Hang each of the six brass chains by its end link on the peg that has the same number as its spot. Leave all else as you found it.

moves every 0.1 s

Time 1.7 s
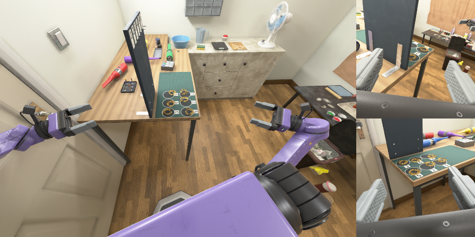C553 R585605337412507547546488588094e580642261 L411595325583507555555501417094e373549222

hold
R500497500 L500497500
R500491500e500492500 L500491500e500492500
R500483500e500483500 L500483500e500483500
R500474500e500475500 L500474500e500475500
R500469499e501473502 L500468499e500471498
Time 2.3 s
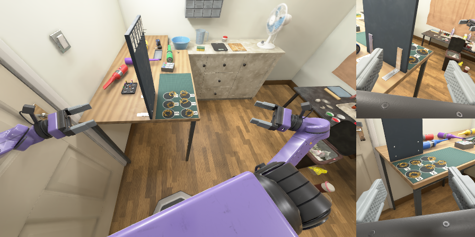C553 R585605337412507547546488588094e580642261 L411595325583507555555501417094e373549222

R500469499e501473502 L500469500e500472498
R500472500e500474501 L500472500e500473499
R500474500e500474500 L500475500e500474500
R500475500e500474500 L500475500e500474500
R500474500e500474500 L500474500e500474500
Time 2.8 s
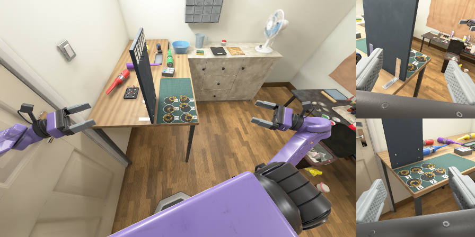C553 R585604337412507547546488588094e580642262 L411594325583507555555501417094e373549222

R500476500e500474499 L500476500e500475501
R500481500e499475497 L500481500e500477502
R500489500e498483497 L500489500e500485502
hold
hold
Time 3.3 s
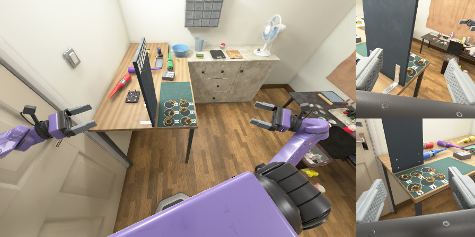C553 R585606337412507547546488588094e580642261 L411596325583507555555501417094e373549223

hold
hold
hold
B503500496
B515500483
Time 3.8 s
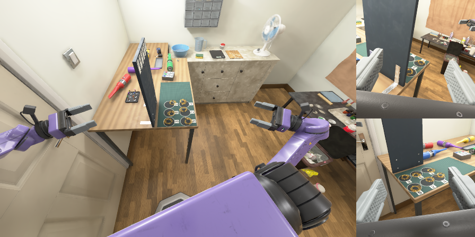C553 R585605338412507547546488588094e580642262 L411595325583507555555502417094e373549222

B531499464
R500502504 L500502506 B545498447
B550497440
B547498445
R502500499 B536499459
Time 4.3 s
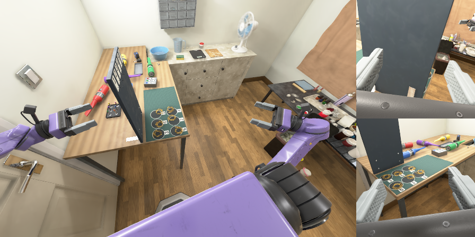C553 R586606337412507547546488588094e581642258 L411596325583507555555501417094e374549217

B519499479
L501496491
R499497494
hold
hold
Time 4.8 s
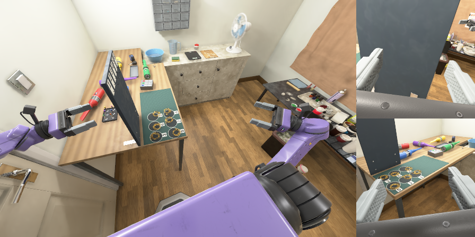C552 R585605338412507547546487588094e580642262 L411595325583507555555502417094e373549224

R500501504
hold
hold
hold
hold
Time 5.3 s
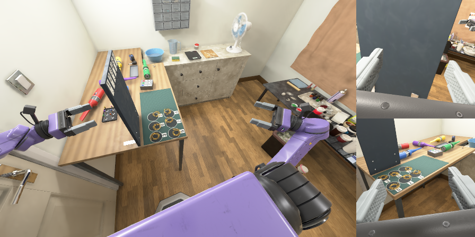C553 R585605337412507547546488588094e580642262 L411595325583507555555501417094e373549223

hold
hold
R501500501
R502499502501502500500
R504498506503504499500
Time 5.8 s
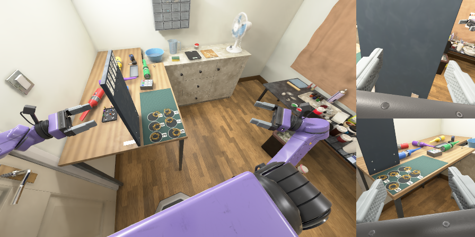C553 R586605338413507548547487587094e580642262 L411595325583507555555501417094e373549223

R507497511504507498500e491502512
R511497516506510498500e488502518
R515495520507512498500e483501524
R518495524508515498500e481500527
R521493526509517497500e478498532
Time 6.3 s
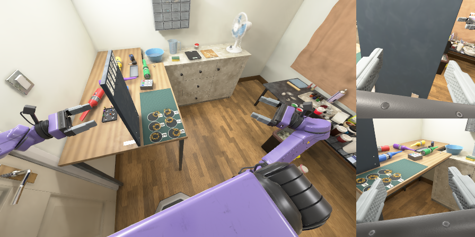C553 R592604346422504563560477577094e575642269 L411595325583507555555501417094e373549222

R525494529509520497500e474496535
R528493530509522498500e471493540
R530494532507524499500e468489543
R532496532506525500500e466484546
R532498532505525501500e464478548
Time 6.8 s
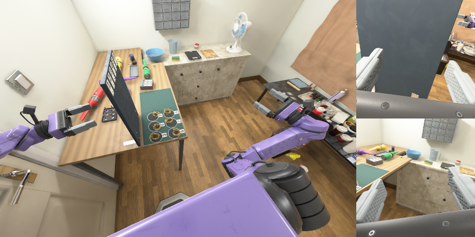C553 R604601359447496585581468549094e562639286 L411595325583507555555501417094e373549222

R531501531503524503500e463471548
R527504531500523504500e462465548
R521508532498522505500e461458547
R514510532496519506500e461451545
R505512533494516507500e462444541
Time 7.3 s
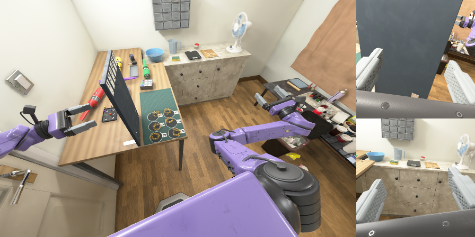C553 R614604373477494597594475521094e546623307 L411595325583507555555501417094e373549222

R495512534491512507500e464439536
R484511534490508507500e466435531
R473508534489504507500e468430525
R463504533489500506500e471428518
R454498532489496504500e475427511
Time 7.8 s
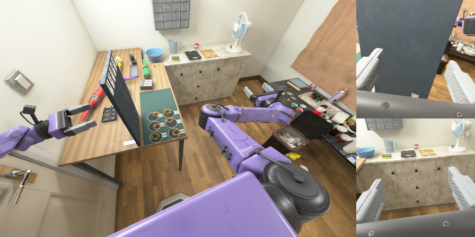C553 R605608388486506599598487515094e532595320 L411595325583507555555501417094e373549222

R448492530490492502500e477429504
R443485526491489500500e481431498 Le500500501
R441479522492487499500e484434493
R440475517494485497500e488437489
R442471512495485496500e490441485
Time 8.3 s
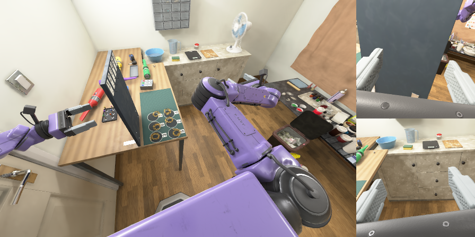C553 R579600398469517593594489533094e523565319 L411595325583507555555501417094e373549222

R445469508497485495500e493447483
R450468504498485494500e494452481
R455470501499486493500e496458481
R461472498500487493500e497464481
R467475497500488494500e498470483
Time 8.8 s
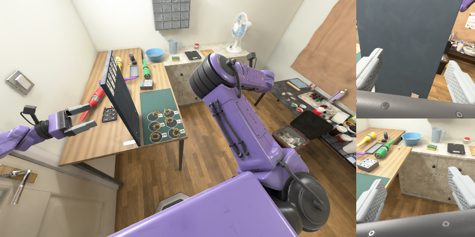C553 R559587399452523585583481552094e520544311 L411596325583507555555501417094e373549223

R474478496500490495500e499476485
R480482496500492495500e500481488
R486487497501495496500e500487491
R491492498501497498500
hold
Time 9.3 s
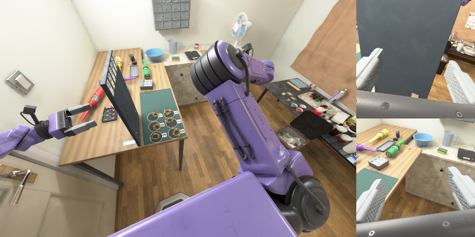C553 R551581398446525580577476559094e520536306 L411596325583507555555501417094e373549223

hold
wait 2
R501502500499500500500
R501510498497500500500e505497501
R501525496493501500500e510493501
R499542492488502501500e516488500
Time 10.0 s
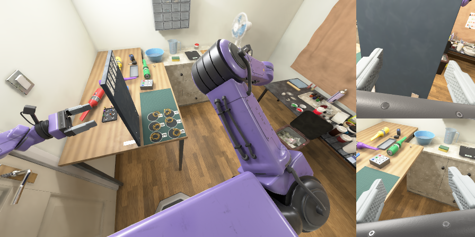C553 R551584397446528579577477560094e521535306 L411596325583507555555501417094e373549223

R493558486483502501500e521484500
R482568479479500501500e526480498
R466572470477497500500e531477496
R448567462477492500500e536475494
R431556455479487499500e538474491
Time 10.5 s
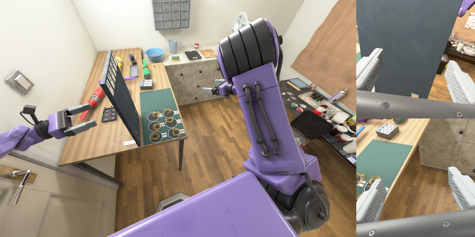C553 R541612388444549567576497565094e533527305 L411595325583507555555501417094e373549222

R420538451483482498500e539475489
R414520450488479497500e539477486
R416503451493477496500e538480485
R422489455498478496500e535483485
R434481461502480496500e530487486
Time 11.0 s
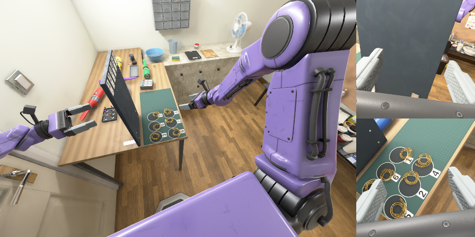C553 R506621367432561540554506584094e549517299 L411595325583507555555501417094e373549222

R449478469504483497500e525490489
R465482478504488498500e518494492
R481488488503493499500e511497496
R492495495501497500500
hold
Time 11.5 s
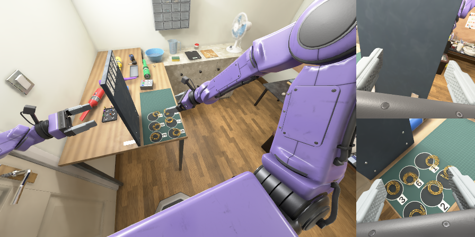C553 R490614358428562531539500592094e556514296 L411595325583507555555501417094e373549223

hold
hold
R504503501500498500460
R508508501500496500460
R512521501500493500460
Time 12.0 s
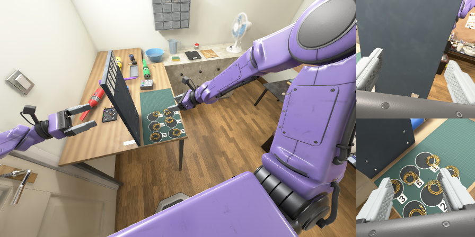C553 R492615358427562529537500593055e557515297 L411595325583507555555501417094e373549223

R512534500500490501477
R507549498500486501500
R500559495500484501500
R494564493500482500500
R490564492500482500500
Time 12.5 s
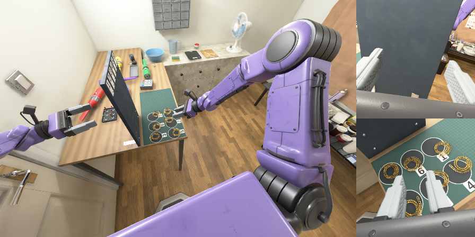C553 R493636356422561514518500598032e559530312 L411595325583507555555501417094e373549222

R489560492500483500500
R490554493500485500500
R492545495500488500500
R494536497500491500500
R497525498500495500500
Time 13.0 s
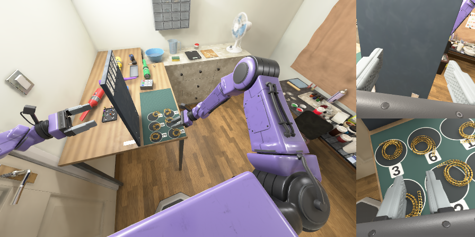C553 R489659354421561496495501600032e552551323 L411596325583507555555501417094e373549222

R498516499
hold
R500503500
hold
hold
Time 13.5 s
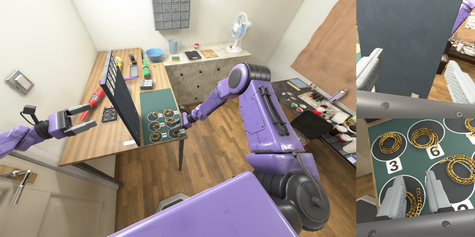C553 R489663354421561495494500600032e551555324 L411595325583507555555501417094e373549223

R500503500501500500478
R500506500
R501509500
R501509500
R501507500
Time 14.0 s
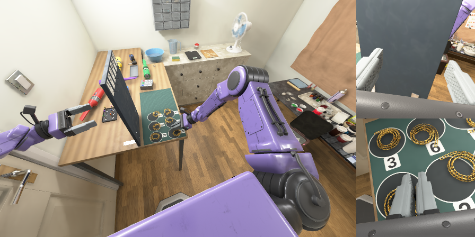C553 R489666354421561495494500600010e551557325 L411595325583507555555501417094e373549222

R500504500
R500502500
hold
hold
hold
R500501500500500500490
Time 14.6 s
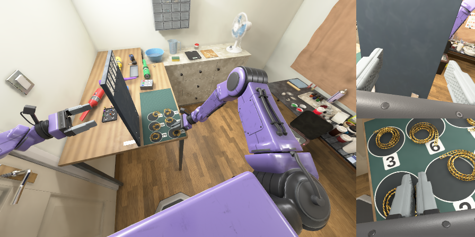C553 R489666354421561495494500600010e551558325 L411595325583507555555501417094e373549223

hold
hold
hold
R500498500
R500493500499501501500
R500484500496502503500
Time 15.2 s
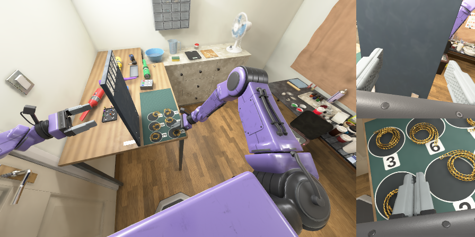C553 R489666354420560495494500600005e551557325 L411595325583507555555501417094e373549222

R501473501491505507500
R501463502487506511500
R502457502485507513500
R501452502485507515500
R501450502485506516500
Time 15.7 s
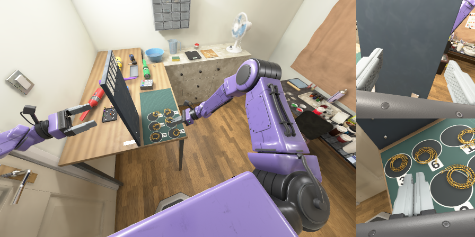C553 R489650355412547493502517599005e557551323 L411595325583507555555501417094e373549222

R500447502485505518500
R500444502486503519500
R500440503488503520500
R499437504490502521500
R497435504492501522500
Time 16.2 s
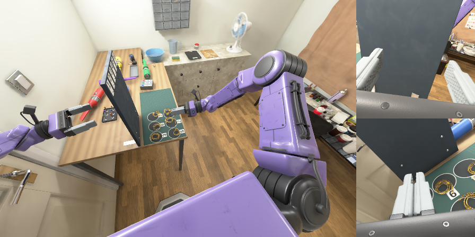C553 R489626356402520493500537593005e566545320 L411595325583507555555501417094e373549222

R495435505494501523500
R493434506496501524500
R491434508498502524500
R487435510500502524500
R482437512501503523500
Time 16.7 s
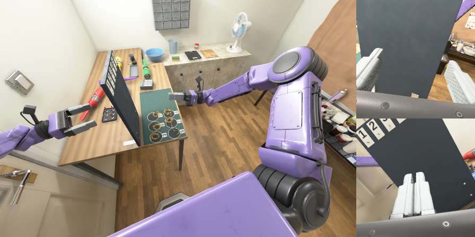C553 R486597359401485494489540591005e574543317 L411595325583507555555501417094e373549222

R476442515501503523500
R469447518501504523500
R463454520501505523500
R456461522500506523500
R452470521500506522500
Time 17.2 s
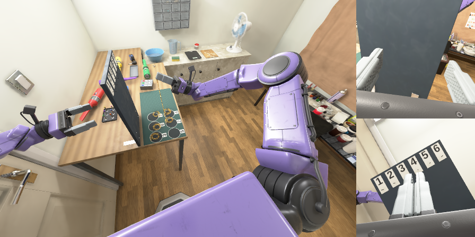C553 R472575366412453499481534592005e568548321 L411595325583507555555501417094e373549222

R450478519499506521500
R451486515498505519500
R454492511497504517500
R459497506496504514500
R465500502496503512500
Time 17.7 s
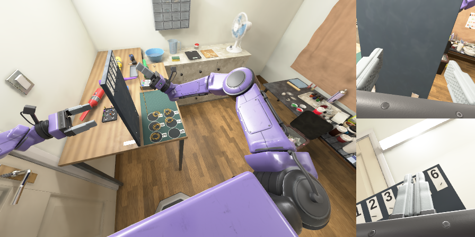C553 R452568373428430505477530593005e548562325 L411596325583507555555501417094e373549222

R471501499497502509500
R476501498498501506500
R482501497499501503500
R487500498
R493500498
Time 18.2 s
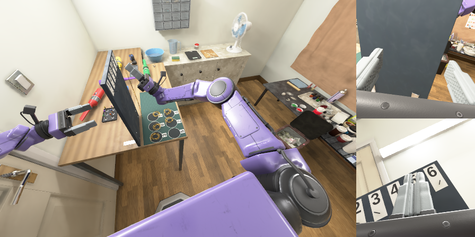C553 R442568372435424508476531592005e537569324 L411596325583507555555501417094e373549222

hold
R499500499
hold
hold
hold
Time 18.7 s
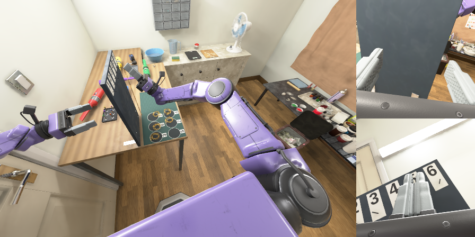C553 R441568372435424509476531592005e536569324 L411595325583507555555501417094e373549222

hold
hold
R499500499
R497500499
R495500498
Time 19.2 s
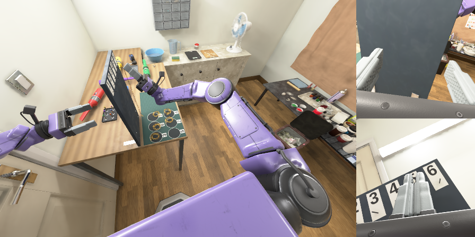C553 R441568372435424509476531592005e536569324 L411595325583507555555501417094e373549222

R494500498
R495500498
R495500499
R495500499
R495500499
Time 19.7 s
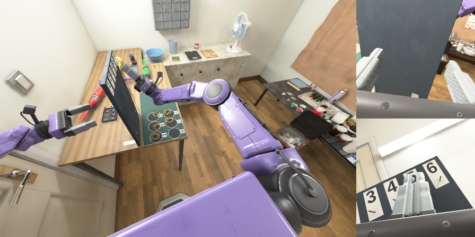C553 R438568371435424508476531592005e534570324 L411595325583507555555501417094e373549222

R495500498
R495500498
R494500498
R494500499
R495501499
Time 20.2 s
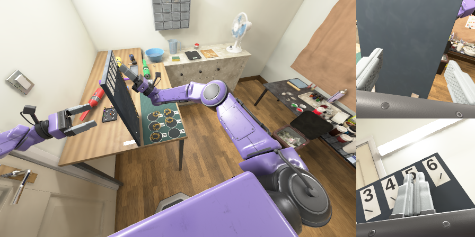C553 R436568370435424508476531592005e532570323 L411595325583507555555501417094e373549222

R497502498
hold
R500502499
R500500500
hold
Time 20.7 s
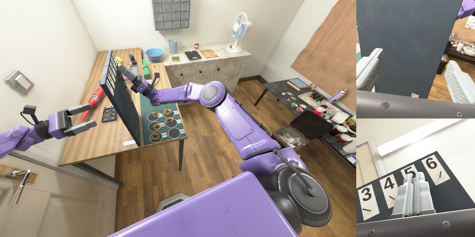C553 R435569370435424509477531592005e531571323 L411595325583507555555501417094e373549222

hold
R500500500500500500500
hold
hold
hold
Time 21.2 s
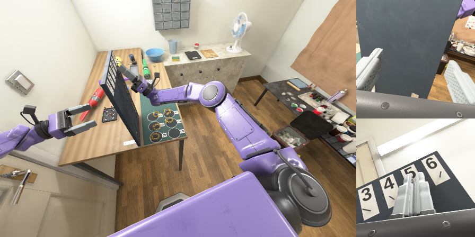C553 R435569370435424509476531592005e531571323 L411595325583507555555501417094e373549223

hold
hold
hold
hold
hold
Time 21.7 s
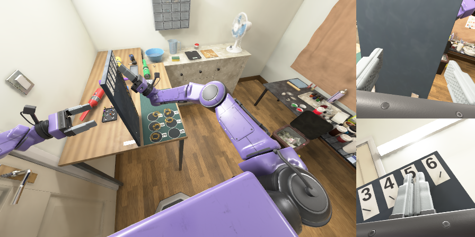C553 R435569370435424509476531592005e531571323 L411595325583507555555501417094e373549222

hold
hold
hold
hold
hold
hold
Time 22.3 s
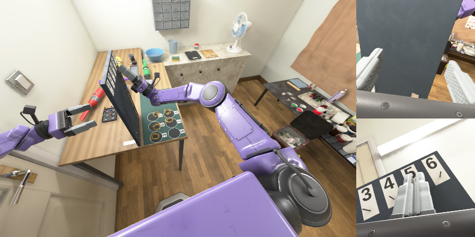C553 R435569370435424509476531592005e531571323 L411595325583507555555501417094e373549222

R500500500500500500527
hold
hold
hold
R502499500
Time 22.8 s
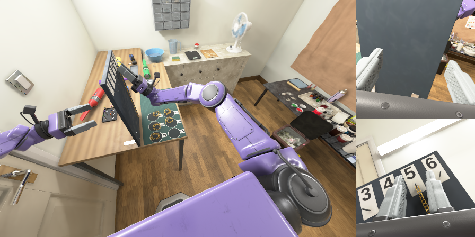C553 R435569370435424509476531592032e531571323 L411595325583507555555501417094e373549222

R507499501
R514499503
R523501505500500499500
R532503508501499497500
R539508510504498491500
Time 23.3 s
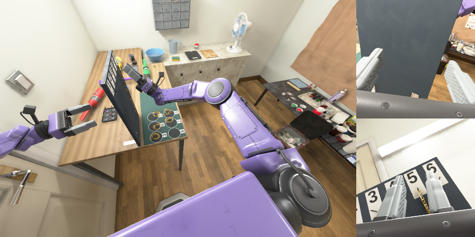C553 R442569372434425509477531592032e537568324 L411596325583507555555501417094e373549223

R542513511507497485500
R542520512508497480500
R540526512509496478500
R537531512509496478500
R533536511509496478500
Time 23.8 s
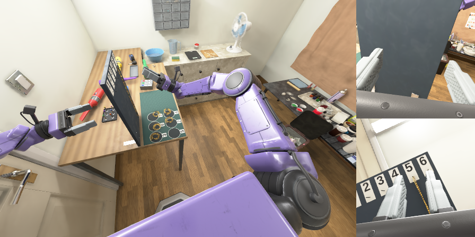C553 R459578377416445498480526594032e550561325 L411595325583507555555501417094e373549223

R529539511509496478500
R526542510509496478500
R522544509509496478500
R519546508509497478500
R516547507509497478500
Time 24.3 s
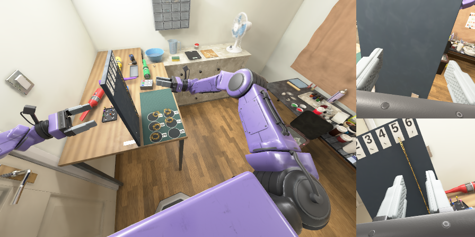C553 R470596381404477487482519597032e553562326 L411595325583507555555501417094e373549222

R514549506509497478500
R511550506508496478500
R509551505508496478500
R507551505509496478500
R505552504509497478500
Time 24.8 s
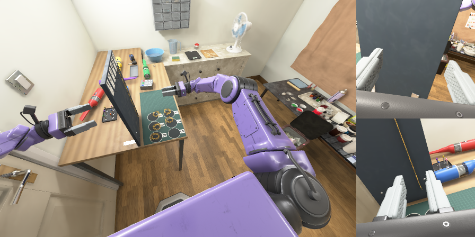C553 R476618384403511481482512598032e549567326 L411595325583507555555501417094e373549222

R503552503509497479500
R502554503509497478500
R500554502509497478500
R498553502509497478500
R496553500509497478500
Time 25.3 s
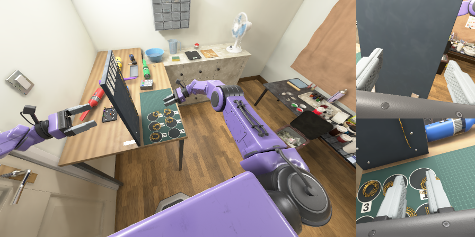C553 R476642385413544480480505598032e541575325 L411595325583507555555501417094e373549222

R495552499509497479500
R494546499508497481500
R494538499506498485500
R496527500504499491500
R498518500
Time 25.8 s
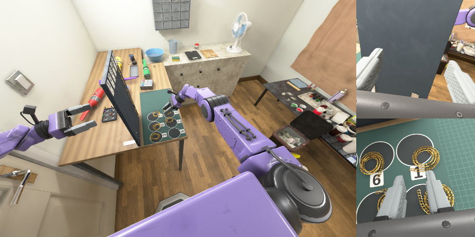C553 R474661384428567482476500597032e534585323 L411596325583507555555501417094e373549222

hold
R501503500
hold
hold
hold
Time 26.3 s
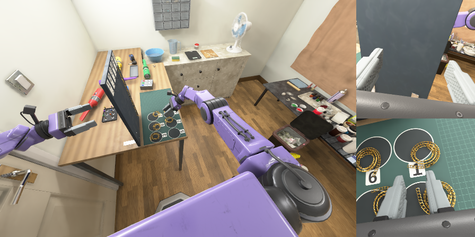C553 R474663385428568483476500597032e534587322 L411595325583507555555501417094e373549223

R500503500500500499481
R500507500500501499500
R499509500
R499509500
R500506501
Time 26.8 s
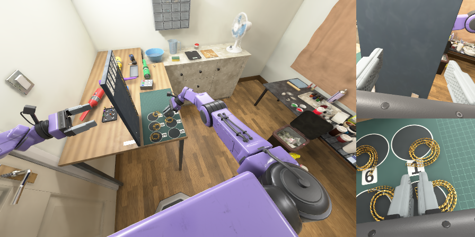C553 R474666385429568483477500597013e534591322 L411595325583507555555501417094e373549222

R500505500
hold
R500502500
hold
hold
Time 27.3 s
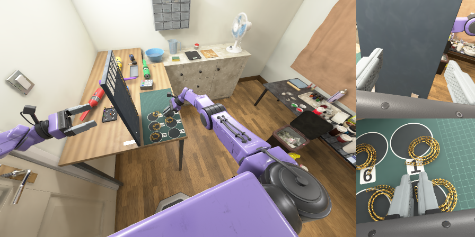C553 R474667385429568483477500597013e534594321 L411595325583507555555501417094e373549223

hold
R500501500500500499487
hold
hold
R500501499499500500500
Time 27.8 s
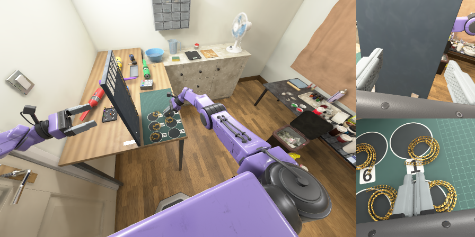C553 R474666385429569483477500597005e534594321 L411595325583507555555501417094e373549223

hold
R500496500
R500490500498501501500
R500477500494504505500
R501466501490507509500
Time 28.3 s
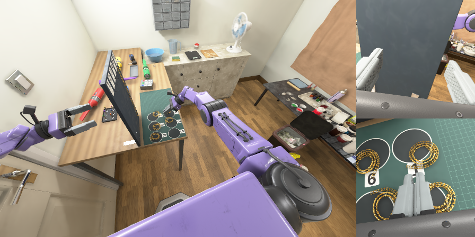C553 R474662385427566482480504598005e534590322 L411596325583507555555501417094e373549222

R502457501487509512500e504468508
R502454502485509513500
R502451502485509514500
R501449502485508515500
R501447501486508516500
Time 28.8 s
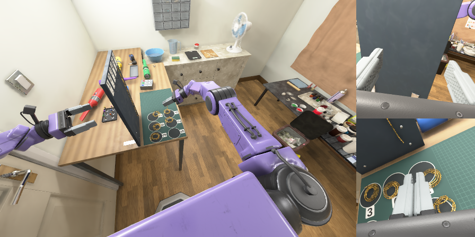C553 R474641386413545481491522597005e537576324 L411596325583507555555501417094e373549222

R501445500486507517500
R501444499487507518500
R501443499488506519500
R500442498489506519500
R499441498490506519500
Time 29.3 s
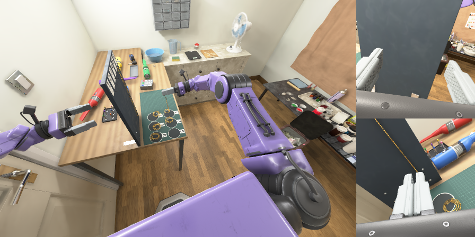C553 R474617386402517485493538592005e542563325 L411595325583507555555501417094e373549222

R498440496491506520500e518471497
R497440494491506520500
R495440491492506521500
R493441489493506521500
R489443486493507521500
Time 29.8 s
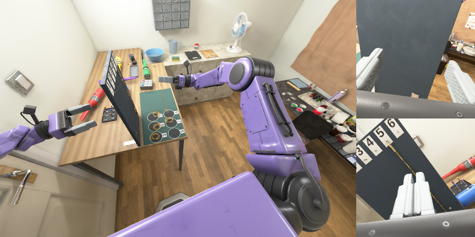C553 R472591382401485495489546588005e550550322 L411596325583507555555501417094e373549223

R485445483493508520500
R479450478493508520500
R474456474493508520500
R468466472493507519500
R464475472492507518500
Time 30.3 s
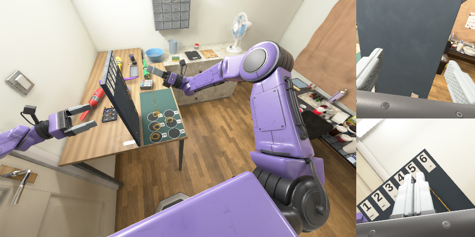C553 R462571372410457510485552584005e553540319 L411596325583507555555501417094e373549223

R463485474493507516500
R464492478493506515500
R468497483494505512500
R471499487494504510500
R477500490496503507500
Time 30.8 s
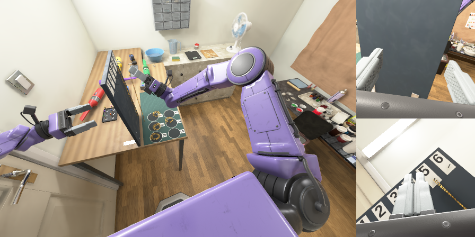C553 R447568364422442522481557580005e546544320 L411596325583507555555501417094e373549223

R481501493497502505500
R487500495
R491500497
hold
hold
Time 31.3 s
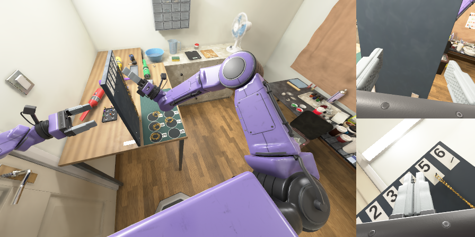C553 R442568362424440524480557579005e541546320 L411596325583507555555501417094e373549223

hold
hold
hold
R498500500
R496500499
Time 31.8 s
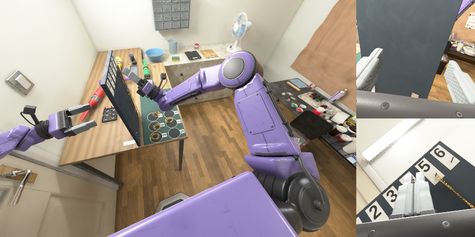C553 R442568362424440524480557579005e541546320 L411596325583507555555501417094e373549223

R495501499
R495500499
R495500499
R495500498
R494500498
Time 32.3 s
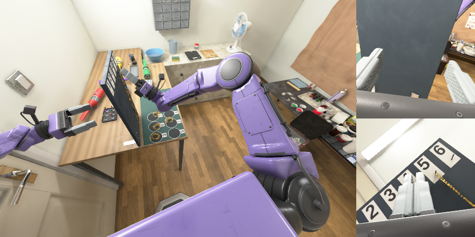C553 R440568361424440524480557579005e539547320 L411596325583507555555501417094e373549222

R501500500
hold
hold
hold
hold
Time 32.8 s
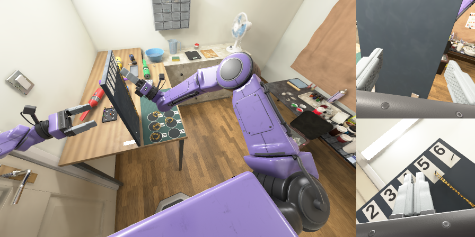C553 R440568362424440524480557579005e539547320 L411596325583507555555501417094e373549223

hold
hold
hold
hold
R502499500
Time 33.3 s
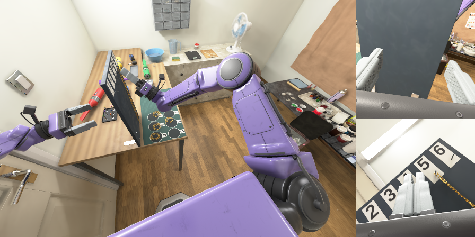C553 R440568362424440524480558579005e540547320 L411596325583507555555501417094e373549223

R501499499
R499499499
R496500498
R495500499
R494500499
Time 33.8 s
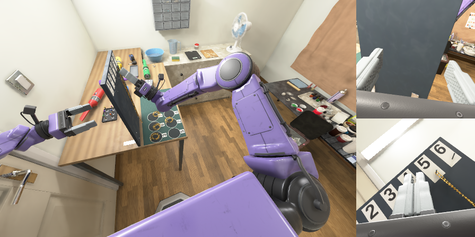C553 R439568361424440524480557579005e539547320 L411596325583507555555501417094e373549223

R494500498
R494500498
R495500498
R496500498
R498502498
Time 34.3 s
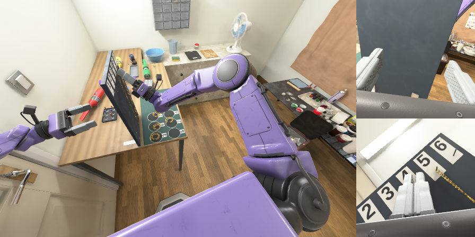C553 R437568360424440524480558579005e537548320 L411596325583507555555501417094e373549223

hold
hold
R500501499500500500527
hold
hold
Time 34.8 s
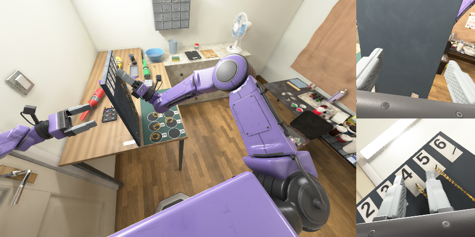C553 R437569360424440524480558579032e537548320 L411596325583507555555501417094e373549223

hold
hold
R504500501
R509500502
R518500504500500499500
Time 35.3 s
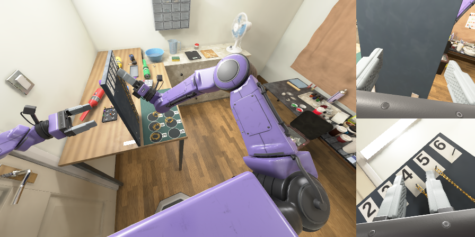C553 R438569361424440524480558579032e538548320 L411596325583507555555501417094e373549223

R527500507501500498500
R536504509502499494500
R542511510505499489500
R544519510506499484500
R543527509508499480500
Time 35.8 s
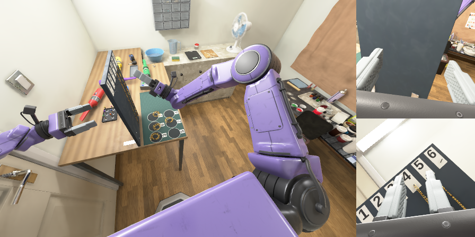C553 R455573364416450521487555582032e548542319 L411596325583507555555501417094e373549223

R538535508508498478500
R534541506508498478500
R528546505508499478500
R523549503508499478500
R518552502508499478500
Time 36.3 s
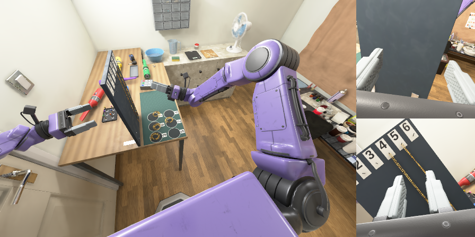C553 R468592367403478515503546589032e555539318 L411596325583507555555501417094e373549223

R514553501508498478500
R510555500508498478500
R508556499508499478500
R505556498508499478500
R503557498508499478500
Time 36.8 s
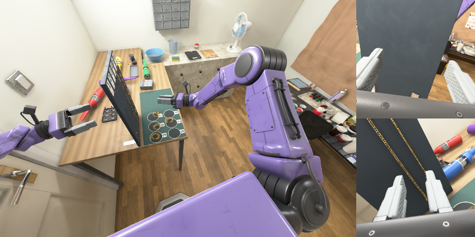C553 R472616367401509512514532594032e550541319 L411596325583507555555501417094e373549222

R500557497508499478500
R498558497508499478500
R496557497508499478500
R495557497508499478500
R494556496508499478500
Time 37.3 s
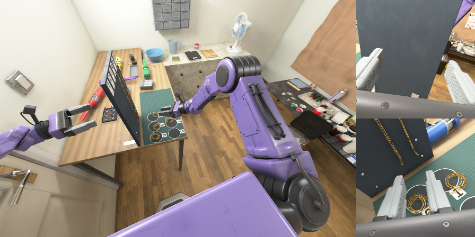C553 R471642366409539512519515597032e538547320 L411596325583507555555501417094e373549222

R493555496508500479500
R493550496507500481500
R494542497506500484500
R496531498504500489500
R498520499
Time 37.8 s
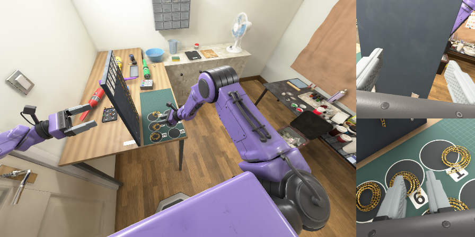C553 R468661364420558516521501598032e527554318 L411596325583507555555501417094e373549223

R500512500501500497500
hold
hold
R500500499
hold
R500500500500500500478
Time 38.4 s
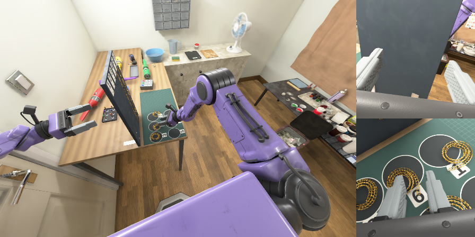C553 R468663364421559517521500598032e526556318 L411596325583507555555501417094e373549223

R500502500500501501500
R500505500
R500508499
R500508500500501500500
R501507500
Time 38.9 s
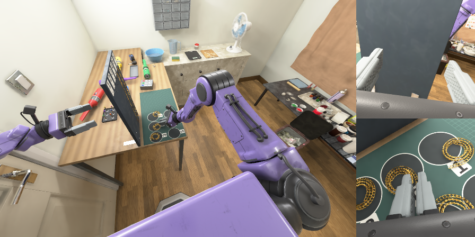C553 R468665364421559517522500598010e526558319 L411596325583507555555501417094e373549223

R501505500
R500504500
R500502500
hold
hold
R500500500500500500490
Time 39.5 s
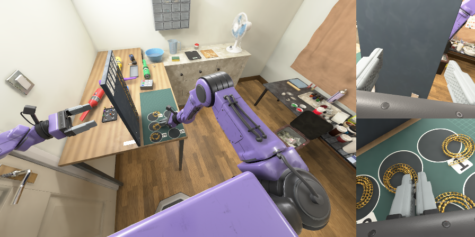C553 R468667364421559518522500598010e526559319 L411596325583507555555501417094e373549223

hold
hold
hold
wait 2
R500499500
R500494500499501500500
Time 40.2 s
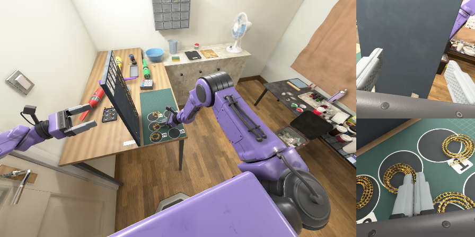C553 R468667364421559518522500598005e526559319 L411596325583507555555501417094e373549223

R500487500498502501500
R500477501493507501500e505478496
R500470501488511502500e505473494
R501465503484514502500
R501464502483515503500
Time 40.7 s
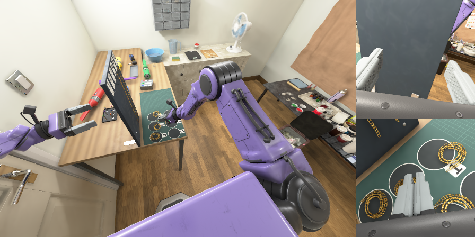C553 R468655365422560520535515592005e527550317 L411596325583507555555501417094e373549223

R501463503483516503500
R500463503483516503500
R500463503483516502500
R501463502483516502500
R501463502483516503500
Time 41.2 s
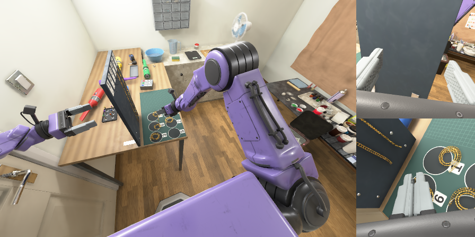C553 R469639366426563523555538574005e528537310 L411596325583507555555501417094e373549223

R501464502482516503500
R501464503482515503500
R501464504482516502500
R500464504483516502500
R500464503483516502500
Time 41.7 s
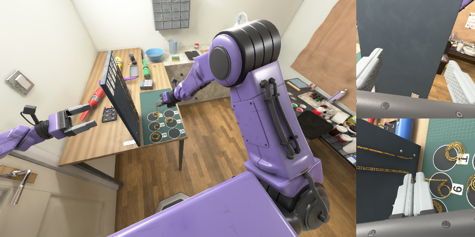C553 R469623367429566524568557546005e527526301 L411596325583507555555501417094e373549222

R500464503483516503500
R500464504483516503500e499485482
R500464505482516503500e502486484
R499464505482516503500e505487487
R499464505482516503500e502489486
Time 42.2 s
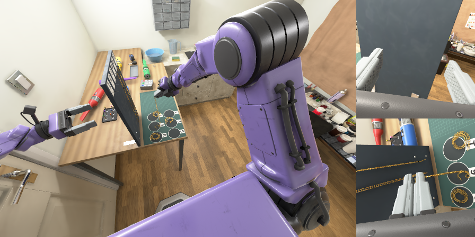C553 R469608369432569523573568512005e526520293 L411596325583507555555501417094e373549223

R497465505483516503500e502491488
R496465506483516502500e500494489
R495466506483516502500e500495492
R495466508482516502500e498497494
R494466509483516503500e495500496
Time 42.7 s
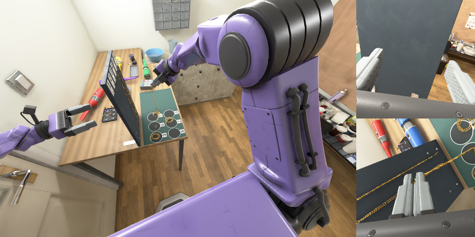C553 R467592372434573520569569477005e526517289 L411596325583507555555501417094e373549223

R492468510483516503500e496502499
R490469511483516503500e494505502
R487470512482516503500e490508505
R485472513482516503500e486512507
R481476514483516503500e485516511
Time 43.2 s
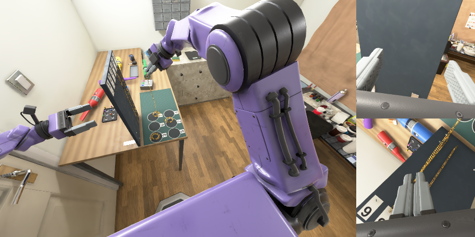C553 R462579377436575516557560444005e522519289 L411596325583507555555501417094e373549223

R478479515483516503500
R474483515483516503500
R472487514483516503500
R469491510484516503500
R468494507484516503500
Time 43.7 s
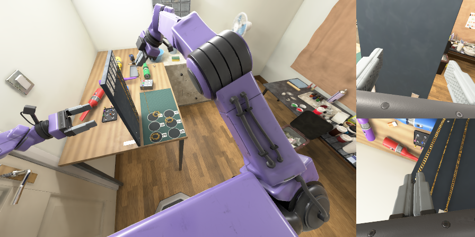C553 R450573383437577512538544419005e516530297 L411596325583507555555501417094e373549222

R469497502486514503500
R473499499488512502500
R477500497491508502500
R481499497494505501500
R486500497497503501500
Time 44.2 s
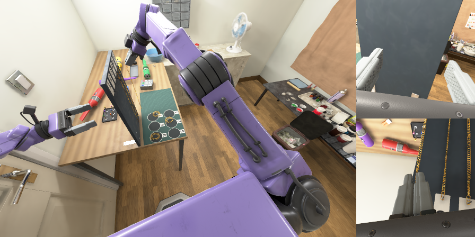C553 R439572382437577509525531408005e513540303 L411596325583507555555501417094e373549223

R491499499
R495499499
hold
hold
hold
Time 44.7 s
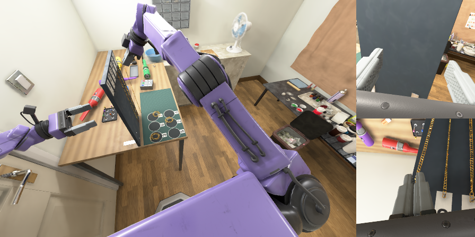C553 R437572382437577510523531408005e512542304 L411596325583507555555501417094e373549223

hold
hold
R499501499
R497501499
R496502498
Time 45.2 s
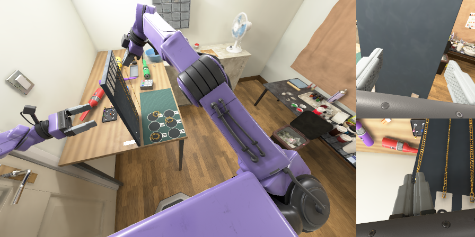C553 R437572382437577510523531408005e512542304 L411596325583507555555501417094e373549223

R495501498
R495501498
R495500498
R495500498
R494499499
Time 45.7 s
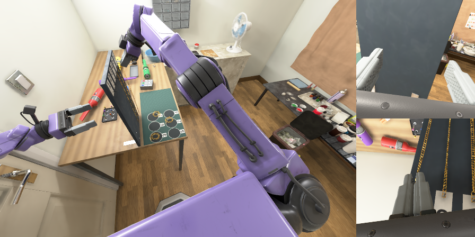C553 R434573381437577510523531408005e512544304 L411596325583507555555501417094e373549223

R494500499
R494500499
R496501499
R497502500
hold
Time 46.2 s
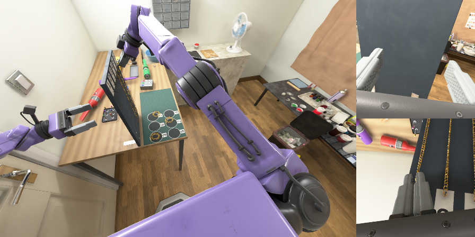C553 R432573381437577510523531408005e511546306 L411595325583507555555501417094e373549223

R500500500
hold
hold
hold
hold
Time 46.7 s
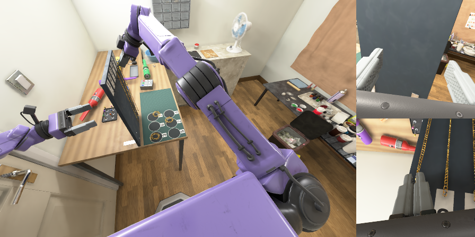C553 R432573380437577510523531408005e511546306 L411596325583507555555501417094e373549223

hold
hold
hold
hold
hold
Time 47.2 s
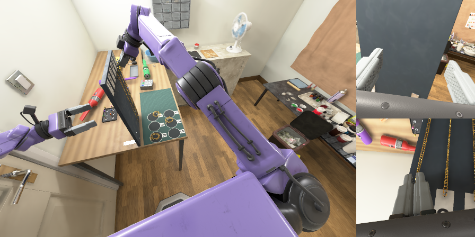C553 R432573380437577510523531408005e511546306 L411596325583507555555501417094e373549223

hold
hold
hold
hold
hold
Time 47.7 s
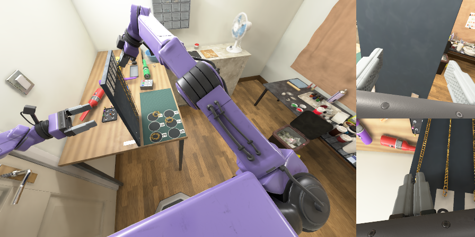C553 R432573380437577510523531408005e511546306 L411596325583507555555501417094e373549223

hold
hold
hold
hold
hold
hold
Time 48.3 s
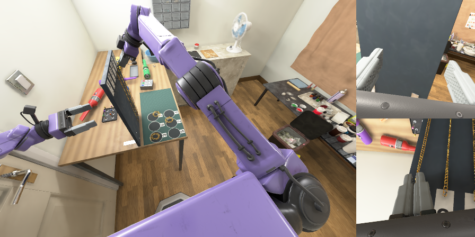C553 R432573380437577510523531408005e511546306 L411596325583507555555501417094e373549223

R500500500500500500527
hold
hold
hold
R503499500
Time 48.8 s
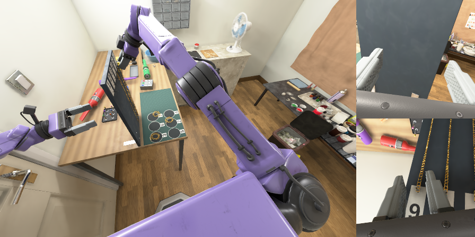C553 R432573380437577510523531408032e512546306 L411596325583507555555501417094e373549222

R508499502
R516500503
R526501506501499499500
R535504508504497497500
R540508509509493493500
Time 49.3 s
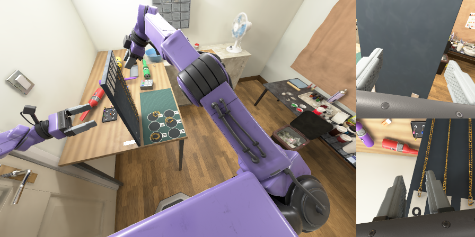C553 R440573382437577510525532409032e513540303 L411596325583507555555501417094e373549223

R541513508513490490500e506478488
R540518505515488488500e508477487
R538522503516487488500e509476487
R536526500516487488500e510477487
R533528498516487487500e510479487
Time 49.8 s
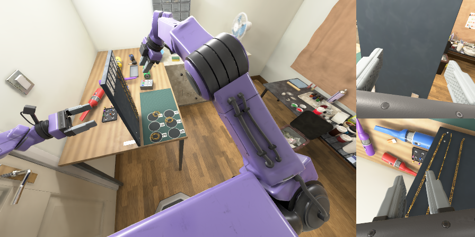C553 R457581385447583518545545423032e516530297 L411596325583507555555501417094e373549223

R530531496516488487500e509481487
R527532494516488487500e508483488
R524535493515488488500
R522536492515487488500
R520537491516488488500
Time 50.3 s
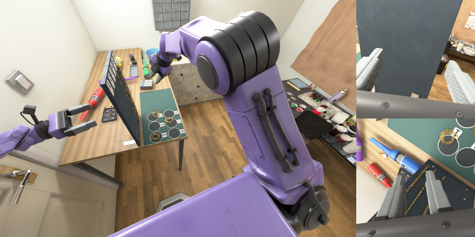C553 R469596383458586529567551446032e520523292 L411595325583507555555501417094e373549223

R518538490516488488500
R516538490516488488500
R514539489516488488500
R513539489516487487500
R511540489516488487500
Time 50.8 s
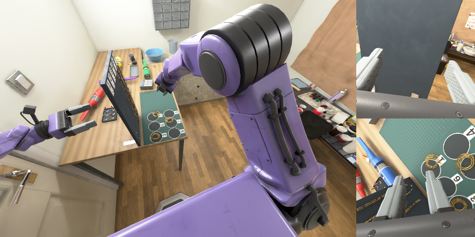C553 R476613378467584543584547473032e520521289 L411595325583507555555501417094e373549223

R509541489516488488500
R507542489516488488500
R506542489516487489500
R505542489516487488500e511515526
R504542489516488488500e509520529
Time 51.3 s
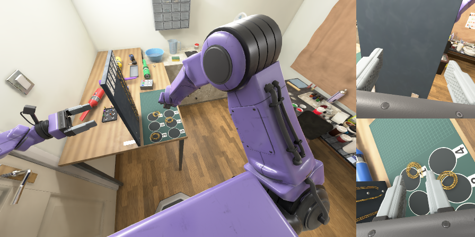C553 R479631374472577557594534501032e523524297 L411595325583507555555501417094e373549223

R502542489516488488500e501525526
R500543490516488488500e494530524
R497543491516487489500e490535523
R496543492516487488500e490540523
R495541493515488489500e491541521
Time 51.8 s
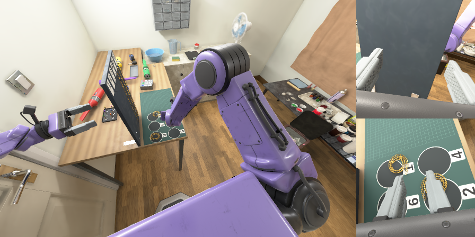C553 R479650369473567569596514524032e521538307 L411596325583507555555501417094e373549223

R496537494513490490500e488540515
R496530496510492493500
R498522497506495496500
R498513498
hold
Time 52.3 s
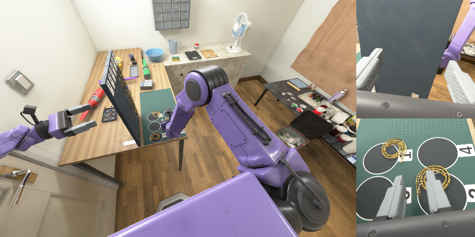C553 R477662368471560575593500536032e517551312 L411596325583507555555501417094e373549222

hold
R501500500
hold
hold
R500503500500500500478
R501506500
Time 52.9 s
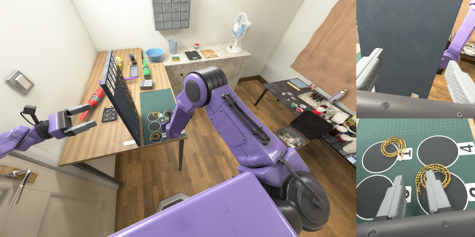C553 R477663368471560575593500536017e517551312 L411596325583507555555501417094e373549223

R501508500501501500500
R501508500
R500507500
R500505500
R500503500
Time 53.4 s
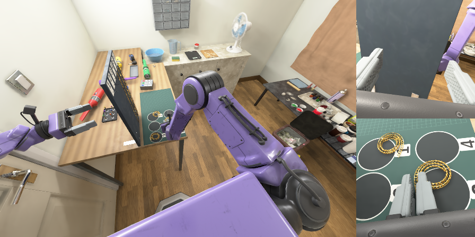C553 R477666368472559576594500535010e516554312 L411596325583507555555501417094e373549223

hold
hold
R500501500499500500490
hold
hold
hold
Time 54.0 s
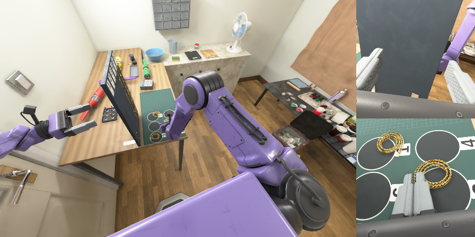C553 R477667368472559575594500535005e516555312 L411596325583507555555501417094e373549223

R500497500
R501491500500500501500
R501481500497502504500
R501469501493505508500
R501458501489508511500
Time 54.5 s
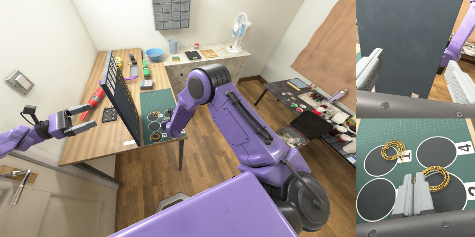C553 R478659368471561574595507532005e519549312 L411596325583507555555501417094e373549222

R502451501486510514500
R502448501485511515500
R502447501485511515500
R501447501485510515500
R501447500485510515500
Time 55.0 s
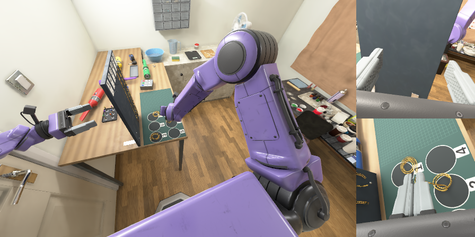C553 R478637368468570564594532512005e532530307 L411596325583507555555501417094e373549223

R501447499485511515500
R501447499485511515500
R500448498484511515500
R499448497484510515500
R498448497485511515500
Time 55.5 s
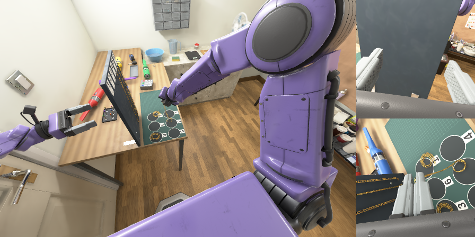C553 R478614367460575553584553488005e538515293 L411596325583507555555501417094e373549223

R498448496485511515500e483480453
R497448494485511515500
R495449492485511515500
R493450489485511515500
R490452487485511515500e495492470
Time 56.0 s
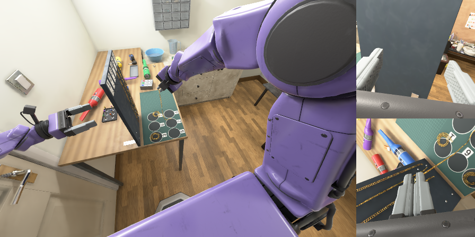C553 R477592364451576543566564461005e531508274 L411595325583507555555501417094e373549223

R488456484485510515500e501493476
R486463483487509513500e513492486
R485470482487508512500e539490504
R479473479487508512500e556491517
R473473476487509514500e555495520
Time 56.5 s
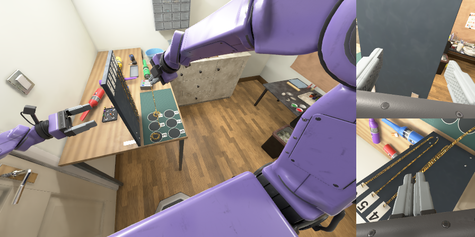C553 R469577355442574535547565440005e541504271 L411596325583507555555501417094e373549223

R467478474487510515500e531499511
R462485473486510515500e508500503
R461492476487509513500
R463497480489508511500
R470499487492506508500
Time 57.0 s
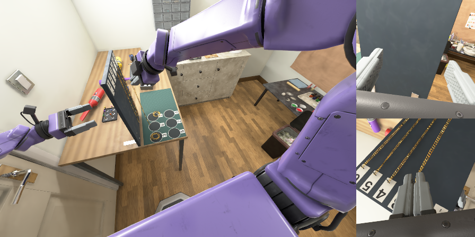C553 R454572345433568531524559423005e546504273 L411596325583507555555501417094e373549223

R478501491495504506500
R485500495
R490500496
R494499498
hold
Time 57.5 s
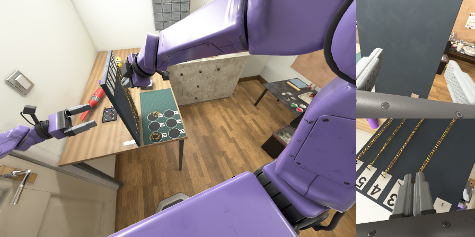C553 R448572343431566531520558421005e542505272 L411596325583507555555501417094e373549223

hold
hold
hold
hold
hold
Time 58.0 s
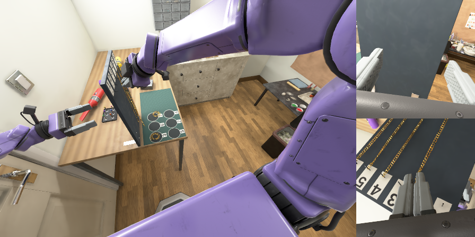C553 R448572343431566531520558421005e542505272 L411596325583507555555501417094e373549222

hold
R498500499
R496501498
R495501498
R495501498
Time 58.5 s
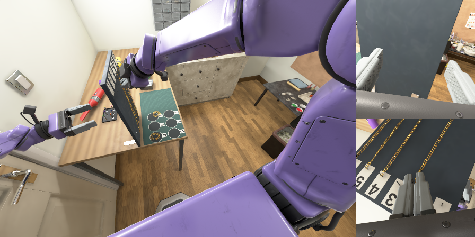C553 R446572342431566531520558421005e541505272 L411596325583507555555501417094e373549223

R495500498
R495500498
R494500499
R494500499
R494500499
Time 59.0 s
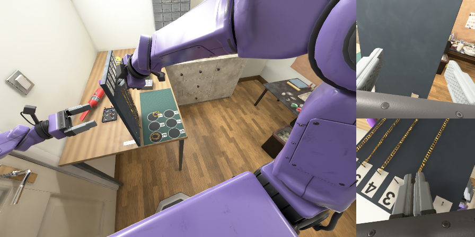C553 R444572342431566530520558421005e539505272 L411596325583507555555501417094e373549223

R494500498
R495501500
R497502501
hold
hold
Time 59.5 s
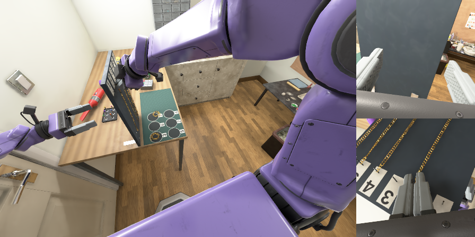C553 R442573342431566530520558421005e537506272 L411595325583507555555501417094e373549223

R500501501
hold
hold
hold
hold
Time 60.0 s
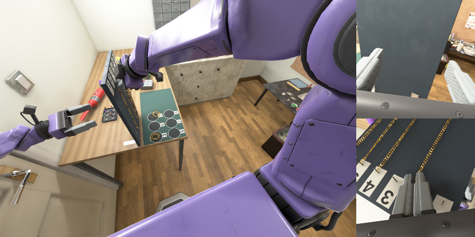C553 R442572342431566530520558421005e537505272 L411596325583507555555501417094e373549223

hold
hold
hold
hold
hold
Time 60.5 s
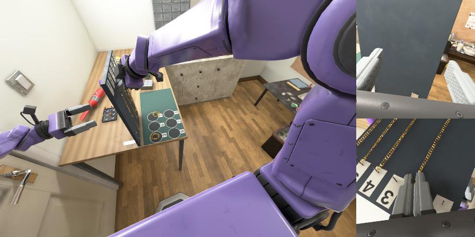C553 R442572342431566530520558421005e537505272 L411596325583507555555501417094e373549223

hold
hold
hold
hold
hold
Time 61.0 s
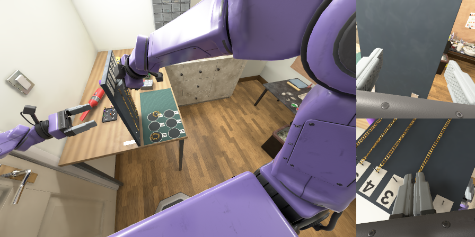C553 R442572342431566530520558421005e537505272 L411596325583507555555501417094e373549223

hold
R500501501499500500527
hold
hold
hold
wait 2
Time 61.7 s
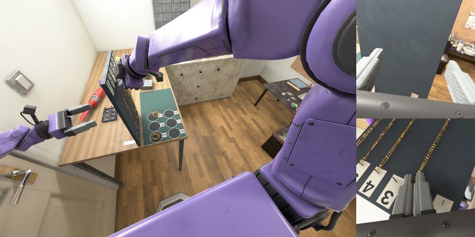C553 R442573342431566530520557420014e538506272 L411596325583507555555501417094e373549223

hold
hold
R502499499
R506499500
R513500503
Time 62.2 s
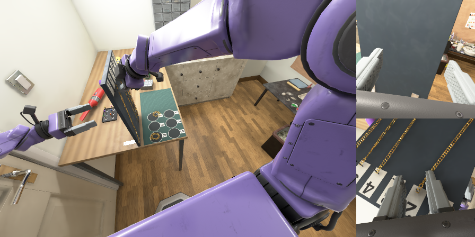C553 R443573342431566530520557420032e538505272 L411596325583507555555501417094e373549223

R524501507501499499500
R533503511503498498500
R542508516507495494500
R547515521511492491500e517499504
R548522522513489488500e512500505
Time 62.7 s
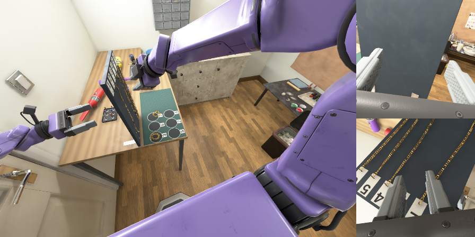C553 R457575347433567531527561426032e546504274 L411596325583507555555501417094e373549223

R546527522515488487500e509501506
R541533519515488486500e507502509
R538538516516488486500e507503512
R533543511516489486500e506505516
R529547508516489486500e511507522
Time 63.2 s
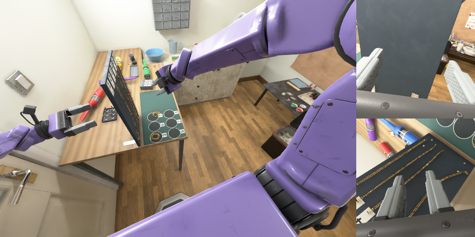C553 R475590355441572536552568449032e551506279 L411596325583507555555501417094e373549223

R525551503516489486500e513511527
R522554500516489486500
R518556496516489486500
R514557493516489486500
R510557489516490486500
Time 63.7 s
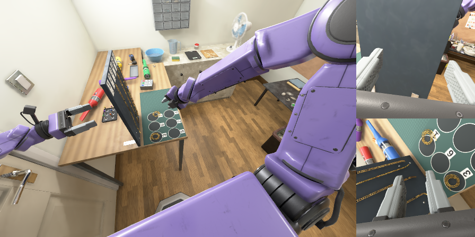C553 R484613355450574545573564476032e558513294 L411596325583507555555501417094e373549222

R506557487516490486500
R500555485517490486500
R494552484517490485500
R487548483516491485500
R482544483516491485500
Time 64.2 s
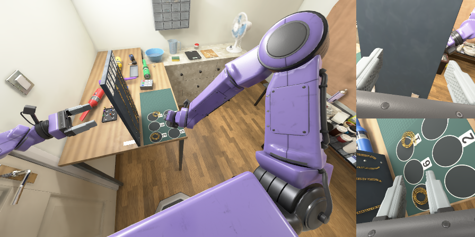C553 R484637349458572556587549503032e551527309 L411596325583507555555501417094e373549222

R476540484516491485500
R471536484516490484500
R466532484515491484500
R463529484515491484500
R459525484515491485500e445533486
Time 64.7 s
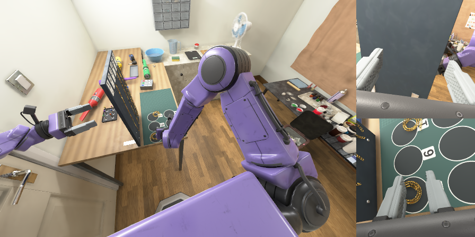C553 R471653342466566567594524524032e522539308 L411596325583507555555501417094e373549222

R459522485514491485500e460537493
R463519488512493486500e475537500
R471516491509495489500e482534501
R481513494506497493500e492526504
R491510497e499519506
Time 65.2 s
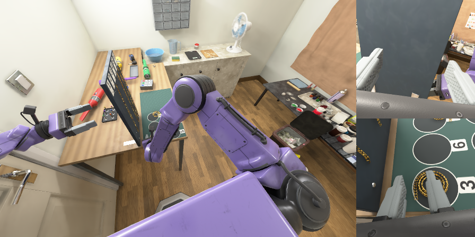C553 R456662337471560574593501536032e509554307 L411596325583507555555501417094e373549222

R498506499
hold
hold
hold
hold
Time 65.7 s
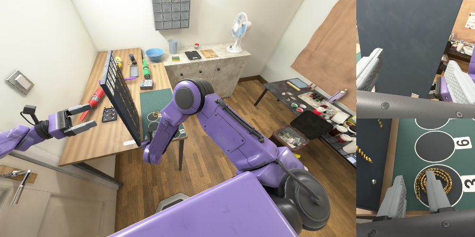C553 R456663337471560575593500536032e509556308 L411595325583507555555501417094e373549222

hold
hold
R500500500
hold
hold
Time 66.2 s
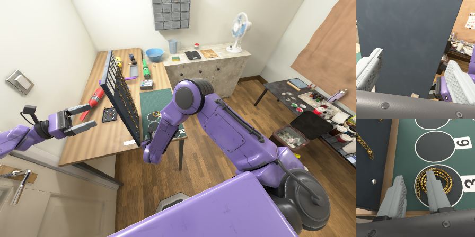C553 R456663337471560575593500536032e509556308 L411595325583507555555501417094e373549223

hold
hold
R501503498500501500478e502504503
R501505495500503500500e503508505
R502508495e503513506
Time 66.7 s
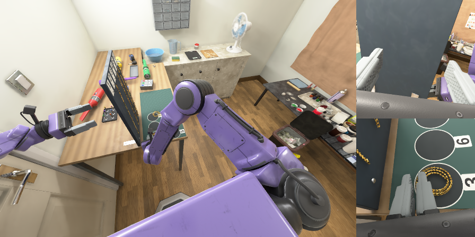C553 R456664336472560575594500535010e510558309 L411596325583507555555501417094e373549223

R501508496500502500500e504514507
R501507499500501500500e505513507
R500505500e506511507
R500503500e505507505
hold
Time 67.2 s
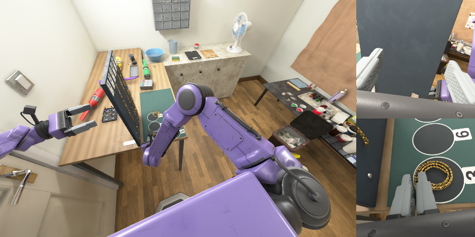C553 R456666335474560576594500533010e512563312 L411596325583507555555501417094e373549223

hold
hold
hold
R500500501500500500490
hold
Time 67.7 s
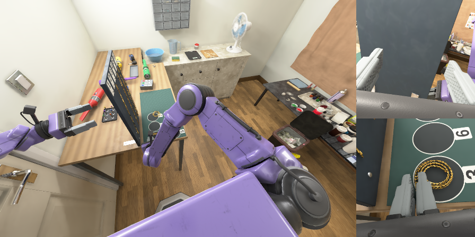C553 R456667335474560576594500533010e512563312 L411596325583507555555501417094e373549223

hold
hold
R501498500
R501493500499501501500
R502484500497502503500
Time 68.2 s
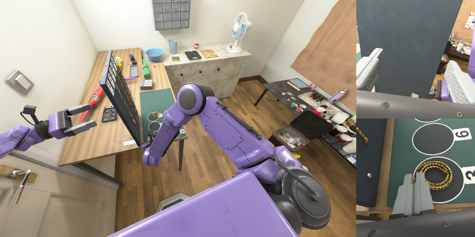C553 R456666335474560576594500533005e512562312 L411596325583507555555501417094e373549222

R504473501493505507500
R506463502490507510500e529467509
R508455503487510513500e539463511
R509451504486510515500e545463509
R509450504485511515500e548464506
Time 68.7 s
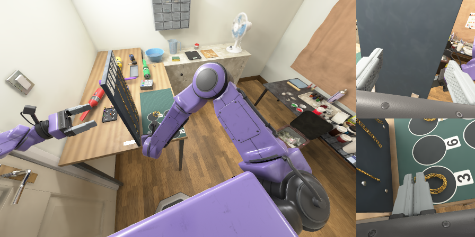C553 R459650336472567569596518521005e525549316 L411596325583507555555501417094e373549223

R509451504486510515500e549468503
R508451503485511515500e550471501
R509451504485511515500e550475499
R508451504485511515500e550478496
R509451505486510515500e549482494
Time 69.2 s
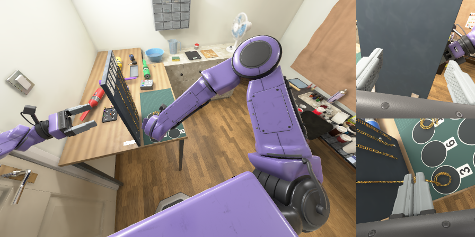C553 R463629338466574558591542499005e547536316 L411596325583507555555501417094e373549223

R508451505486510515500e548486492
R508451505485510515500
R507452506485511515500
R506452507485511515500
R506452508485511515500e536499491
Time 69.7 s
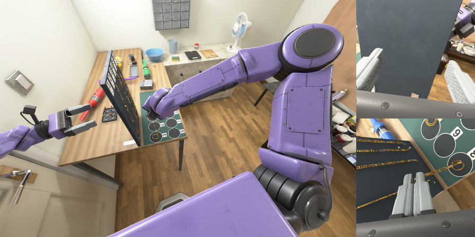C553 R466608340457577547577559474005e566531312 L411596325583507555555501417094e373549223

R505452510485510515500e533503493
R503453511485510515500e529504494
R501453513486510515500e522504495
R498455515486511515500e516504497
R494457518486511515500
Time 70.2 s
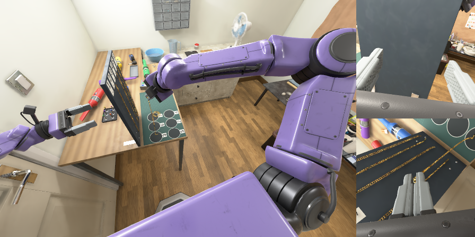C553 R467587345446575538556565449005e578532309 L411596325583507555555501417094e373549223

R487461520485511515500
R480466521485510515500
R471475519486510515500
R465483515487510514500
R463491508489509513500
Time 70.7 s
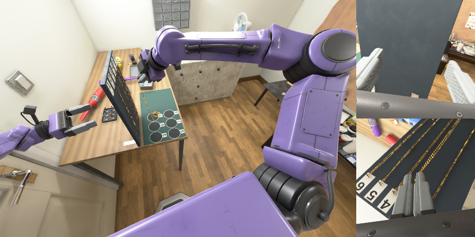C553 R458573353436570531532561428005e573533311 L411596325583507555555501417094e373549222

R466496502491507511500
R472499498494505508500
R479500496e484501504
R486500497499501502500e489501502
R492500498
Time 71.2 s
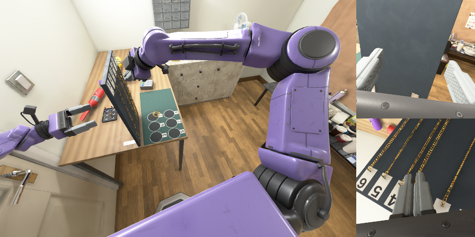C553 R446572353431566530521557421005e565533313 L411596325583507555555501417094e373549223

hold
hold
hold
hold
hold
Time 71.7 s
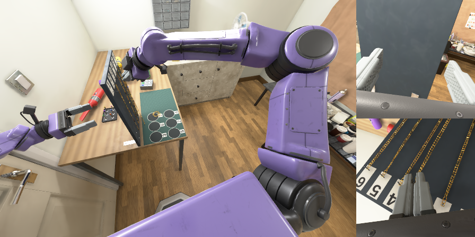C553 R445572353431566529520557421005e564532313 L411595325583507555555501417094e373549223

R499500499
R497500498
R495500497
R495500497
R494500498
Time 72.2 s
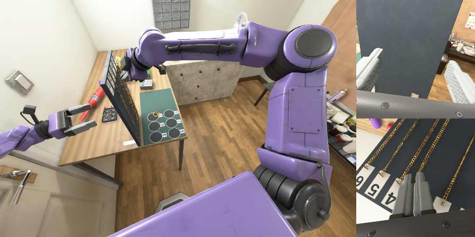C553 R444572352431566529520557420005e563532313 L411595325583507555555501417094e373549222

R495500498
R494500499
R495499498
R494499498
R494499498
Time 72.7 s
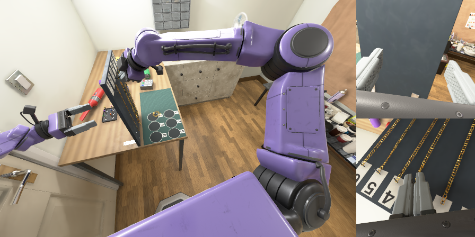C553 R441572351431566529520557421005e560531313 L411595325583507555555501417094e373549222

R494501499
R496502500
R498502501
hold
R500501501
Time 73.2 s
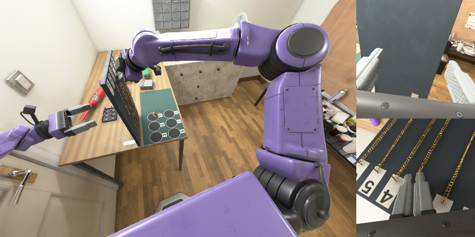C553 R439572351430566529520557421005e559531313 L411595325583507555555501417094e373549223

hold
hold
hold
hold
hold
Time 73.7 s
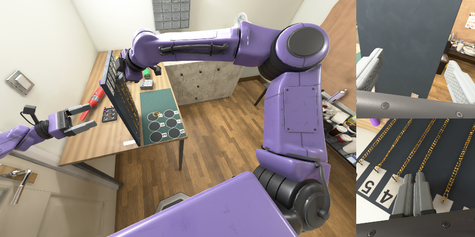C553 R440572351430565529520557421005e559531313 L411595325583507555555501417094e373549223

hold
hold
hold
hold
hold
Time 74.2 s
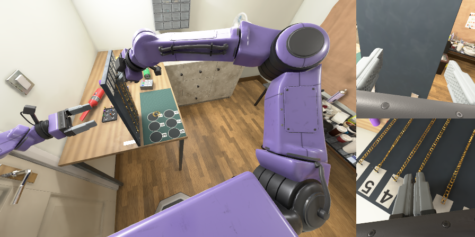C553 R440572351430565529520557421005e559531313 L411595325583507555555501417094e373549223

hold
hold
hold
hold
hold
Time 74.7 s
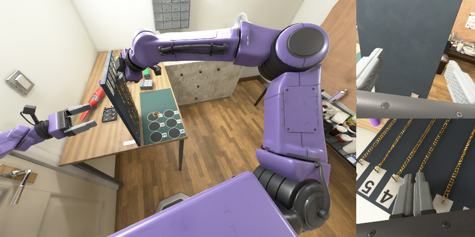C553 R440572351430565529520557421005e559531313 L411595325583507555555501417094e373549223

hold
hold
R500501501499500499527
hold
hold
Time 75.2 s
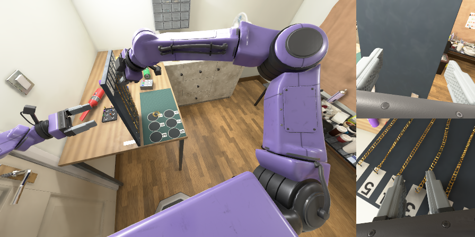C553 R440573351431566529521556420032e558532313 L411595325583507555555501417094e373549222

hold
hold
R505499501
R511500502
R522501506501500500500
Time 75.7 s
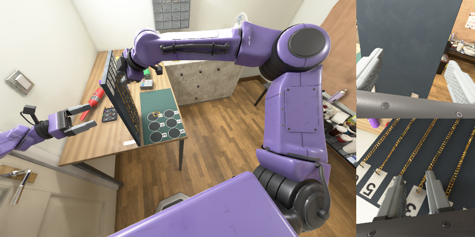C553 R442573352431566529521556420032e560532313 L411595325583507555555501417094e373549223

R532502508502499498500
R540507512505497493500e528507500
R543513514508495487500e525507500
R541521517511494483500e518506500
R538527520512493481500e512505500
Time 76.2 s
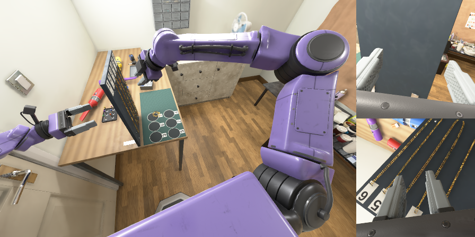C553 R458578358439572533534561428032e570534313 L411595325583507555555501417094e373549223

R532533521513493480500e505505502
R528536521513493480500
R523540521513493480500
R519542521512494481500
R513544520512494481500
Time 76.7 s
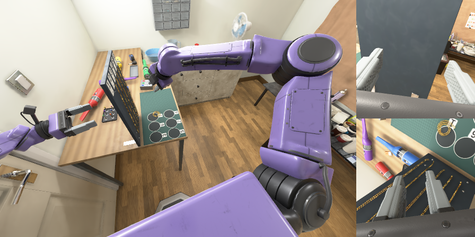C553 R469595367458580542558559445032e570536314 L411596325583507555555501417094e373549223

R510545520513494481500e479505508
R507546518513493481500e475507509
R505547517513493481500e472509509
R502547516513493481500e468510508
R500547516513493481500
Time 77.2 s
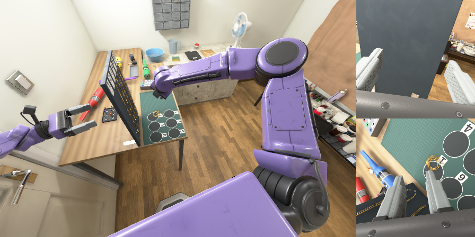C553 R472615375476581554579548463032e559539318 L411595325583507555555501417094e373549222

R498548514513493481500
R496548513513493481500
R495549511513493481500e457522506
R493549510513493482500e457527505
R493549508513493482500e456532503
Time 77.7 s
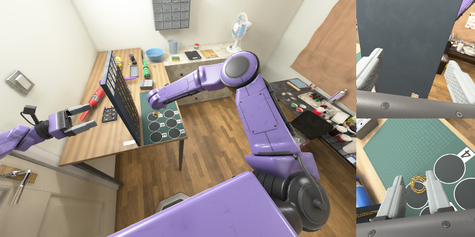C553 R470636381492574567594528480032e542547320 L411596325583507555555501417094e373549223

R492550507513493482500e456534499
R491550505512494481500e456539496
R490548503512494482500e459543494
R490543500511494484500
R492537499509495487500
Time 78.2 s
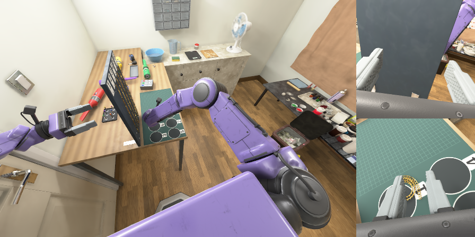C553 R466657383504561579600504492032e524564319 L411596325583507555555501417094e373549222

R495526499506497492500
R497518499
R499509499
hold
hold
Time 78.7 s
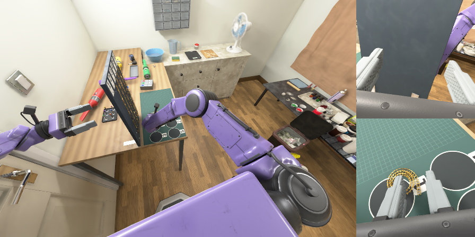C553 R465663382505558581600500494032e518572317 L411596325583507555555501417094e373549223

R500500500500499500500
hold
hold
R501503500500501500478
R501506499501502500500
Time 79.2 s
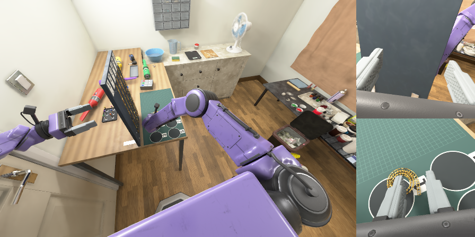C553 R465664383505558582600500494032e518572317 L411596325583507555555501417094e373549223

R501508499
R501508499
R501506500
R500505500
hold
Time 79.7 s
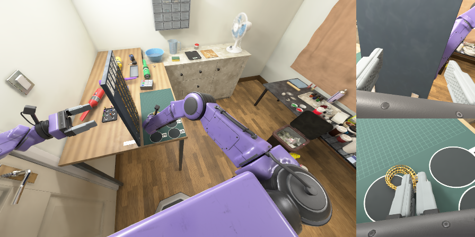C553 R465666383506557582600500493010e517575316 L411596325583507555555501417094e373549223

hold
hold
hold
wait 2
R500502499499500500490
hold
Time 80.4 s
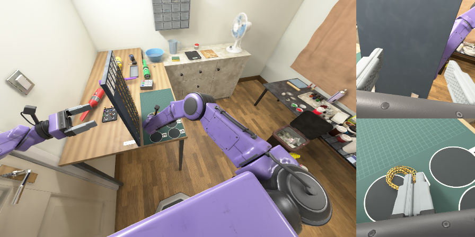C553 R465666383506557582600500493005e517575316 L411596325583507555555501417094e373549223

hold
hold
R501499499
R501494499499501501500
R501483500497502503500e510484505
R501469501494505507500e517474508
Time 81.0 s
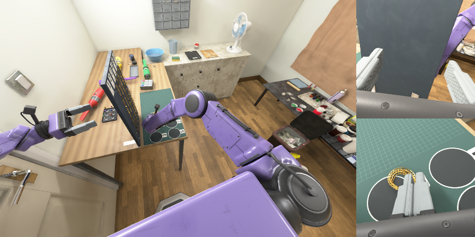C553 R466663382506558581600502492005e518573316 L411596325583507555555501417094e373550222

R502457501490507511500
R502449501487509514500
R502444500486509516500
R502443500485510516500e536462505
R502443499485510517500e537467504
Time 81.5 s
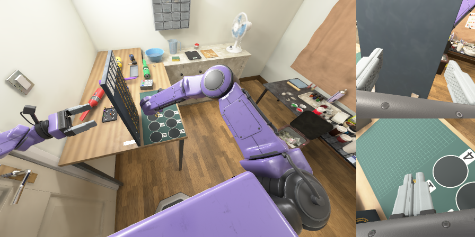C553 R466641382501574568595520477005e530555320 L411596325583507555555501417094e373549223

R502443498485510516500e537472502
R503443497486510517500e535475500
R502443495486510516500e533478498
R502443493486510516500e531481497
R502444490485509516500
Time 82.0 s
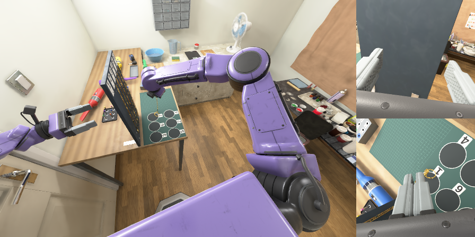C553 R467616380491585552583535457005e545545320 L411596325583507555555501417094e373549223

R502445487485509516500
R502446484485509516500
R501447480485510517500
R500449476485510517500e525487492
R500451471485510516500e525489492
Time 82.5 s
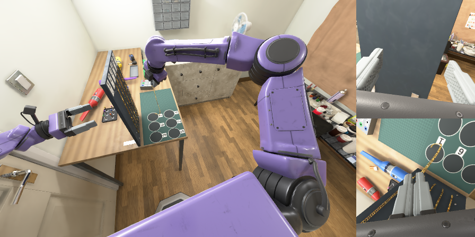C553 R468593372474590535566543438005e556537317 L411596325583507555555501417094e373549223

R499455466485510516500
R497459461485510516500
R495465456485510516500
R492470451486509516500
R489477448485509516500
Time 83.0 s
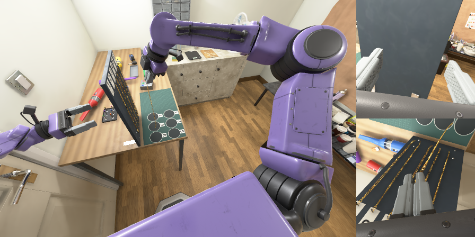C553 R466577354457588521545541421005e567532312 L411596325583507555555501417094e373549223

R484483449486509516500e518496493
R480489453486509515500
R476494460487508514500
R474497468489506512500
R475499476492505509500
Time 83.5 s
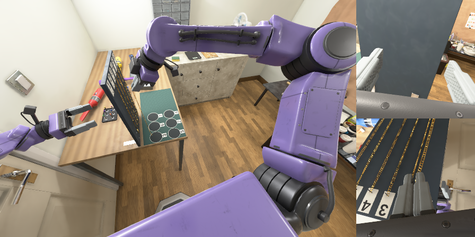C553 R457573336441580511527533409005e571530310 L411596325583507555555501417094e373549223

R477499484495503506500
R482500490497502504500
R488500495
R493500498
hold
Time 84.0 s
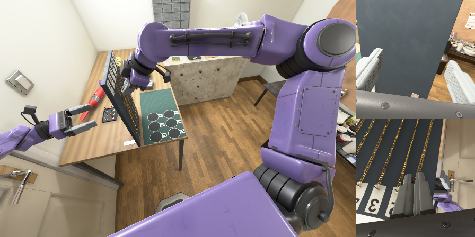C553 R451573332438578510524530408005e567529310 L411596325583507555555501417094e373549223

hold
hold
hold
hold
R499500499
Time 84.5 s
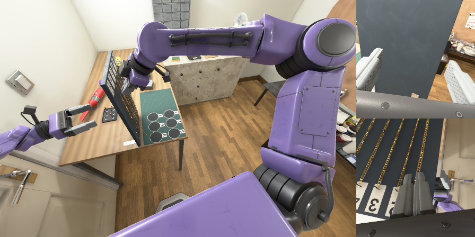C553 R450573332438578510524530408005e567529310 L411596325583507555555501417094e373549223

R497500498
R495500497
R495500497
R495500498
R495499498
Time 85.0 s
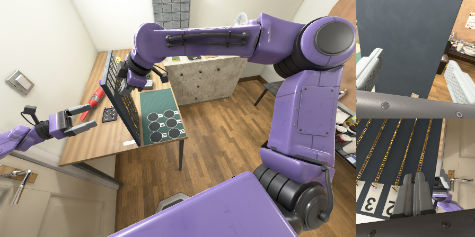C553 R448573331438578510524531408005e565528310 L411596325583507555555501417094e373549223

R494499499
R494500498
R494500498
R494500498
R495500499
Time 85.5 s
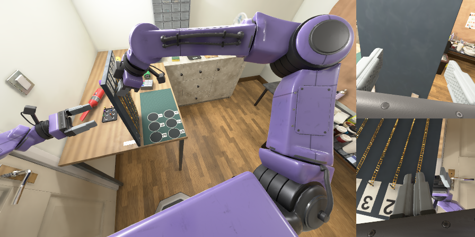C553 R446573331438578510524531408005e563528310 L411596325583507555555501417094e373549223

R496502500
hold
hold
hold
hold
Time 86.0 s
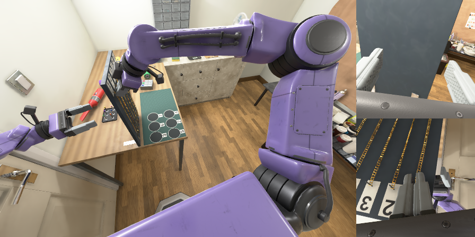C553 R445573331438578510524531408005e562528310 L411596325583507555555501417094e373549223

hold
R500501500
R500502501
hold
hold
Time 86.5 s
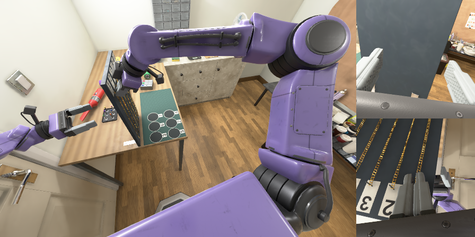C553 R445573331438578510523531408005e562528310 L411596325583507555555501417094e373550223

R500500500
hold
hold
hold
hold
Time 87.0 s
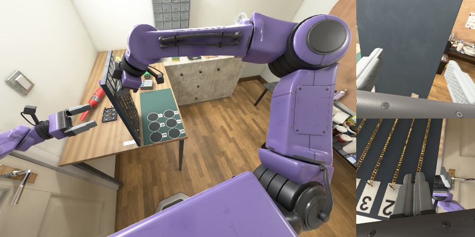C553 R445573331438578510524531408005e562528310 L411596325583507555555501417094e373549223

hold
R500500500500500500527
hold
hold
hold
R501500500
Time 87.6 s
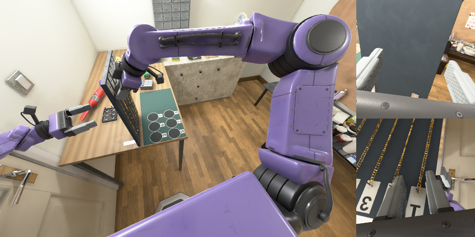C553 R445573331438578510524530408032e562528310 L411596325583507555555501417094e373549223

R505500501
R510500502
R519499505
R526497508
R530489515
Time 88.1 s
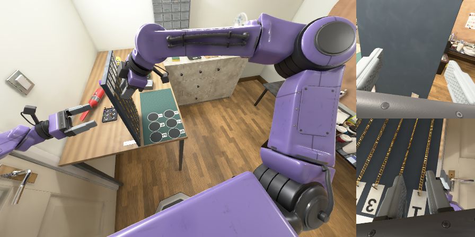C553 R450573332438578510524531408032e567528310 L411596325583507555555501417094e373549223

R530481521
R529473526
R528470529
R526469529
R525471527
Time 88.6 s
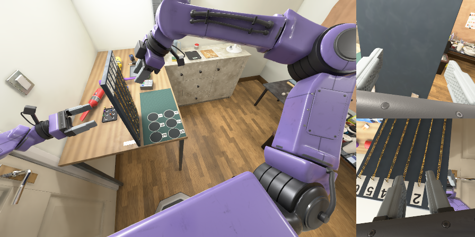C553 R463562343438578510524531408032e575531309 L411596325583507555555501417094e373549223

R521476522e505504501
R517481518
R511487512
R507492508
R503496504
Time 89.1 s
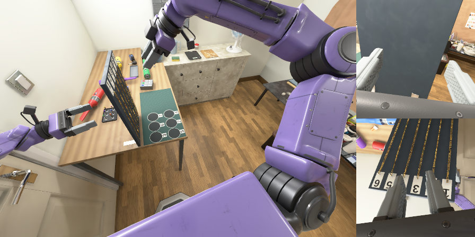C553 R470554351438578510524530408032e577532309 L411596325583507555555501417094e373549222

hold
hold
hold
hold
hold
hold
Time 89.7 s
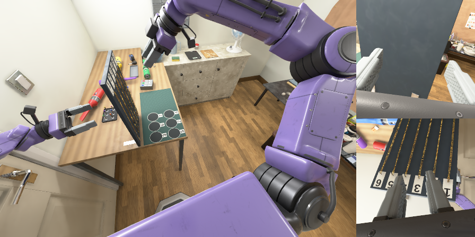C553 R470554351438578510524530408032e577532309 L411596325583507555555501417094e373549223

hold
hold
hold
hold
hold
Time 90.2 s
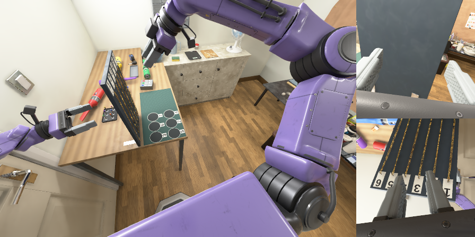C553 R470554351438578510524530408032e577532309 L411596325583507555555501417094e373549223

hold
hold
hold
hold
hold
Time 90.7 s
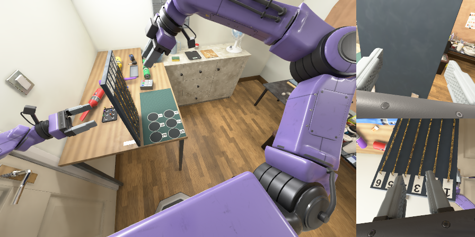C553 R470554351438578510524531408032e577532309 L411596325583507555555501417094e373549223

done
